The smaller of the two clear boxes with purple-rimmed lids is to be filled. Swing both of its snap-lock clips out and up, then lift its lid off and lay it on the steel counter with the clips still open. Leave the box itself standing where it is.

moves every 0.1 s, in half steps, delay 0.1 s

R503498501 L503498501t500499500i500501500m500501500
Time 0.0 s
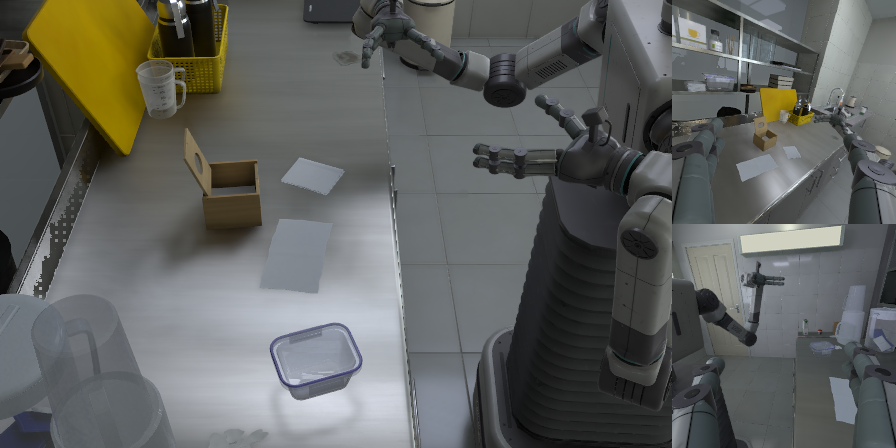C541 R535681588512507401401498488126t500425646i512574647m488574647e605731649 L564646472428507569568487572126t500575645i512426647m488426647e620734435

L503498501502502499500t500494500i500506500m500506500
L501498502508504498500t500488500i500512500m500512500
L501502502518508495500t500488500i500512500m500512500
L499506503528512489500t500490500i500511500m500511500
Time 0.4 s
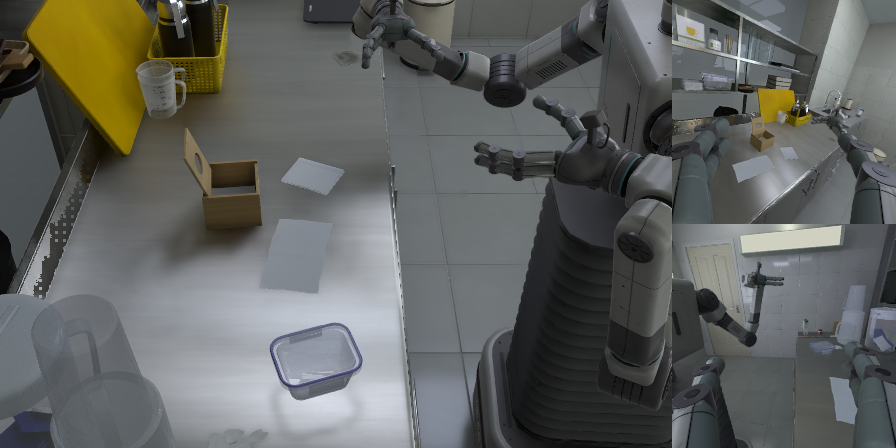C541 R535681588512507401401498488126t500425646i512574647m488574647e605731649 L564646472430505571569483570114t500566646i512435647m488435647e620734436

L497508502538516483500t500493500i500511500m500511500
L496510500547522478500t500495500i500511500m500511500
L495514499552524475500t500495500i500511500m500511500
L493516495554524469500t500494500i500511500m500511500
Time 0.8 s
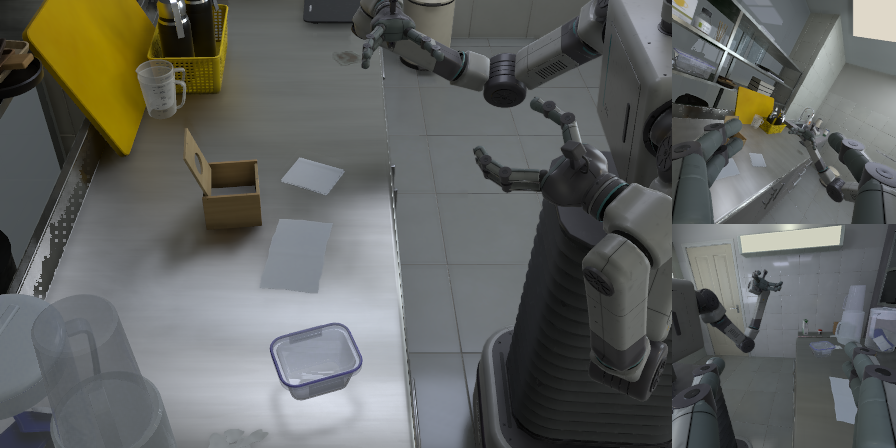C541 R535681588512507401401498488126t500425646i512574647m488574647e605731649 L563648472440491580573453550092t500557646i512448647m488448647e621741445

L492518493555524467500t500493500i500511500m500511500
L491518492555524464500t500492500i500512500m500512500
L490518490553524463500t500491500i500512500m500512500
L489518488553524463500t500491500i500505500m500505500
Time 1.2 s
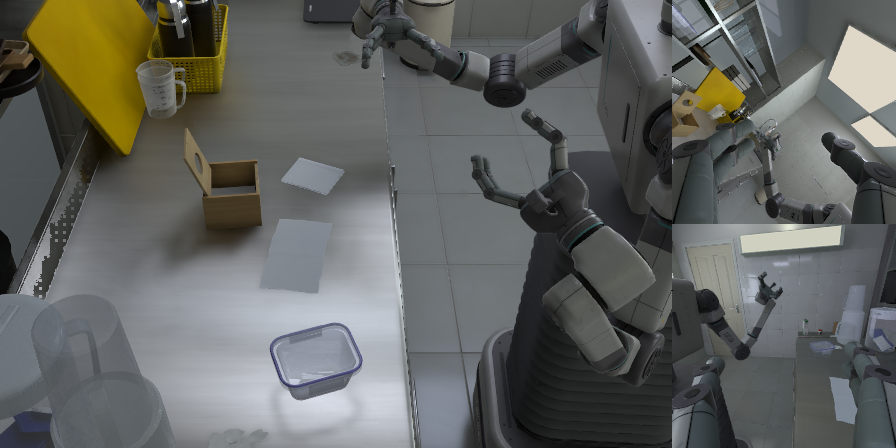C541 R535681588512507401401498488126t500425646i512574647m488574647e605731649 L560652470450471581562422510071t500549646i512461647m488461647e625747457

L488518486552522461500t500491500i500505500m500505500
L487520485552522459500t500491500e523516544
L484522484551522460500t500500499i500502500m500502500
L483522482551522460500t500491498i500509498m500509498
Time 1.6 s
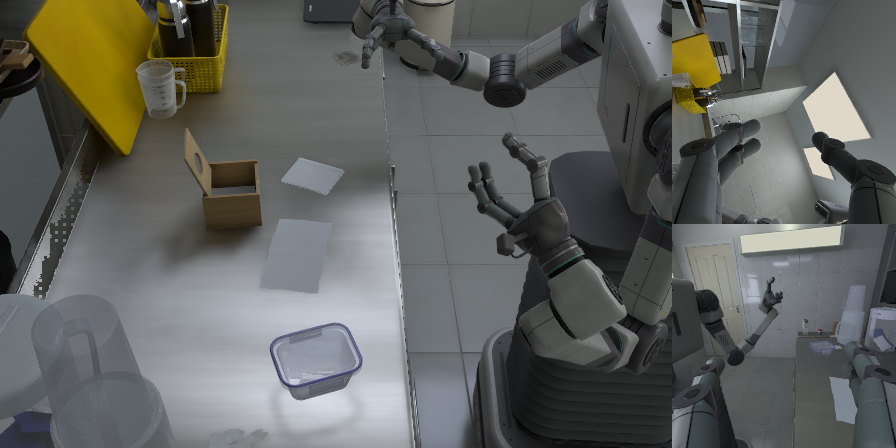C541 R535681588512507401401498488126t500425646i512574647m488574647e605731649 L556657466452452573530412462054t500539646i512467647m488467647e632752469

L482522480551520460500t500497500i500501500m500501500
R503496501 L479526480551520457500t500495500i500499500m500499500
L477528481551520457500
L477528481550518458500
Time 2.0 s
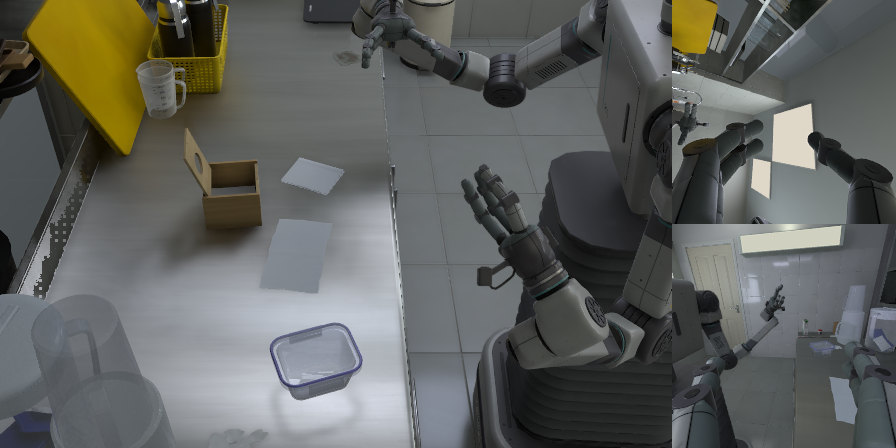C541 R535681588512507401401498488126t500425646i512574647m488574647e605731649 L551663462445442561495430429048t500534645i512469647m488469647e640754475

L475532480550518458500
L472534479551516457500
L472536479551514457500
L471540477553514456500e537498509
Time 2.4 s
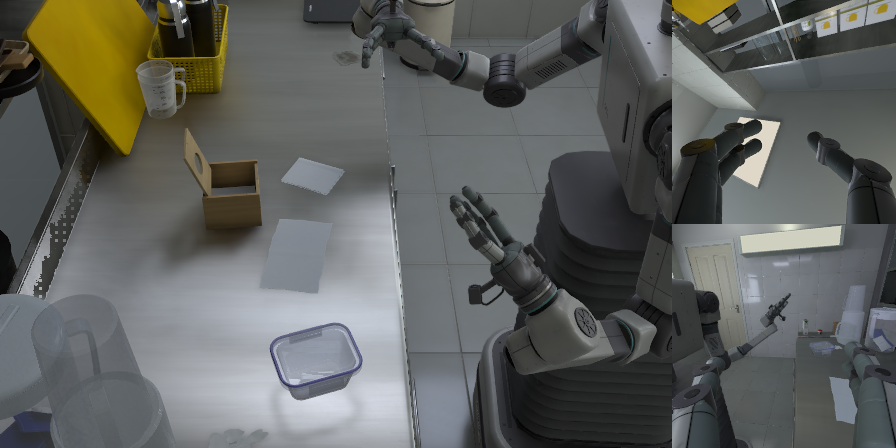C541 R535681588512507401401498488126t500425646i512574647m488574647e605731649 L544671456432442545467469411049t500534645i512468647m488468647e649754478

L470542480551512457500
L468546479553508456500
L469550481553506456500
L467554482555504455500
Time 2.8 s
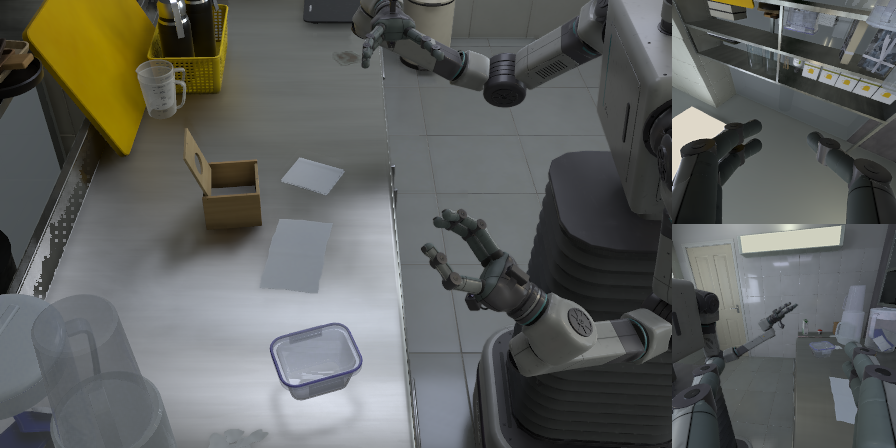C541 R535681588512507401401498488126t500425646i512574647m488574647e605731649 L538680452419450531458512410049t500534645i512468647m488468647e655753478

L468556484555502455500
L469560486553498456500
L474556487546496460500
L481546490537494468500
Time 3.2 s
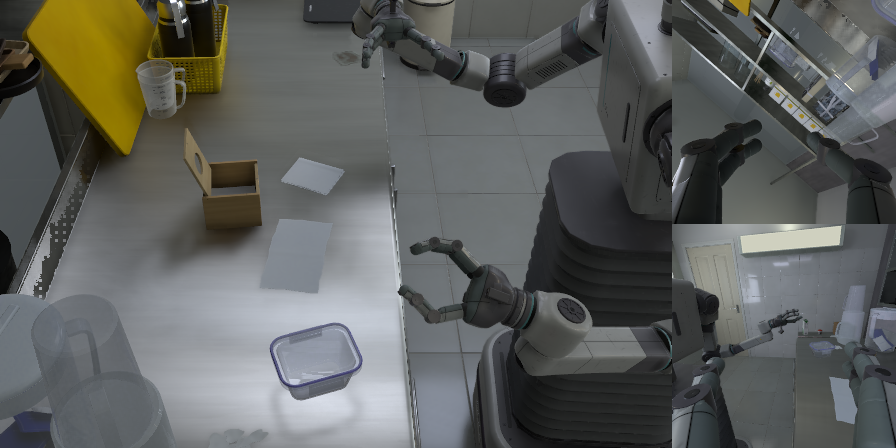C541 R535681588512507401401498488126t500425646i512574647m488574647e605731649 L529696448405473513472562427049t500534645i512468647m488468647e670746462

L484538493531492473500
L488534495527492475500
L487538498527490475500
L488542500529486474500e483386369
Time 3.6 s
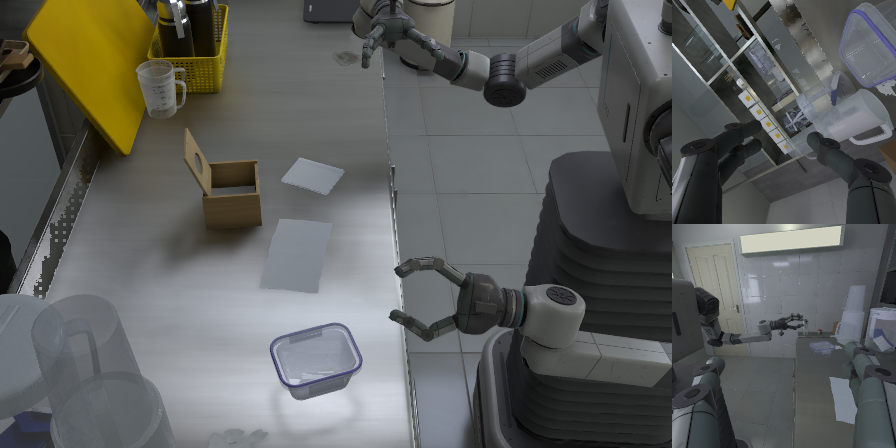C541 R535681588512507401401498488126t500425646i512574647m488574647e605731649 L525705447401490503490580441049t500534645i512468647m488468647e676727432

L487548501528484472500e465408402
L487556501531478469500e446424422
L487566505533470465500e427438433
L492568509529468465500e418460453
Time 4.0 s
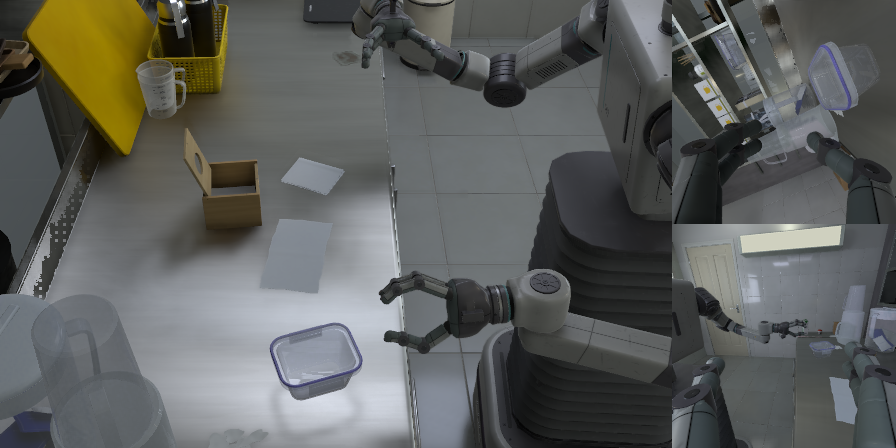C541 R535681588512507401401498488126t500425646i512574647m488574647e605731649 L522717447401511490514590460049t500534645i512468647m488468647e669713417

L496556509522468469500
L500540509515474478500
L503522505508482486500
L504508502503490494500
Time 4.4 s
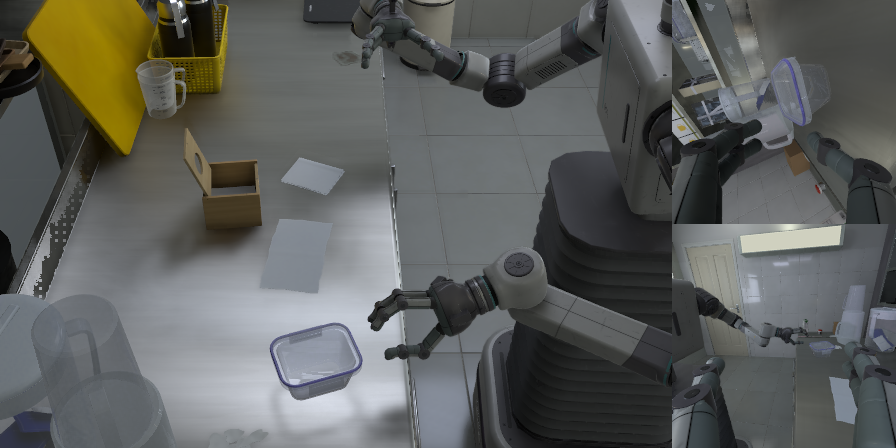C541 R534681588512507401401498488126t500425646i512574647m488574647e605731649 L521730448410534472540590480049t500534645i512468647m488468647e653708410

hold
hold
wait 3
L504494502
hold
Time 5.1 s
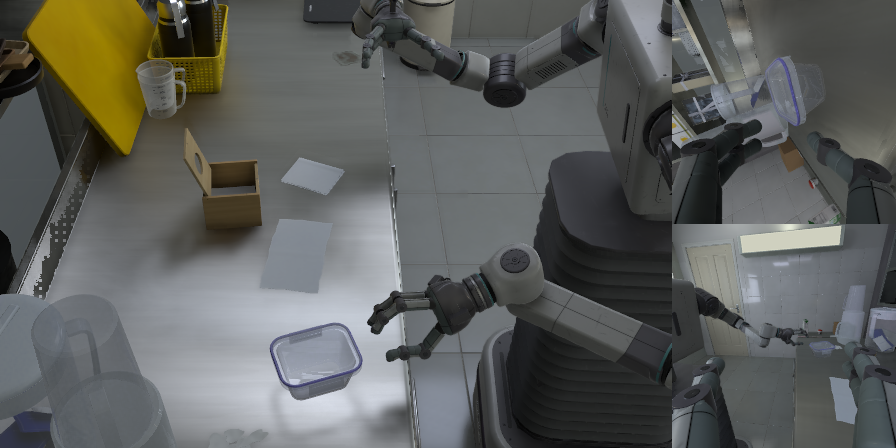C541 R535681588512507401401498488126t500425646i512574647m488574647e605731649 L522730448411534471541589481049t500534645i512468647m488468647e651708411

hold
hold
L496504498
L490516494e487498498
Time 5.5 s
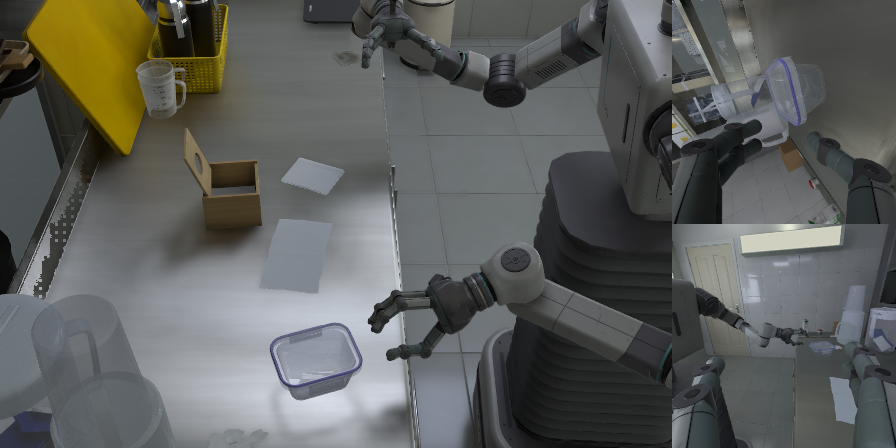C541 R535681588512507401401498488126t500425646i512574647m488574647e605731649 L521730448411534471541589481049t500534645i512468647m488468647e651708411

L480530489e481502499
L473536485500502500500e480510505
L468534484e479518507
L464526486
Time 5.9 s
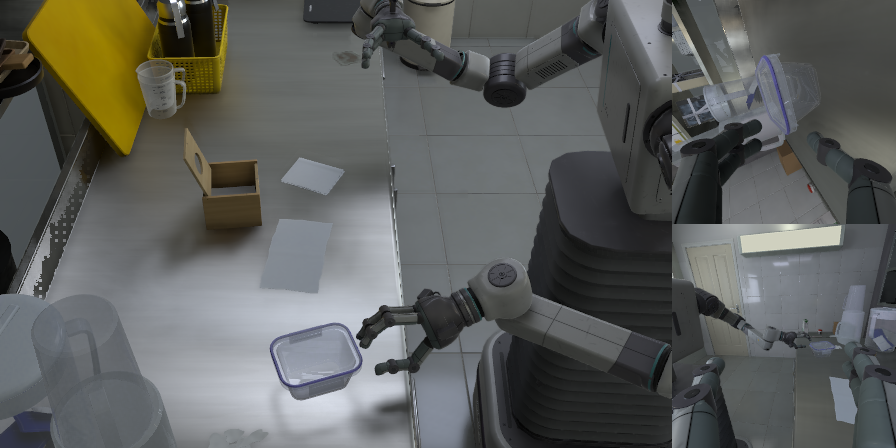C541 R535681588512507401401498488126t500425646i512574647m488574647e605731649 L515738445411534472541589480049t500534645i512468647m488468647e648710411

L463516487
L461506488
L466500489
L469496490
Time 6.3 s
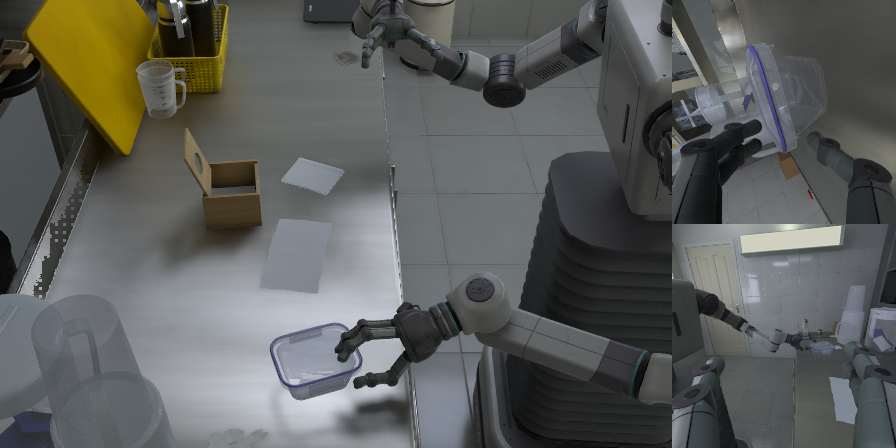C541 R535681588512507401401498488126t500425646i512574647m488574647e605731649 L507741442410534472541589480049t500534645i512468647m488468647e642714413

L475496493
L481496495t500497500i500503500m500503500
L489500497499500498500t500492500i500508500m500508500
L497502499498500497500t500488500i500512500m500512500
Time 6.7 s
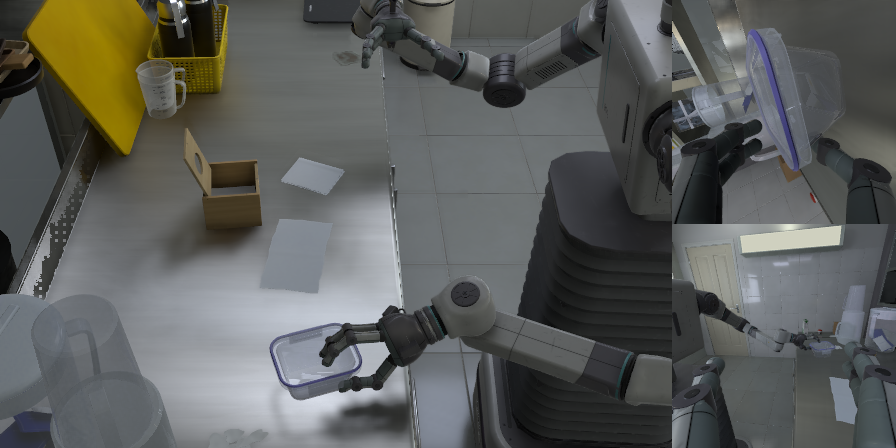C541 R535681588512507401401498488126t500425646i512574647m488574647e605731649 L502741441411535472541589480044t500531645i512471647m488471647e638715414

L503502501495502496500t500488500i500511500m500511500
L505502501494502497500t500493498i500506499m500505499
L504500502494502497500t500482492i500516494m500511495
L501496502495502499500t500471485i500526489m500519491
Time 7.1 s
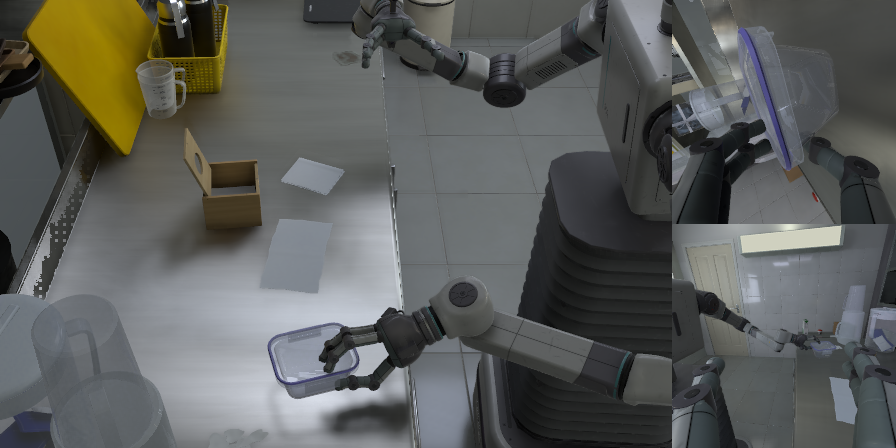C541 R535681588512507401401498488126t500425646i512574647m488574647e605731649 L502742441411536472543587477030t500523645i512473647m488480646e638714413

L502494499494502497500
L502494499492502493500t500471486i500530489m500521492e489484493
L502494499491500492500
L502496499491500492500t500472486
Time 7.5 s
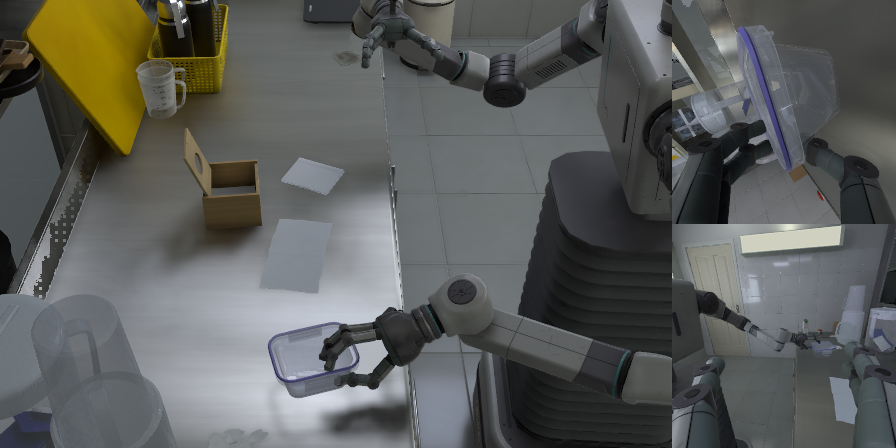C541 R535681588512507401401498488126t500425646i512574647m488574647e605731649 L501741441411536471544585473024t500519643i512474647m488482645e637713413

L504500500489502493500m500522491
L502498499487506494500
L502498496484508493500t500479490i500527490m500516494
L504502495483508494500t500481491i500526491m500514495
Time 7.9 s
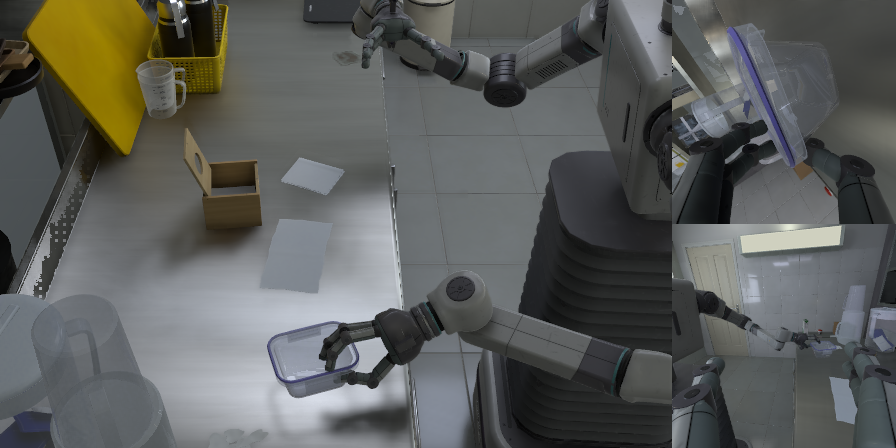C541 R535681588512507401401498488126t500425646i512574647m488574647e605731649 L501740441412537471546581464018t500515642i512475647m488486644e635709411

L504502495482506492500t500482492i500525492m500513495
L505504497481506490500t500487495i500519495m500509497
L505502497481508490500t500497499i500507498m500503499
L504502495478508490500t500501500i500502499m500499500
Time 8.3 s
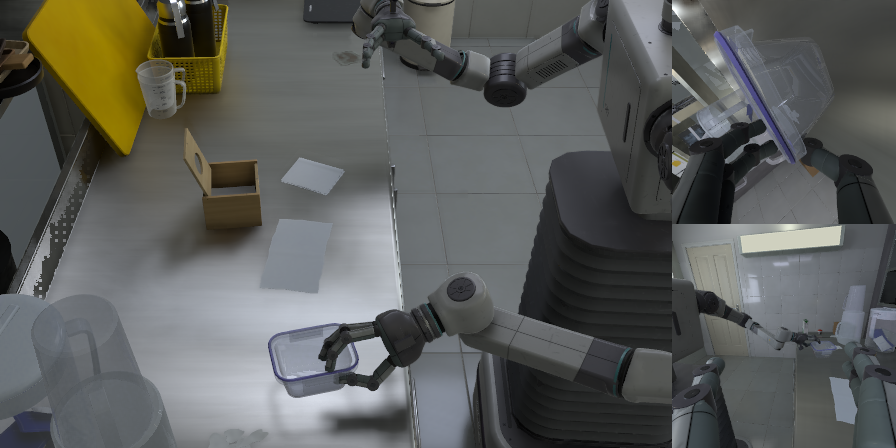C541 R535681588512507401401498488126t500425646i512574647m488574647e605731649 L502740440412536471547574452018t500514643i512472648m488487645e635705409

L504502495478508490500t500502500i500502499m500498500
L505498497479508491500t500500499i500504499m500499500
L505494497479508491500t500500499i500504499m500498500
L505492497475508489500t500502500i500502499m500496500
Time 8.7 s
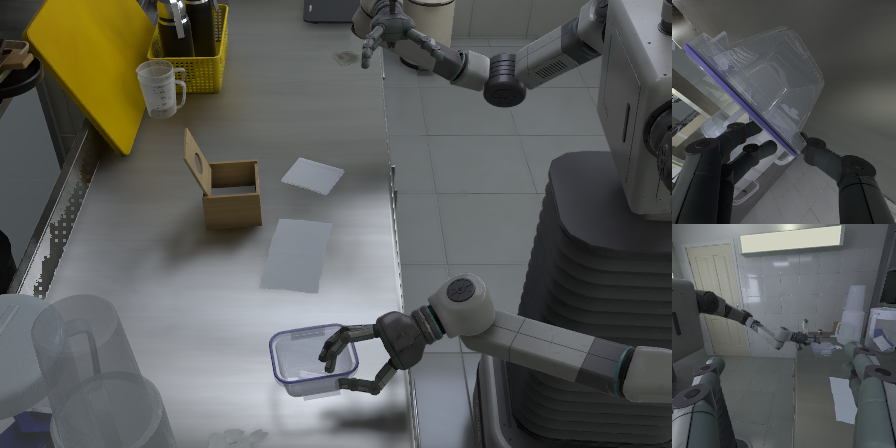C541 R535681588512507401401498488126t500425646i512574647m488574647e605731649 L502740438412537470548563439023t500517643i512469648m488485645e633701407

L505492497474506487500t500510501i500499499m500489501
L503492498475504489500t500513502i500499498m500488501
L502492499478502490500t500513502m500490501
L503492501481502490500t500506502m500494501
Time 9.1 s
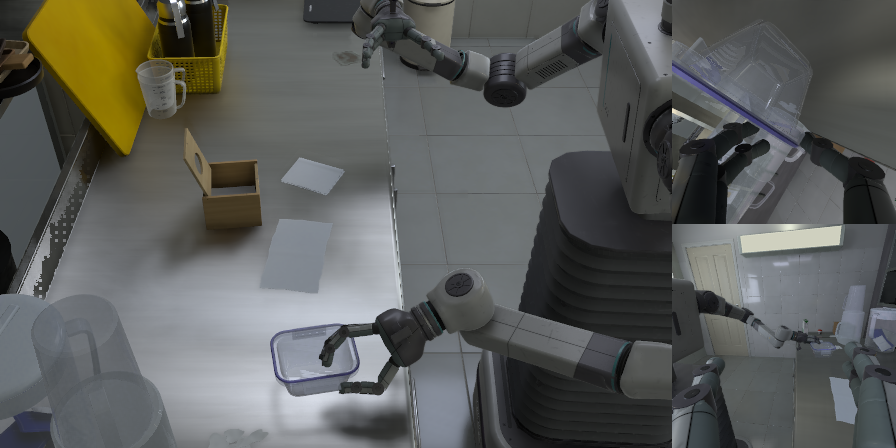C541 R535681588512507401401498488126t500425646i512574647m488574647e605731649 L502739438414539466550547427042t500529644i512465646m488474645e631699407

Lt500501501i500503499
L503496501496500498500
Li500504500
hold
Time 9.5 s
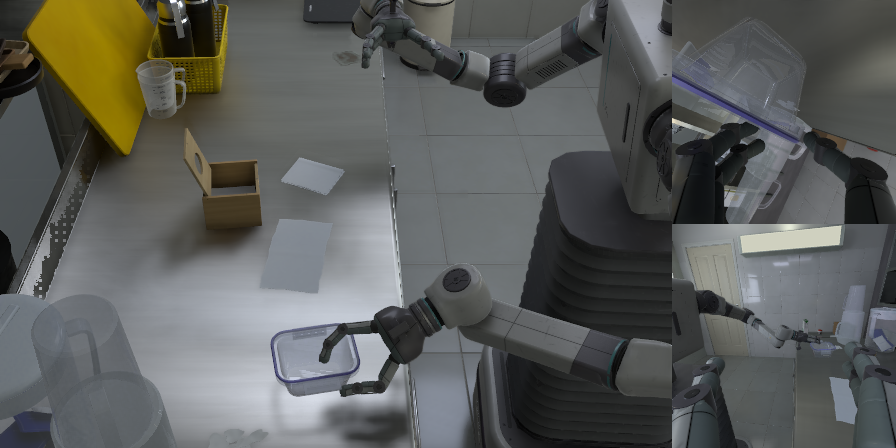C541 R535681588512507401401498488126t500425646i512574647m488574647e605731649 L502738438415540464551542425044t500530645i512465646m488472646e630699407

L503498501501500502500t500502500i500502500m500497500
L502496499511500507500i500502500e501488495
L503492498523502512500t500504500i500501500m500496500
L504488500526500513500i500499500
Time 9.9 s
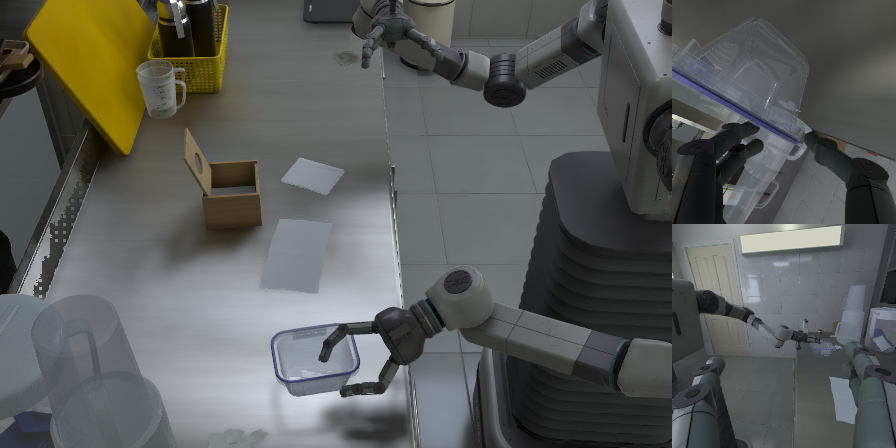C541 R535681588512507401401498488126t500425646i512574647m488574647e605731649 L502738437413538468549550429047t500532645i512466646m488469646e631695406

L505488501525496511500t500502500i500499500
L503490498527494510500i500501500
L507492496531492510500
L525496500531490510500
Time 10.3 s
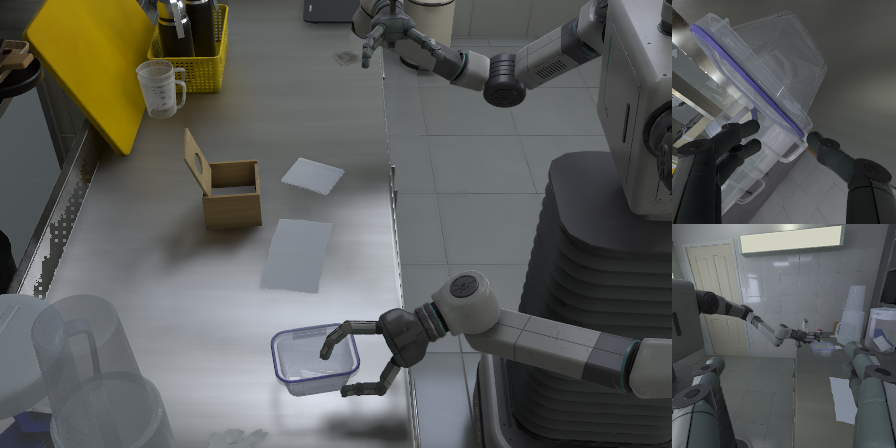C541 R535681588512507401401498488126t500425646i512574647m488574647e605731649 L503736437412538472547568443049t500534645i512466646m488468646e633693405

L542500508531490510500e524484493
L549504521533490509500
L545506530533490509500
L534504540533490509500e529548514
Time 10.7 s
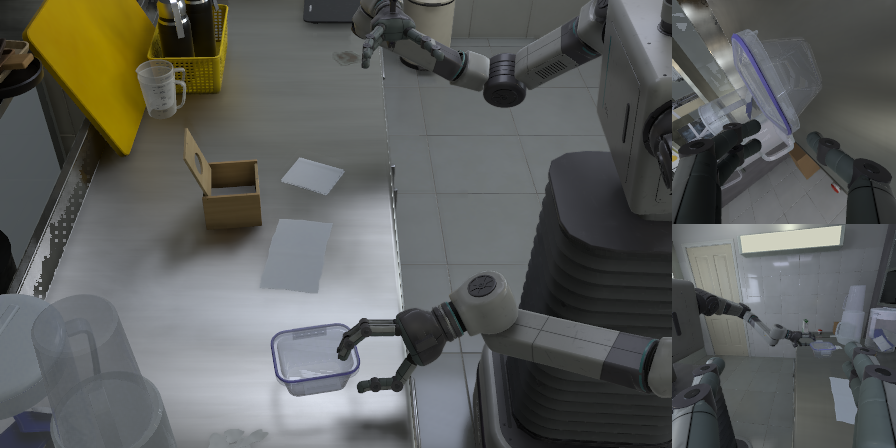C541 R535681588512507401401498488126t500425646i512574647m488574647e605731649 L511738440411538474546581463049t500534645i512467646m488468646e638691403

L521502545531490510500e515556519
L509502552532490512500e506568527
L499504556533490509500e498578533
L494502554533490509500e495578540
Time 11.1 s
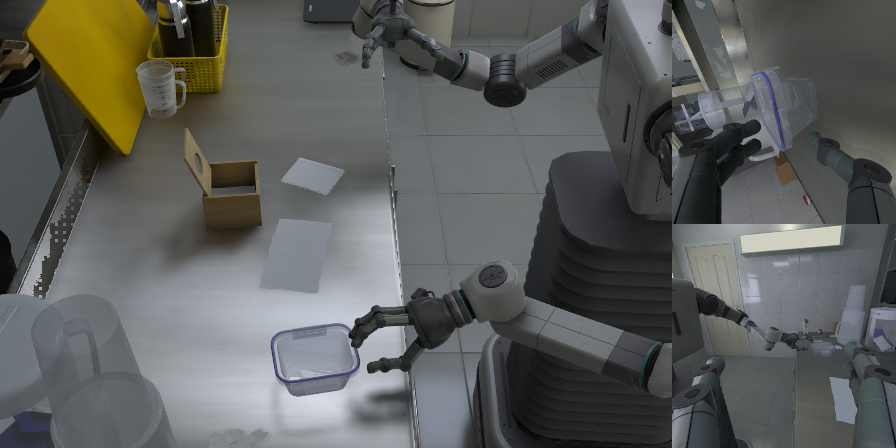C541 R535681588512507401401498488126t500425646i512574647m488574647e605731649 L514739452410538477541591491049t500534645i512467646m488468646e642707409

L489502550531492510500e492572542
L487498542531492510500e492564542
L486500536534490511500e492560542
L483498523534490511500e495550540
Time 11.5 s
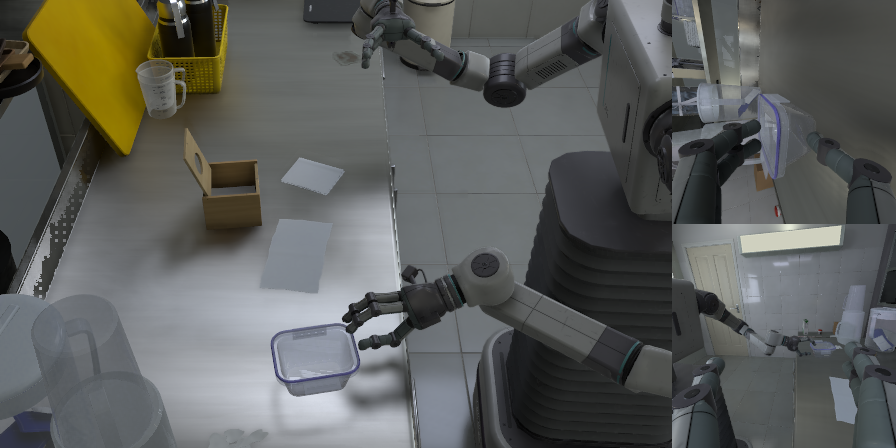C541 R535681588512507401401498488126t500425646i512574647m488574647e605731649 L511740461409536479533593516049t500534645i512467646m488468646e641721418

L484502512531492510500e497542536
L486500503525492507500e499530526
L493500499516494504500
L496496498509498504500
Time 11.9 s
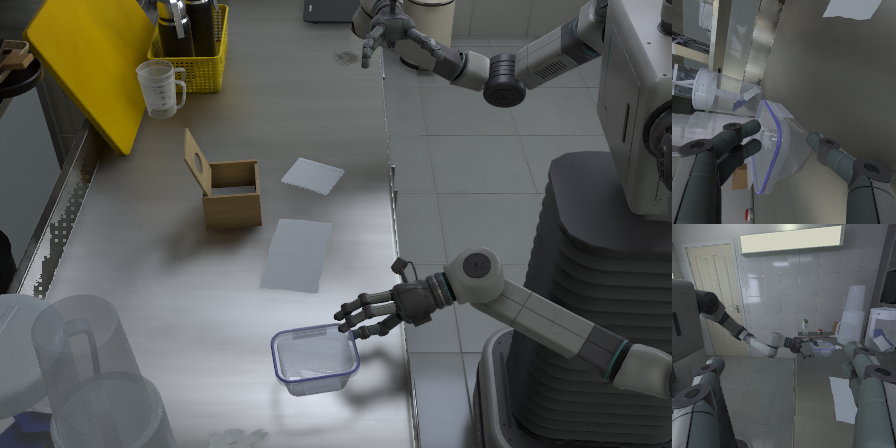C541 R535681588512507401401498488126t500425646i512574647m488574647e605731649 L507740463408535481528590534049t500534645i512467646m488468646e641727423

hold
hold
L503498501500500500500
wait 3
L503498501
hold
hold
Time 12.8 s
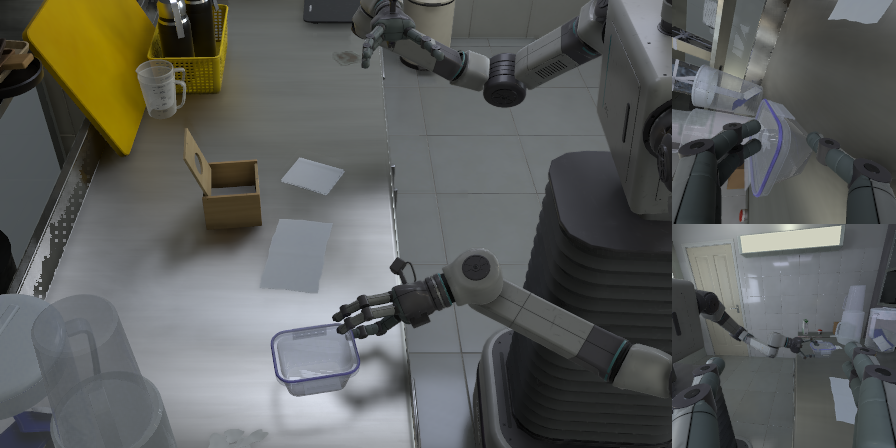C541 R535681588512507401401498488126t500425646i512574647m488574647e605731649 L507741463408535481526589537049t500534645i512467646m488468646e642728425

hold
L495498499
L486500496
L478500494
L473500493
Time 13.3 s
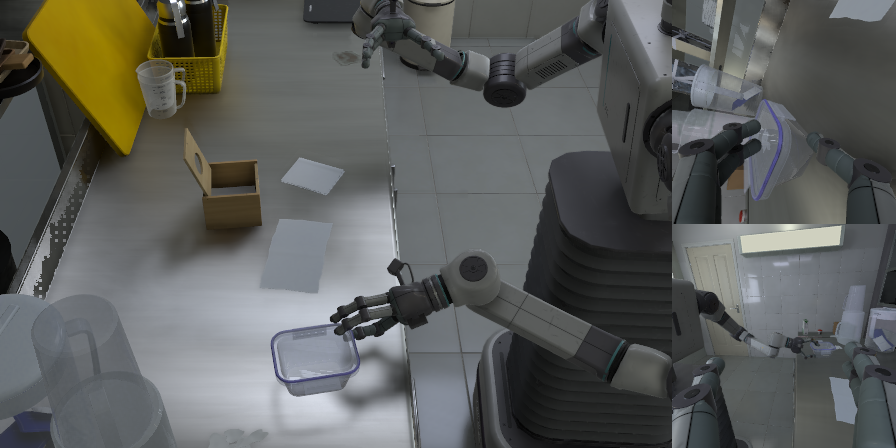C541 R535681588512507401401498488126t500425646i512574647m488574647e605731649 L505741462408535481526589537049t500534645i512467646m488468646e639729425

L472498495
L474496494
L479496496
L486498496t500498500i500502500m500502500
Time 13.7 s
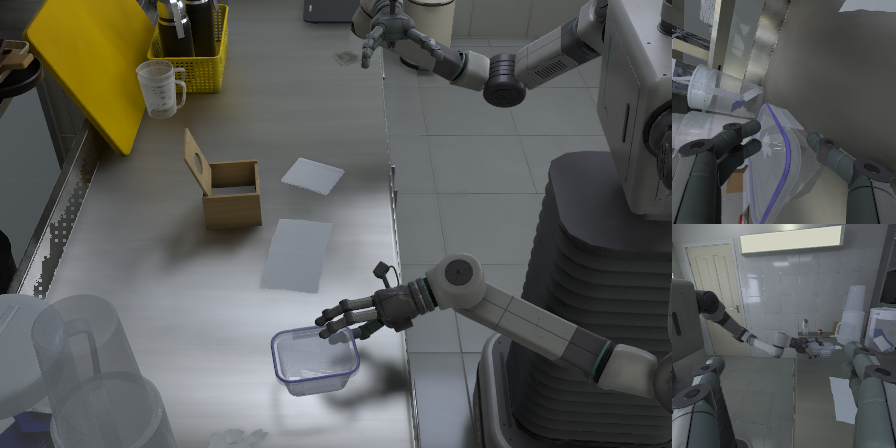C541 R535681588512507401401498488126t500425646i512574647m488574647e605731649 L499741461408535481526589537049t500534645i512467646m488468646e636730427

L492500498502500499500t500492500i500508500m500508500
L496502498503500498500t500488500i500512500m500511500
L502502499504500500500t500488500i500512500m500511500e497498499
L504500500507498501500t500498499i500501500m500502500e498500501
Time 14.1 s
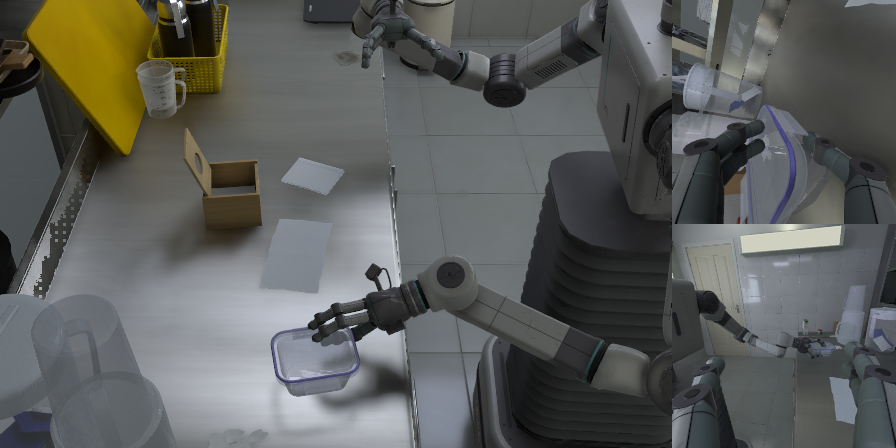C541 R535681588512507401401498488126t500425646i512574647m488574647e605731649 L496742460408536482527588538035t500526646i512475646m488473647e634730427

L503500501507498501500t500488495i500506498m500510497
L501498502505498501500t500476489i500514494m500521493
L500494500507498501500t500470485i500521491m500528490
L503494501511498499500
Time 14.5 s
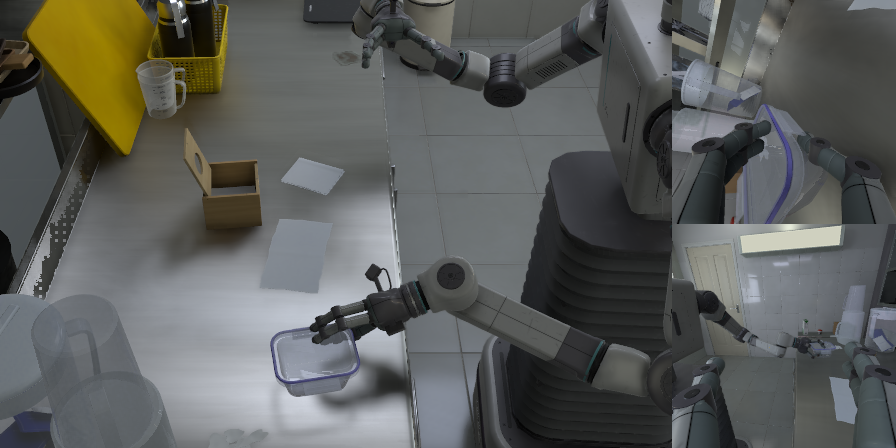C541 R535681588512507401401498488126t500425646i512574647m488574647e605731649 L496742460408535482525587542028t500521644i512480645m488472647e634731428

L503494501512500498500t500471485i500522491m500531489
L503496501511500496500t500472486
L501498502512498498500
L502502503514494501500
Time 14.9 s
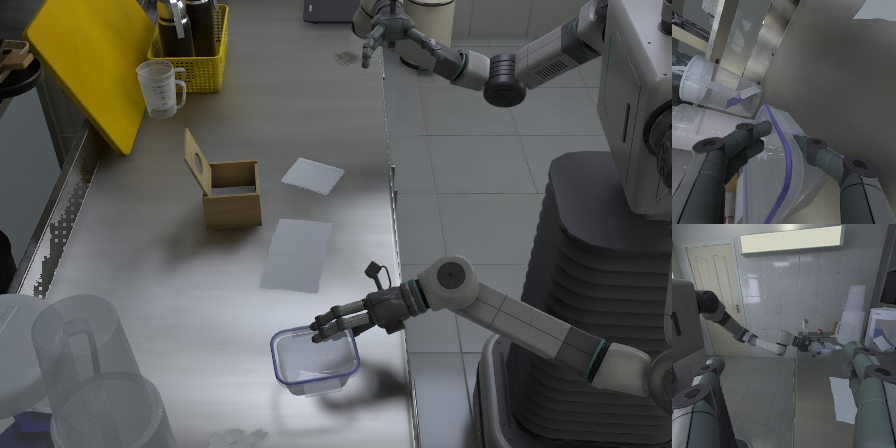C541 R535681588512507401401498488126t500425646i512574647m488574647e605731649 L496741460409537484526584548025t500518643i512480645m488472646e634731428

L502502503517492502500
L503502505519492501500
L501504506521494500500t500477488i500517493m500530489
L501506506523494501500t500480490i500515495m500528491
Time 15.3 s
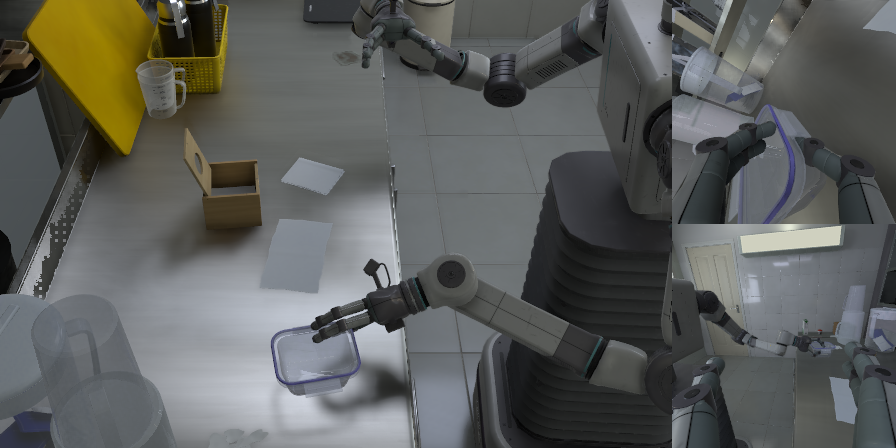C541 R535681588512507401401498488126t500425646i512574647m488574647e605731649 L496740460408536483521580556020t500515642i512484644m488473646e635734431

L501508506525494500500t500484493i500511496m500524493e498514517
L501510506527494499500t500489496i500507498m500517496e497510515
L502510508527492499500t500496498i500503499m500507499e498514517
L501508506527492499500t500499499i500500499m500502500e498516522
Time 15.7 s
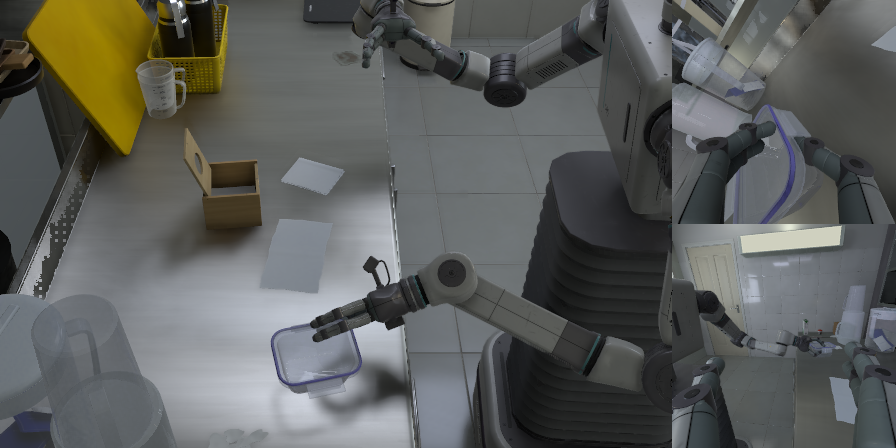C541 R535681588512507401401498488126t500425646i512574647m488574647e605731649 L496739461408535483515572568023t500517644i512483645m488470647e635738436

L501506506529494498500t500500499i500499500m500503500e498516522
L500500504531494498500
L501496502531494501500i500498500m500506499
L500494500531496501500t500500499i500495500m500504499
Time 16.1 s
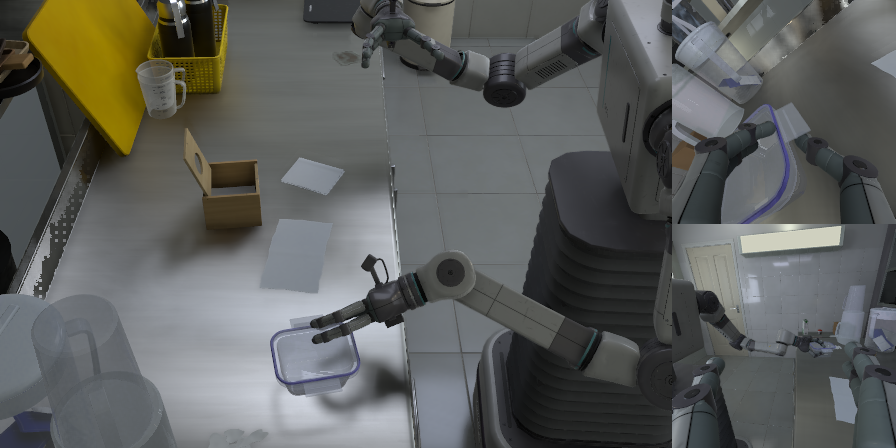C541 R535681588512507401401498488126t500425646i512574647m488574647e605731649 L496740463409538485512560579030t500521644i512483644m488463648e635740439

L503494501528498500500t500507500i500492501e501502506
L503496501525498500500t500509501i500491502m500506499
L502498499516498500500t500509501m500508499
Lt500507501i500496501m500507499
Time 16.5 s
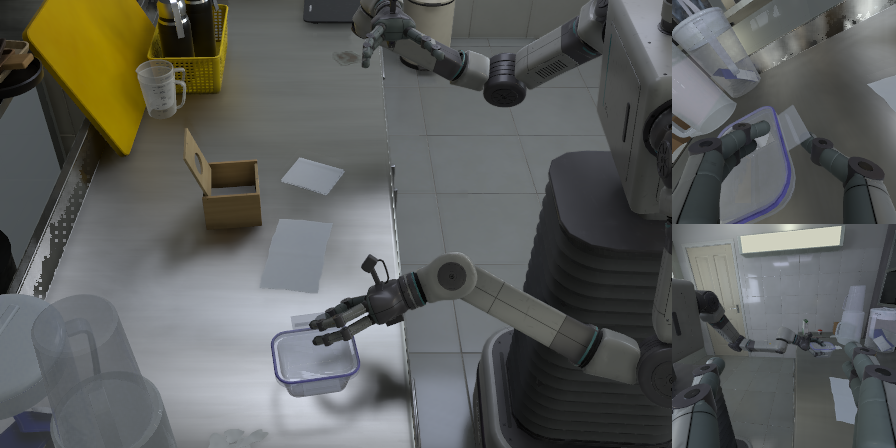C541 R535681588512507401401498488126t500425646i512574647m488574647e605731649 L496738463409539490509543590042t500528645i512474646m488463647e636741441

Lt500503501i500497501
Lm500506499
Li500499500m500505500
L503500501500500500500t500503500i500494500m500502500
L502498503488500500500t500509500i500489500m500497500
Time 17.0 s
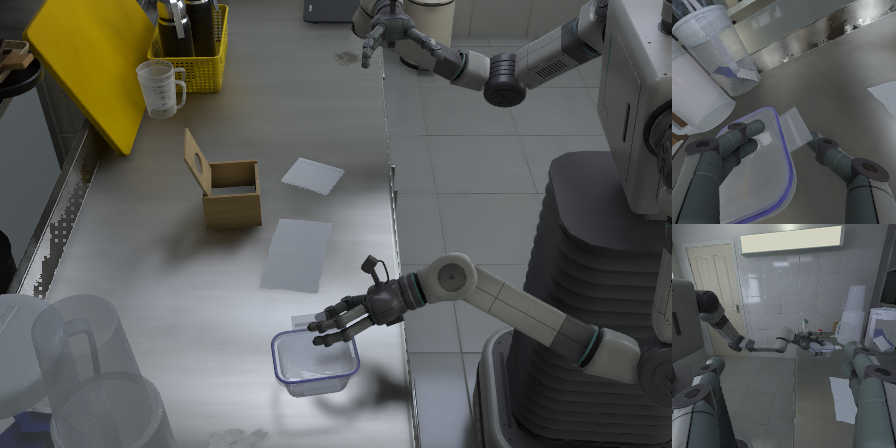C541 R535681588512507401401498488126t500425646i512574647m488574647e605731649 L495738463408539490509543590048t500532646i512471647m488463647e637742441

L502494503477498499500t500514500i500484500m500490500
L504490502472500500500t500517500i500482500m500482499e485492490
L504490500476502498500t500517500i500483500m500483500
L510490497490500499500m500489500
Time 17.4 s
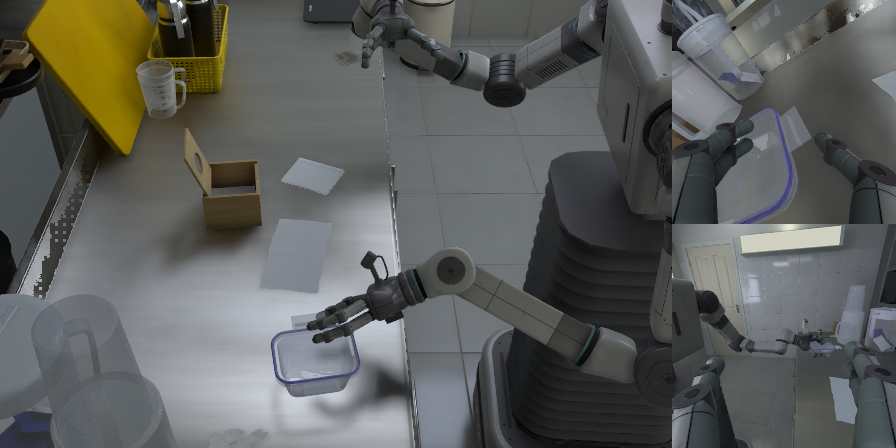C541 R535681588512507401401498488126t500425646i512574647m488574647e605731649 L496738463409538484509557582078t500548646i512454647m488451647e635740440

L515490494507498501500m500496500
L525490491519492501500
L533490486526488501500
L537488484531486501500
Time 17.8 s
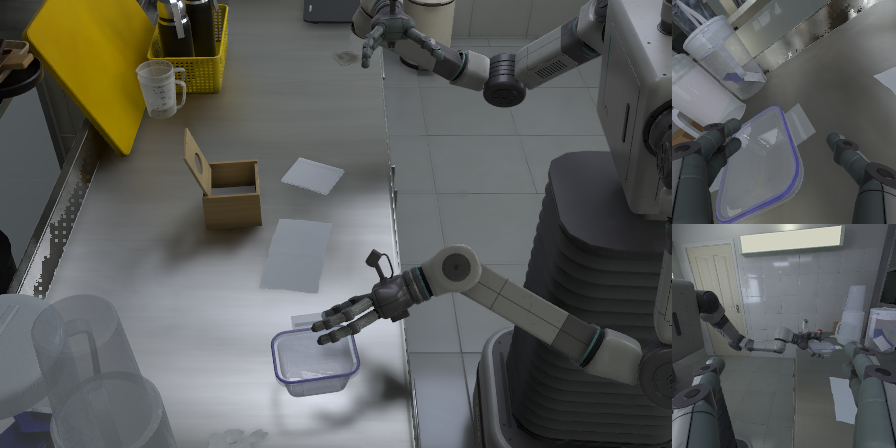C541 R535681588512507401401498488126t500425646i512574647m488574647e605731649 L499736462409539483506551586094t500556646i512445647m488445647e639742441

L537488484533486502500
L537490484533486502500e529510518
L537492484531486501500e526510517
L537496484531484501500e527512524
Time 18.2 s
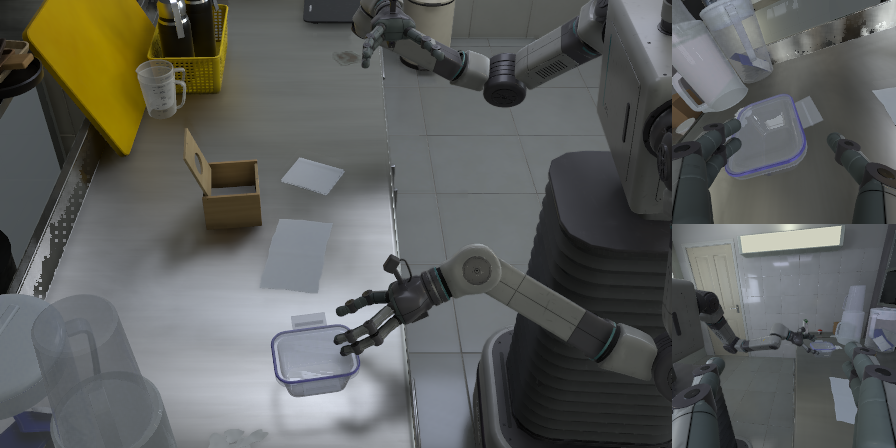C541 R535681588512507401401498488126t500425646i512574647m488574647e605731649 L507735458411542484496529596094t500557646i512445647m488445647e646744445

L533502486532486500500
L532508487532486503500
L530516488531486501500
L526518490531486501500
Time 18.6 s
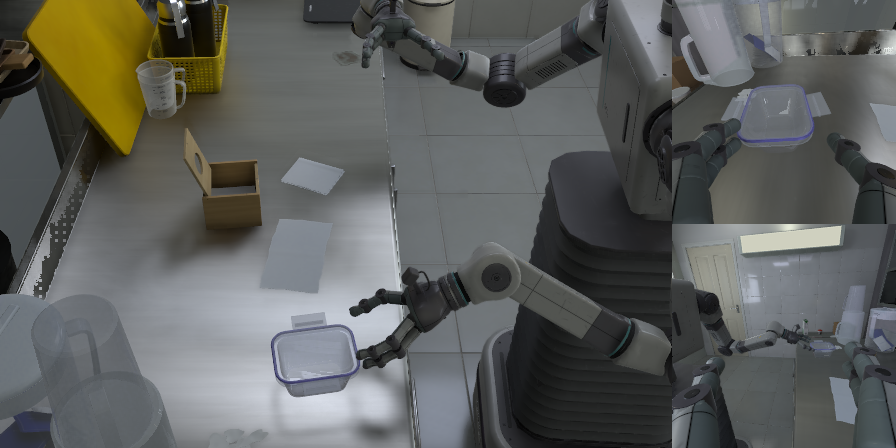C541 R535681588512507401401498488126t500425646i512574647m488574647e605731649 L514736455412545485485504599094t500557646i512445647m488445647e654747452

L520520491524488502500
L513530495514492501500
L503536498e510500510
L492536498
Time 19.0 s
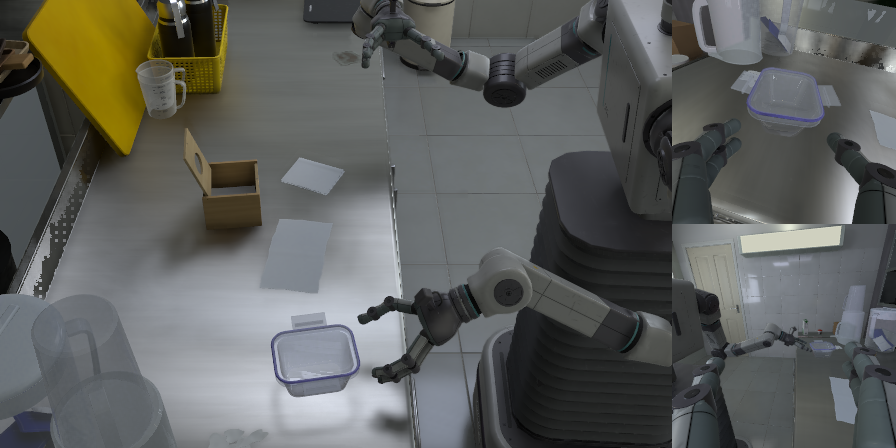C541 R535681588512507401401498488126t500425646i512574647m488574647e605731649 L518742453413547485478489597094t500557646i512445647m488445647e658748458

L482530497499500503500
L472520495499500505500
L464508493499502505500
L459502493499500505500
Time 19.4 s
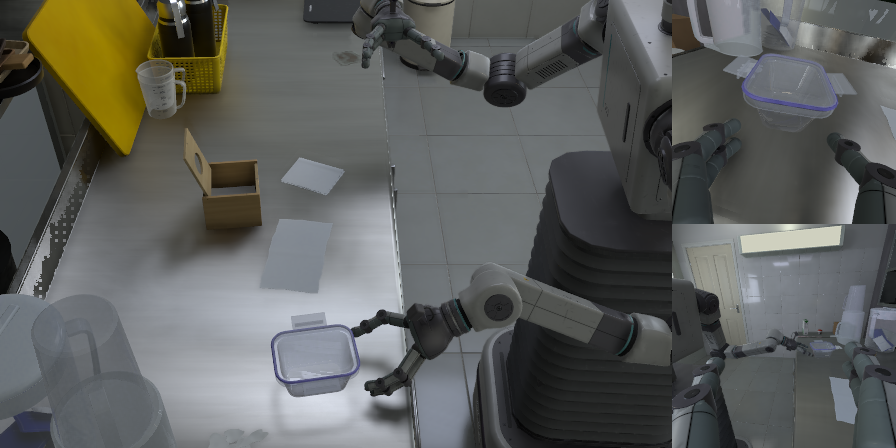C541 R535681588512507401401498488126t500425646i512574647m488574647e605731649 L513749452412545485478490597094t500557646i512445647m488445647e655749460

L461500492500500504500
L461498492e459502493
L461496492e457500490
L467496494e462500494
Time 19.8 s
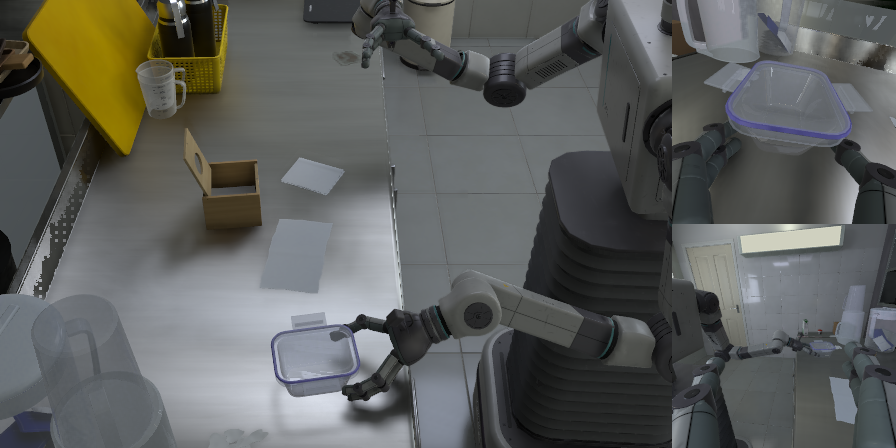C541 R535681588512507401401498488126t500425646i512574647m488574647e605731649 L504749451411542486479489597094t500557646i512445647m488445647e648750460

L476496495e471500498
L490496499e484500500
L498496501e493500499
hold
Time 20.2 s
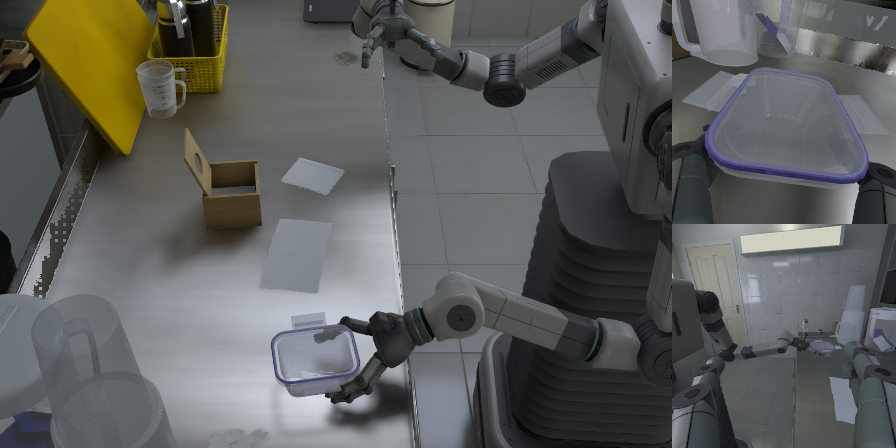C541 R535681588512507401401498488126t500425646i512574647m488574647e605731649 L499749450411542486479489597094t500557646i512445647m488445647e643750459

L502498499
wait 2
Lt500493500i500504500m500505500
L504498502t500488500i500510500m500510500
Lt500488500i500511500m500511500
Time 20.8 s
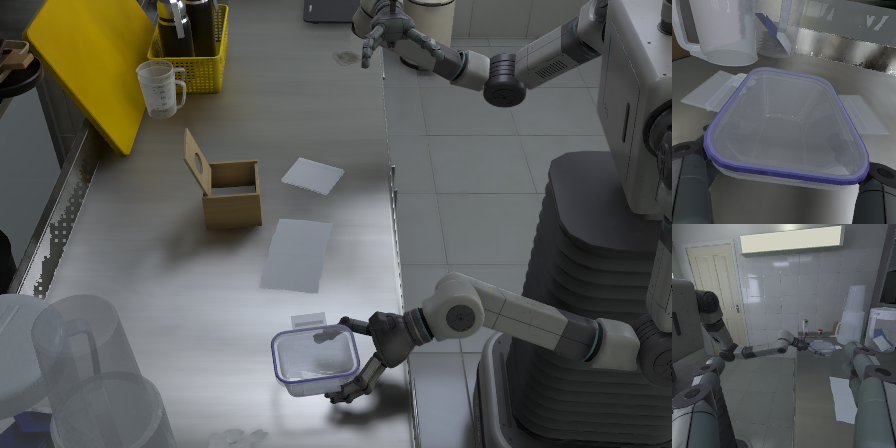C541 R535681588512507401401498488126t500425646i512574647m488574647e605731649 L499749450411543486479489597093t500555646i512446647m488445647e643750459

Li500511500m500511500
Lt500501500i500503500m500503500
Lt500485499i500513499m500513499
Lt500470495i500523497m500522497
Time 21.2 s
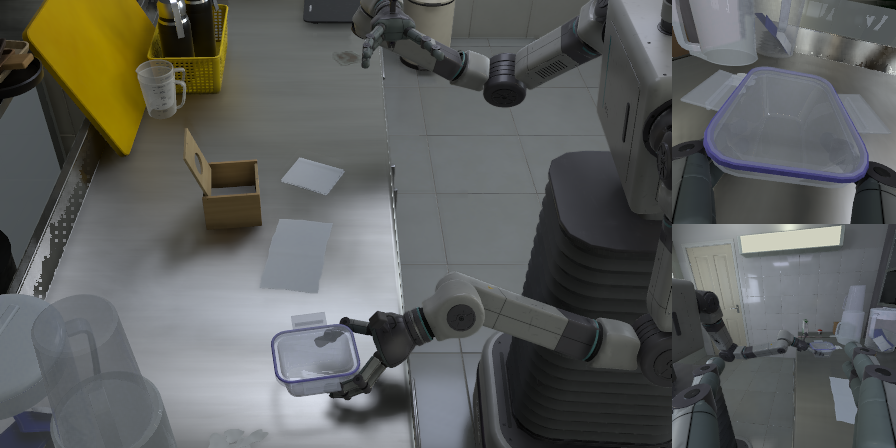C541 R535681588512507401401498488126t500425646i512574647m488574647e605731649 L499749450411543486479489597078t500549646i512453647m488454647e643750459

Lt500465493i500527496m500526496
Lt500465492i500532494m500531494
Lt500463491i500533494m500532494
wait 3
Lt500465492i500531495m500530495
L502498499500500496500
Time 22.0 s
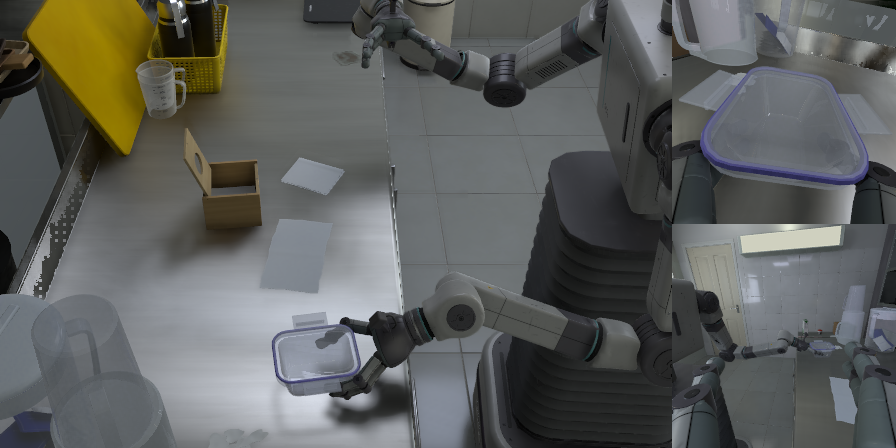C541 R535681588512507401401498488126t500425646i512574647m488574647e605731649 L499749450411543486479489597072t500545645i512455647m488456646e643750459

L502500499501500493500
L503500501502500487500
L503500501503500482500
L502500499504500479500
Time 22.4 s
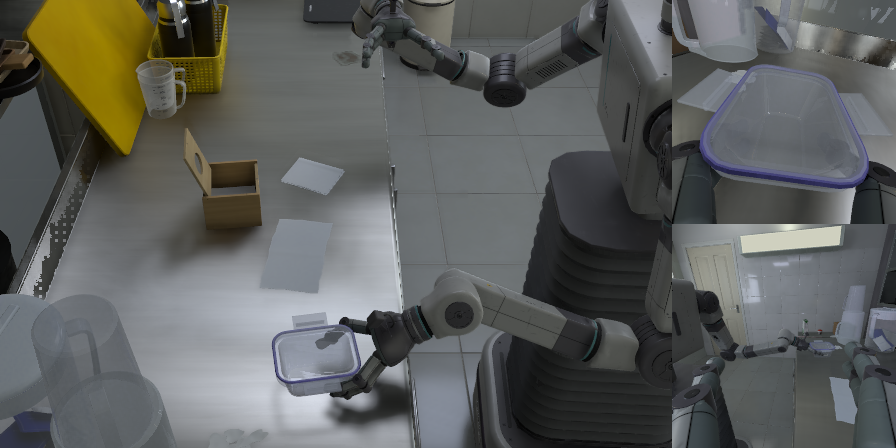C541 R535681588512507401401498488126t500425646i512574647m488574647e605731649 L499749450414549486478490597072t500545645i512455647m488456647e639749456

L502498499504500479500t500466493
L502498499505500476500
L502502499505498476500
L502500499505498476500e457486481
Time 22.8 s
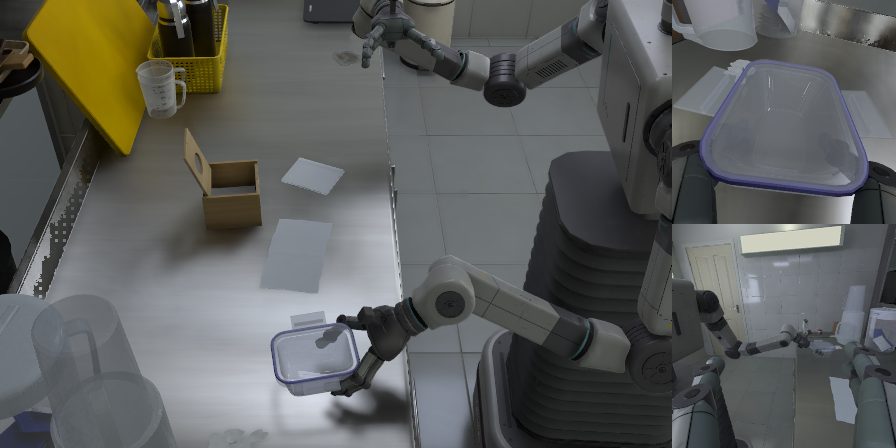C541 R535681588512507401401498488126t500425646i512574647m488574647e605731649 L499749450420559487478491597072t500545645i512455646m488456647e635748453

L502502499506500474500t500467493i500529495m500528494
L503502498506500478500t500468494i500528496m500527495
hold
L504506500502498499500t500469494m500526495
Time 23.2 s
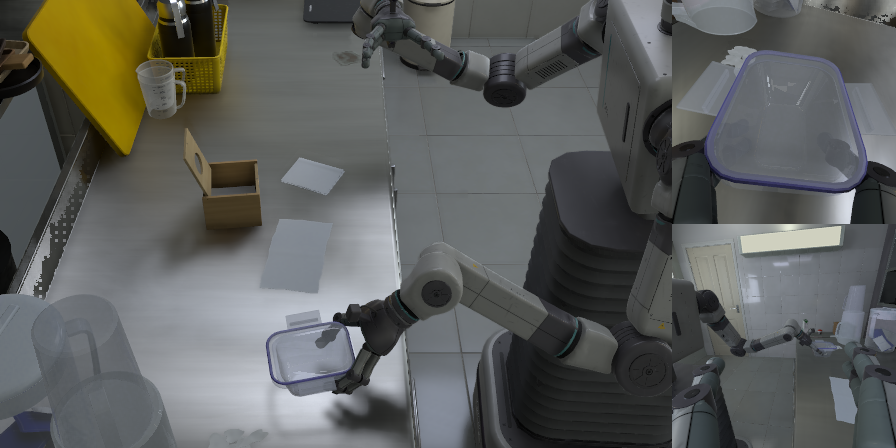C541 R535681588512507401401498488126t500425646i512574647m488574647e605731649 L499748450430570488476492597071t500544645i512456646m488457647e627745450

L504508500500498509500
L504508500500500516500t500484498i500514499m500513498
L504504500498500520500t500499500i500500501m500500501
L502502499498500520500t500501500i500499500m500499500
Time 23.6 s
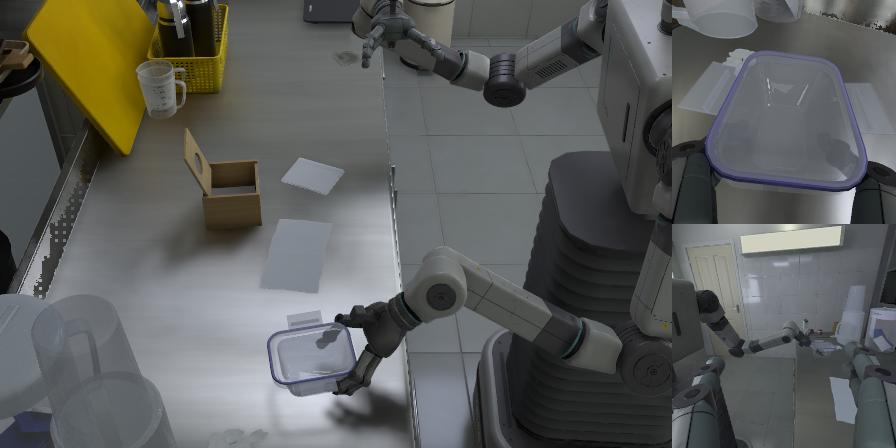C541 R535681588512507401401498488126t500425646i512574647m488574647e605731649 L499749450423563487477491597072t500545645i512455646m488456647e634747452

L500498500500500516500t500501500i500499500m500499500
L503496501498500513500t500501500i500499500m500499500
L503494501497500511500t500501500i500499500m500498500
L503496501499500507500t500508500i500493500m500492499
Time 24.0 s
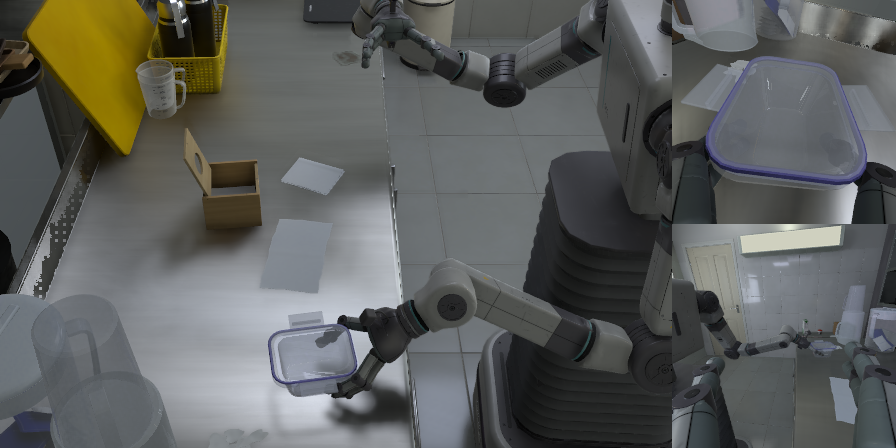C541 R535681588512507401401498488126t500425646i512574647m488574647e605731649 L499749450417554486478491597079t500548645i512452646m488453647e638748455

L502496499500500504500t500511500i500489500m500490499
L502496499i500491500m500493499
Lt500503500i500497500
Li500501500m500499500
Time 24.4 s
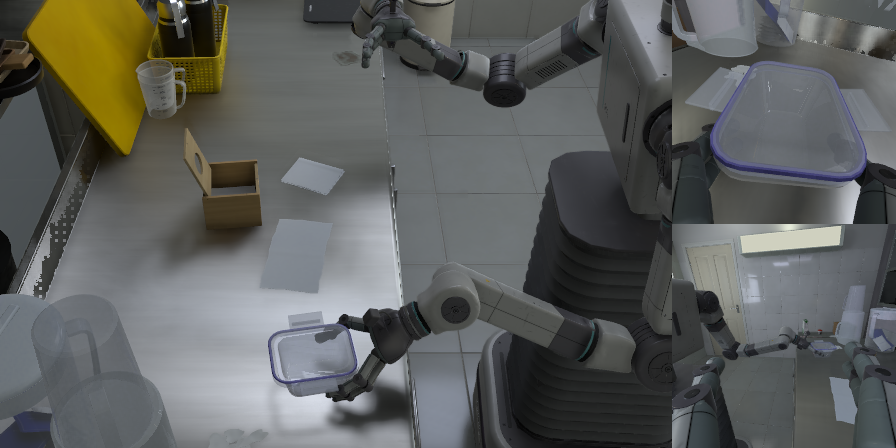C541 R535681588512507401401498488126t500425646i512574647m488574647e605731649 L499749450415551486478490597098t500558645i512442647m488445646e639749455

Li500502500
L505496501t500502500i500498500m500496500
L513496502502500499500t500508500i500492500m500491500
L521494504501498497500t500510500i500490500m500489500
L525494504500498496500i500492500e512498493
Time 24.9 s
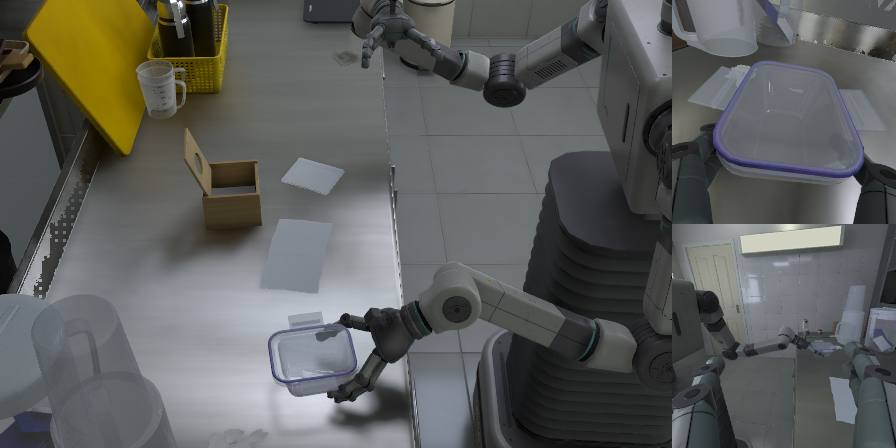C541 R535681588512507401401498488126t500425646i512574647m488574647e605731649 L500748450416552486478490597106t500562645i512439647m488439647e641749456

L526490506500500496500
L524486505501500493500
L518478503502500492500
L513468502503500489500
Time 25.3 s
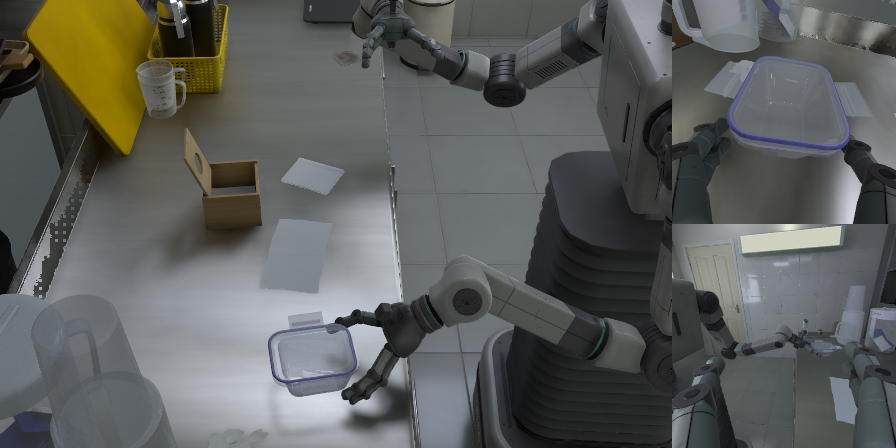C541 R535681588512507401401498488126t500425646i512574647m488574647e605731649 L506747451418556486477491597118t500568645i512433647m488433647e642748454

L508466502500504484500
L504468500492510482500
L503474501487514482500
L500476500484516479500
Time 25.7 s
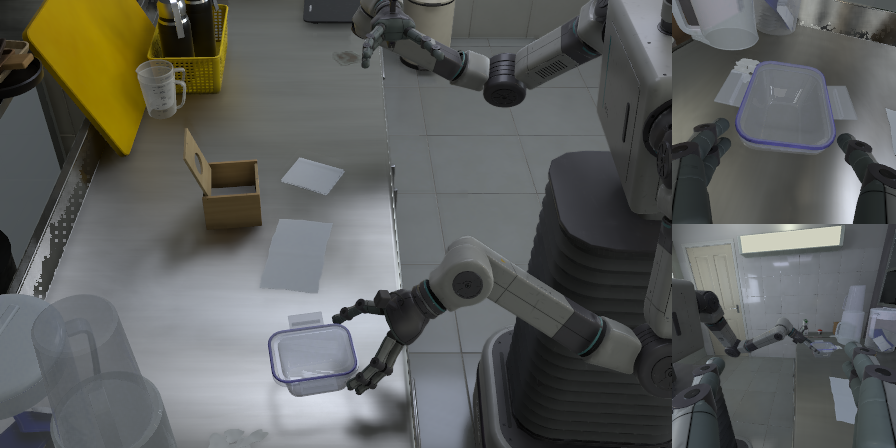C541 R535681588512507401401498488126t500425646i512574647m488574647e605731649 L507740452425564488481496598118t500568645i512433647m488433647e635745447

L496478500485516481500e457472460
L489484497490510487500e464478472
L484494496497504495500
L482496497499502498500
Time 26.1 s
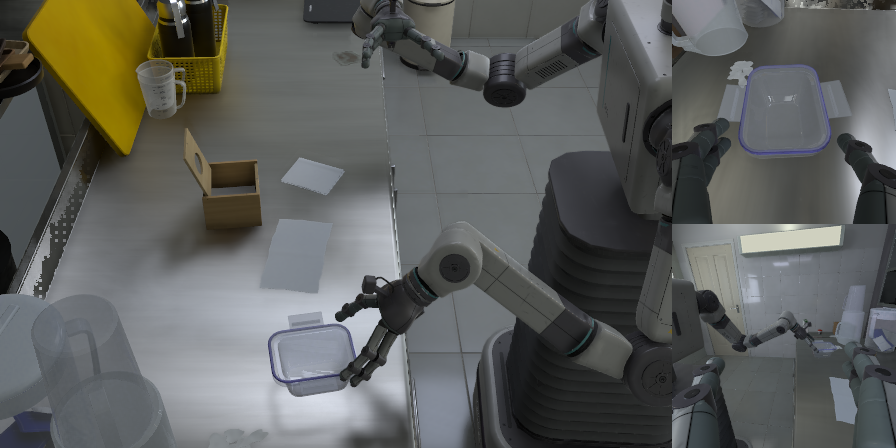C541 R535681588512507401401498488126t500425646i512574647m488574647e605731649 L506737451431571488490506599118t500568645i512433647m488433647e629741442

L486496499
L493498499
hold
hold
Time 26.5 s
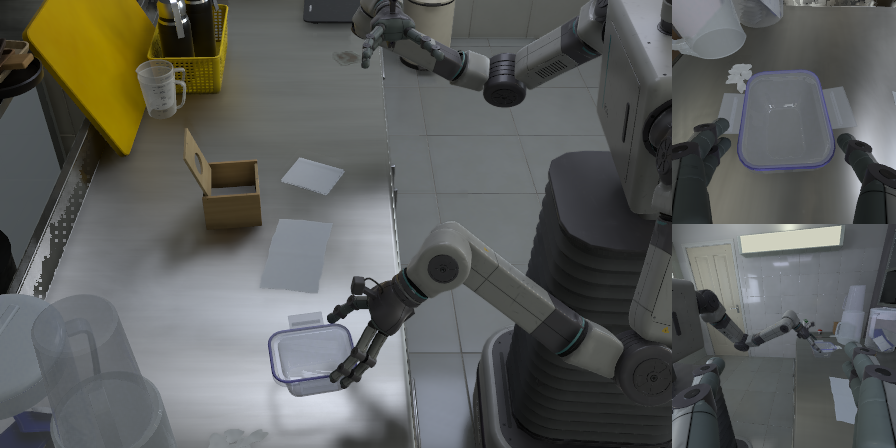C541 R535681588512507401401498488126t500425646i512574647m488574647e605731649 L502738451431572489491507599118t500568645i512433647m488433647e626740442

L501498502t500495501i500502500m500503500
Lt500489500i500508500m500508500
Lt500486500i500512500m500512500
Lt500491500i500511500m500512500
Lt500502501i500511500m500499500
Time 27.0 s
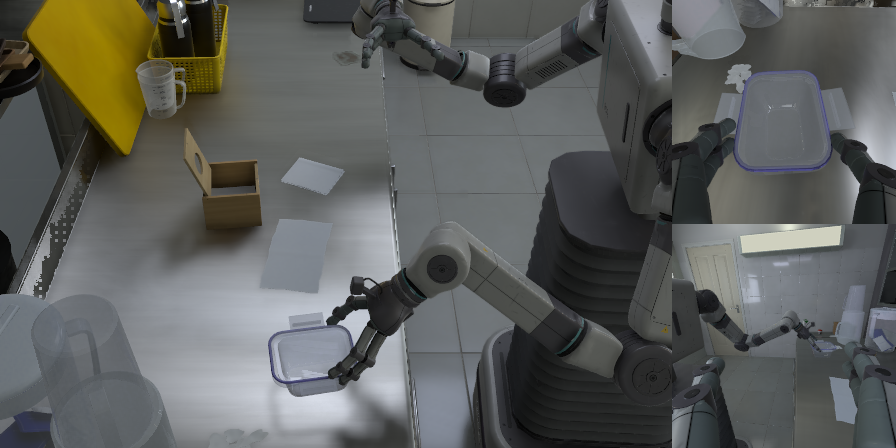C541 R535681588512507401401498488126t500425646i512574647m488574647e605731649 L502738451431572489491507599100t500558645i512444647m488439646e626740442

Lt500507501i500512500
Lt500503500i500499500m500503501
L501498502t500485501i500508500m500516501
Lt500467499i500518499m500528500
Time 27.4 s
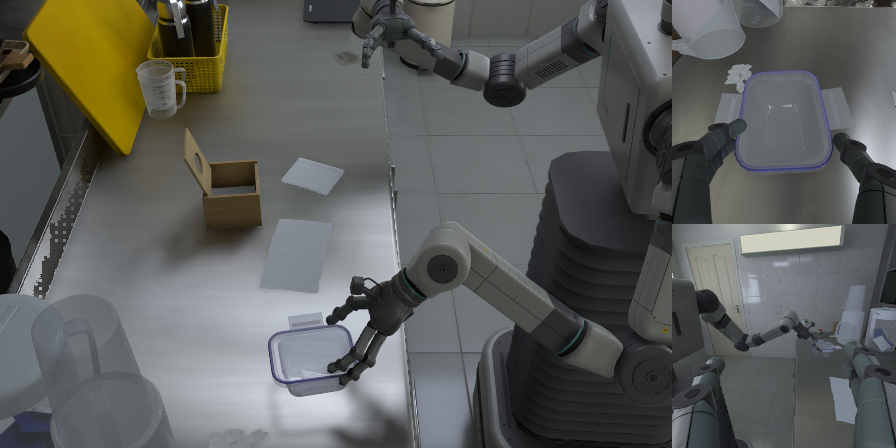C541 R535681588512507401401498488126t500425646i512574647m488574647e605731649 L502738451431572489491507599098t500561646i512450647m488442647e625740442

Lt500458496i500529497m500534498
L504496502t500462496i500522497m500537498
L502496503t500462494i500517496m500546496
Lt500463493i500510497m500551495
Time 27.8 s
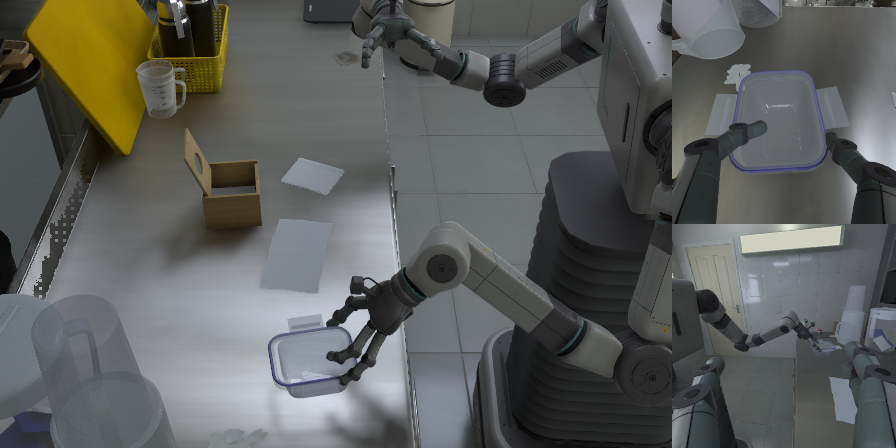C541 R535681588512507401401498488126t500425646i512574647m488574647e605731649 L502738451431572489491507599078t500552646i512478644m488436645e625740442

L501496502
Lt500467495i500500501m500545498
L502496503t500473497i500494502m500542499
L502492503t500479499i500491503m500539501
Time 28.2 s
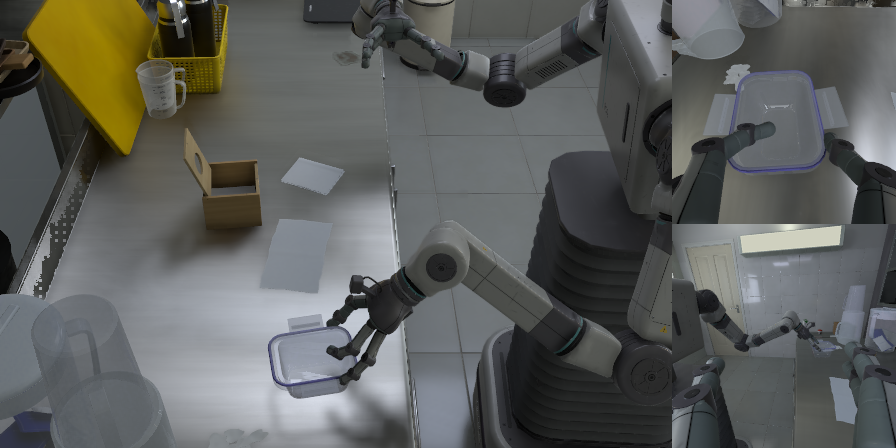C541 R535681588512507401401498488126t500425646i512574647m488574647e605731649 L502738452431572489491507599075t500550645i512481643m488435644e625740442

L503484501t500482499i500490502m500536501
L502478499t500484499i500492501m500534501
L503474501t500484500
L503466501t500482499i500499500m500540500
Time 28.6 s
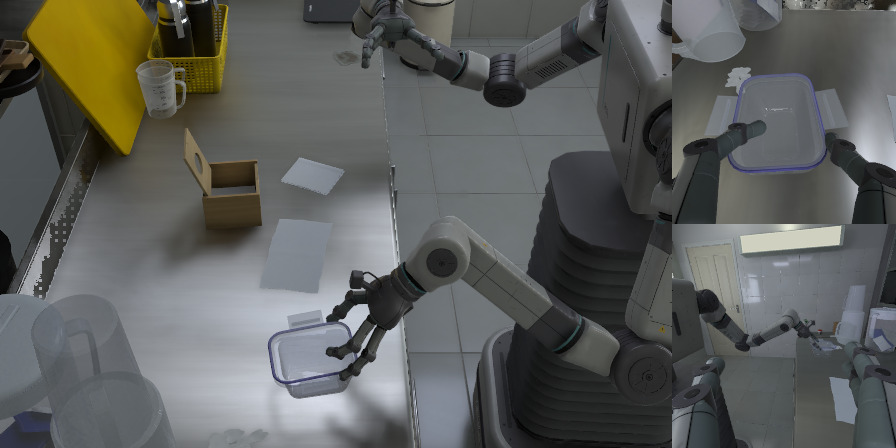C541 R535681588512507401401498488126t500425646i512574647m488574647e605731649 L502734452431572488491507599082t500552645i512471645m488436644e623740442

L503458501t500479499i500502500m500541500
L503464501t500476498i500504499m500542499e479490491
L503472501t500474498e484490493
L503484501t500475499m500537500
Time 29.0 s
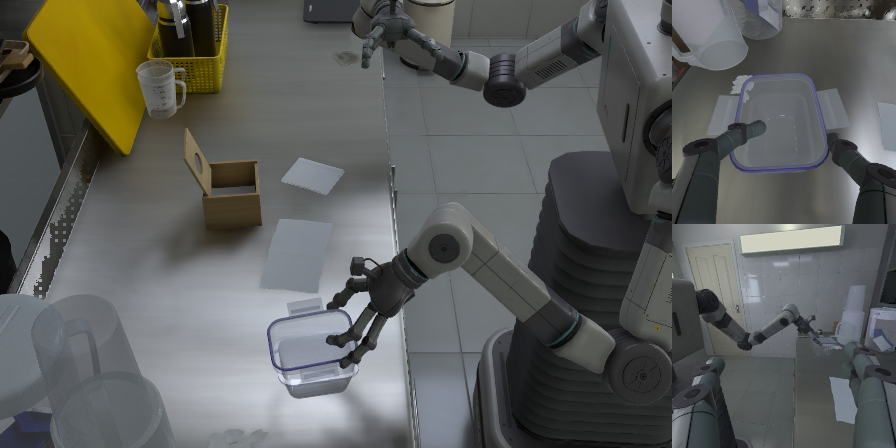C541 R535681588512507401401498488126t500425646i512574647m488574647e605731649 L502727452432572488491507599081t500554645i512474644m488438645e620738441

Lm500536500
Lt500476499i500499501
hold
L500498500
L492498507500498500500t500477499m500535500
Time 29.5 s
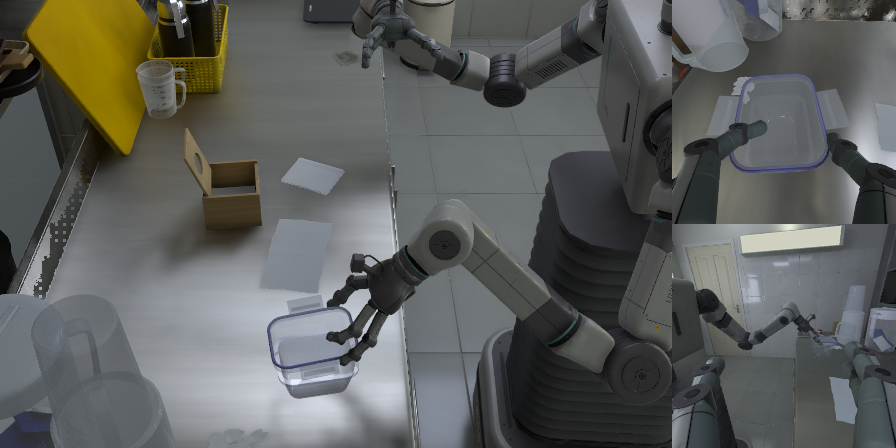C541 R535681588512507401401498488126t500425646i512574647m488574647e605731649 L502727452431572489491507599081t500554645i512474645m488437645e620738441

L482496517
L464496530500498500500t500478499
L449496543500496500500i500499500
L436496553500494500500
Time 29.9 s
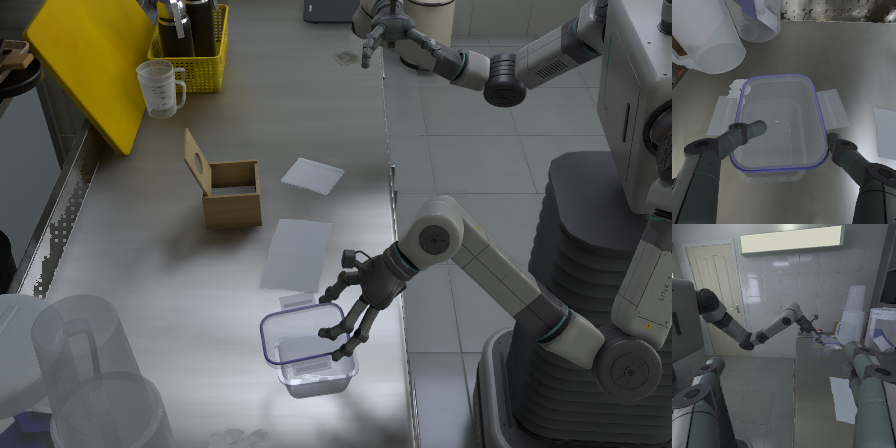C541 R535681588512507401401498488126t500425646i512574647m488574647e605731649 L496727456432572487489507599081t500554645i512473645m488437645e611737445

L428496559e427484542
L426496560499496503500m500537500e426480544
L428496559499494503500e430480551
L428496559501494502500e432476555
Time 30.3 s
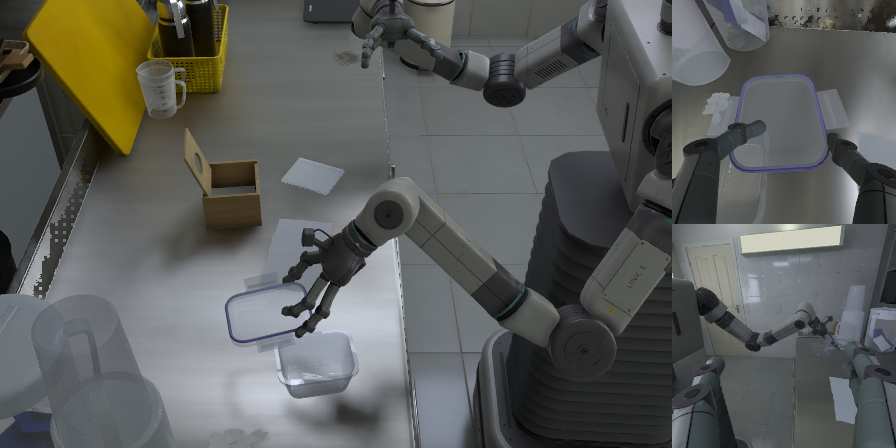C541 R534681588512507401401498488126t500425646i512574647m488574647e605731649 L481727467432572485486507599082t500554645i512473645m488437645e599734452

L428498559501494502500e435470556
L436508553500494500500t500477499i500501500m500538500
L447520544500496500500
L462536533501496502500
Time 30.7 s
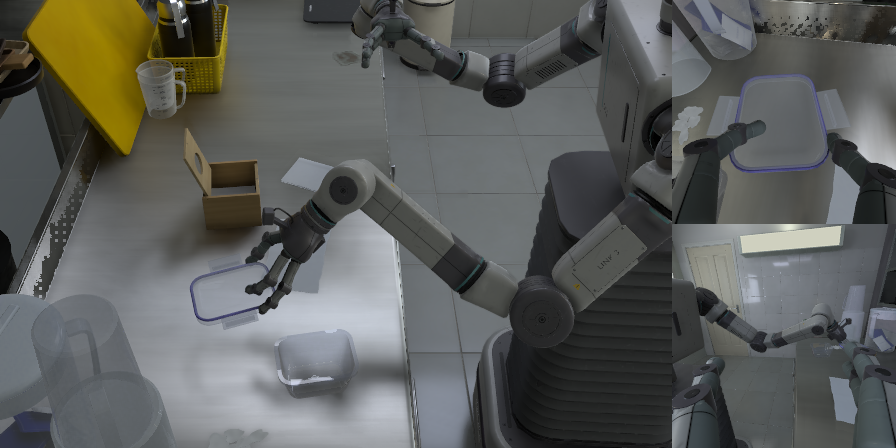C541 R535681588512507401401498488126t500425646i512574647m488574647e605731649 L466728480433572482481507598082t500554645i512473645m488438645e586728464

L475548521501494502500m500537500
L486554512499494503500m500535500
L494556506499494503500
L498560504500496500500e505506509
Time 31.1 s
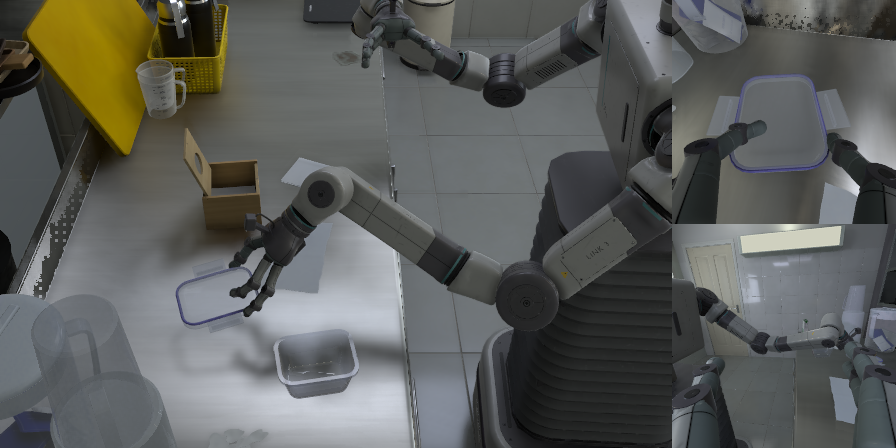C541 R535681588512507401401498488126t500425646i512574647m488574647e605731649 L458740486434572478476507597081t500554645i512473645m488437645e584729471

L498554504500496500500e501504506
L498536501
L500526500t500478499i500499500
L502516499
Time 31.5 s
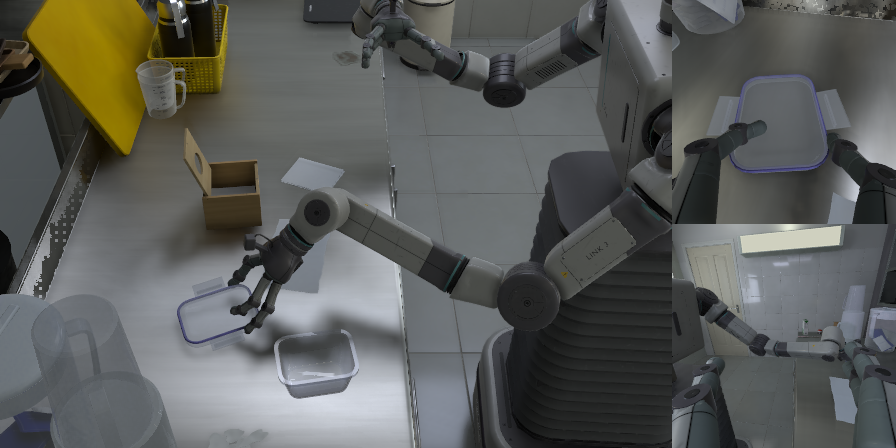C541 R535681588512507401401498488126t500425646i512574647m488574647e605731649 L457750486434572477474507596081t500554645i512473645m488437645e585730472

L503512501
L503506501m500537500
Lm500539500
hold
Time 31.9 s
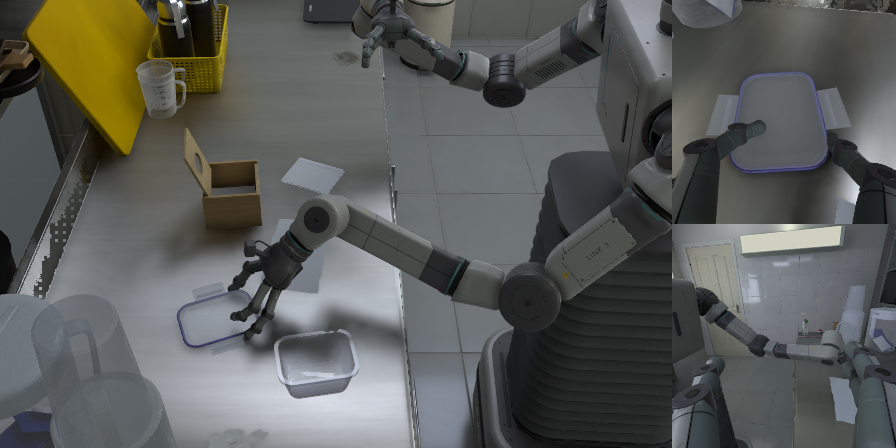C541 R535681588512507401401498488126t500425646i512574647m488574647e605731649 L457753486434572477474507596082t500554645i512473645m488438645e585731472

hold
Lt500488500m500519502
L503498498t500499500m500499500
L502498496t500501500i500499500
Lt500501500i500498500m500499500
L502496496t500502500i500497500m500499500
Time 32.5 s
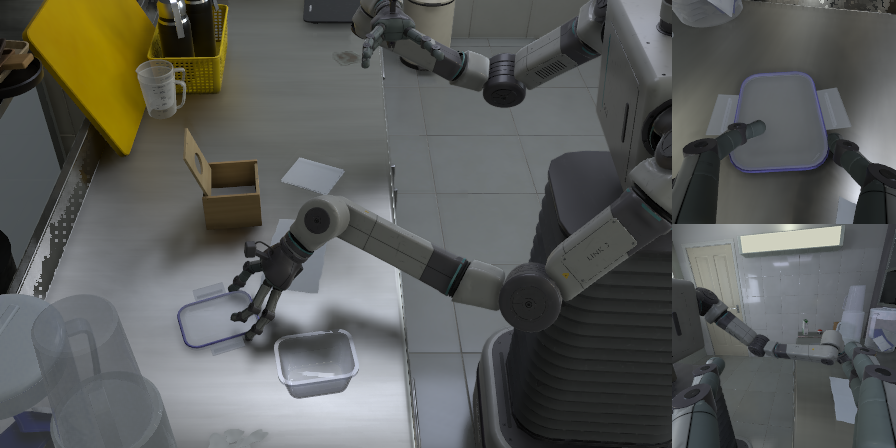C541 R535681588512507401401498488126t500425646i512574647m488574647e605731649 L457753486434572477474507596085t500555645i512472645m488435645e585731472

Lt500503500i500496500m500498500
L502496496500498500500t500507500i500486501m500494501
Lt500512499i500475501m500491501
Lt500515499i500468501m500493501
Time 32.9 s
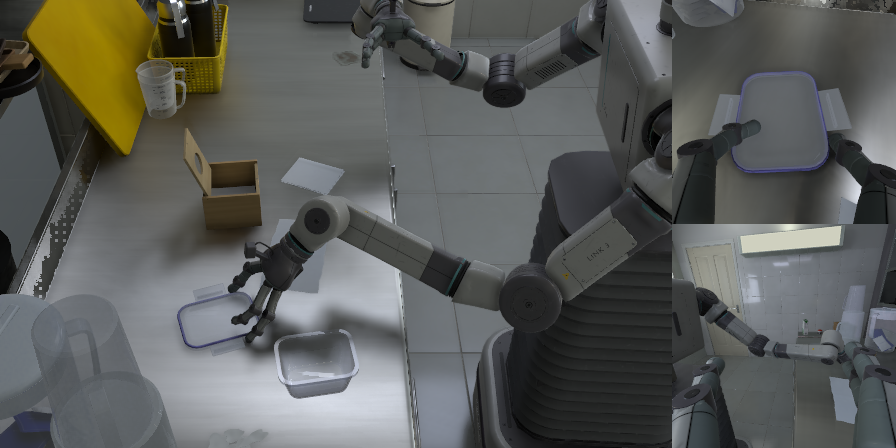C541 R535681588512507401401498488126t500425646i512574647m488574647e605731649 L458753485434572477473507596101t500562645i512459647m488428645e585731472

Lt500516499i500474500m500497501
Lt500507500i500481499m500500501
L503494498t500500501
L504490500i500495500
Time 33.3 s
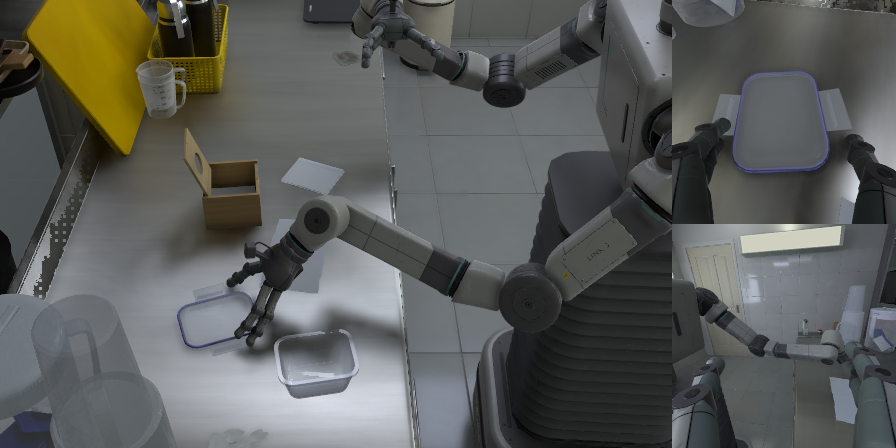C541 R535681588512507401401498488126t500425646i512574647m488574647e605731649 L458753486434572476473507596126t500575644i512432647m488425646e585731472

L507484501
L508476502
L510474501
L510474501m500502500
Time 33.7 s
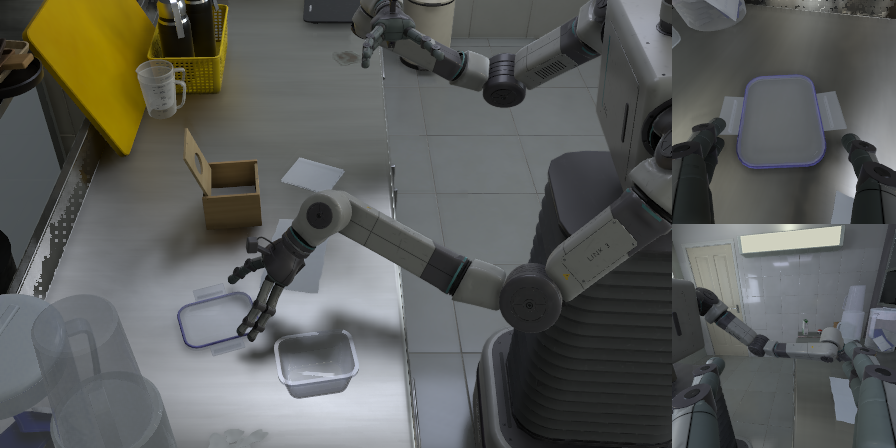C541 R535681588512507401401498488126t500425646i512574647m488574647e605731649 L459749486434572476473507596126t500573645i512429647m488426646e586731471

L513472502m500503500
L516462504
L522454506e496494493
L526444508
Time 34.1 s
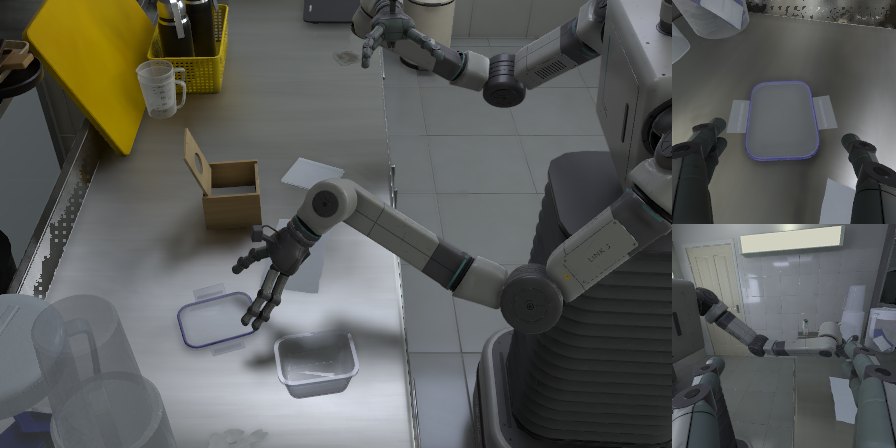C541 R535681588512507401401498488126t500425646i512574647m488574647e605731649 L462742487434572477473507596126t500573645i512429647m488429646e586731470

L527442507
L523454508
L515470505
L507486501
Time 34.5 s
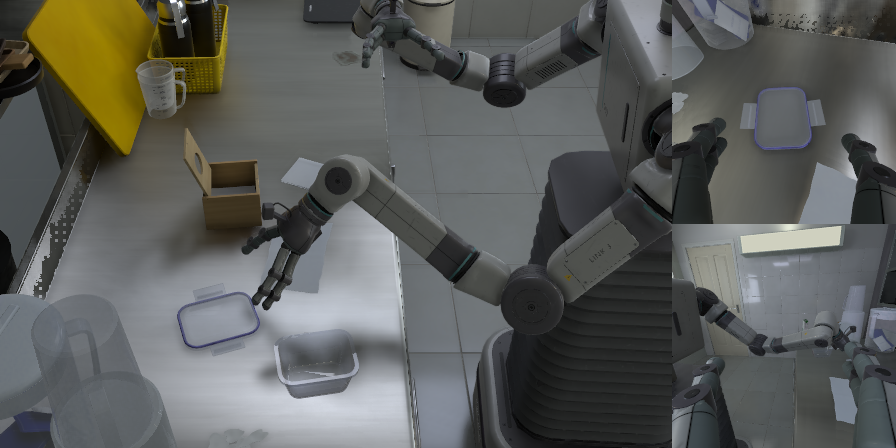C541 R535681588512507401401498488126t500425646i512574647m488574647e605731649 L467732489434572477473507596126t500573645i512429647m488429646e585730470

hold
hold
hold
hold
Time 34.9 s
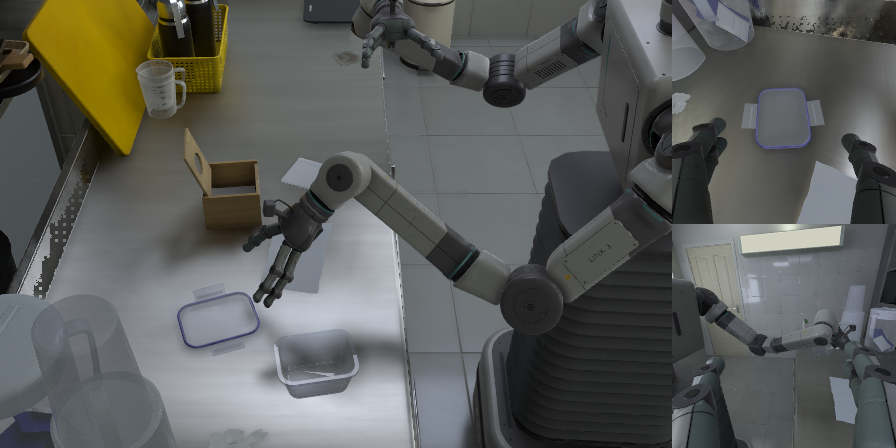C541 R535681588512507401401498488126t500425646i512574647m488574647e605731649 L467732489434572476473507596126t500573645i512429647m488429646e585730470

hold
L502496499
hold
hold
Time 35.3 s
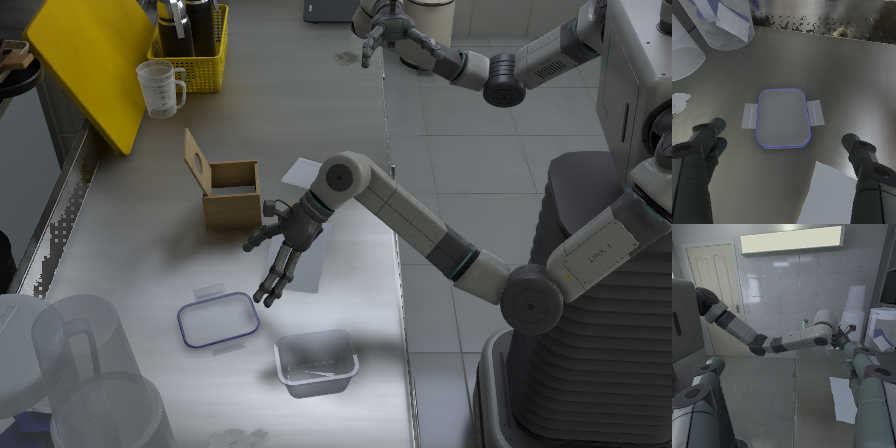C541 R535681588512507401401498488126t500425646i512574647m488574647e605731649 L467732488434572476473507596126t500573645i512429647m488429646e585730470

hold
hold
hold
hold
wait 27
done
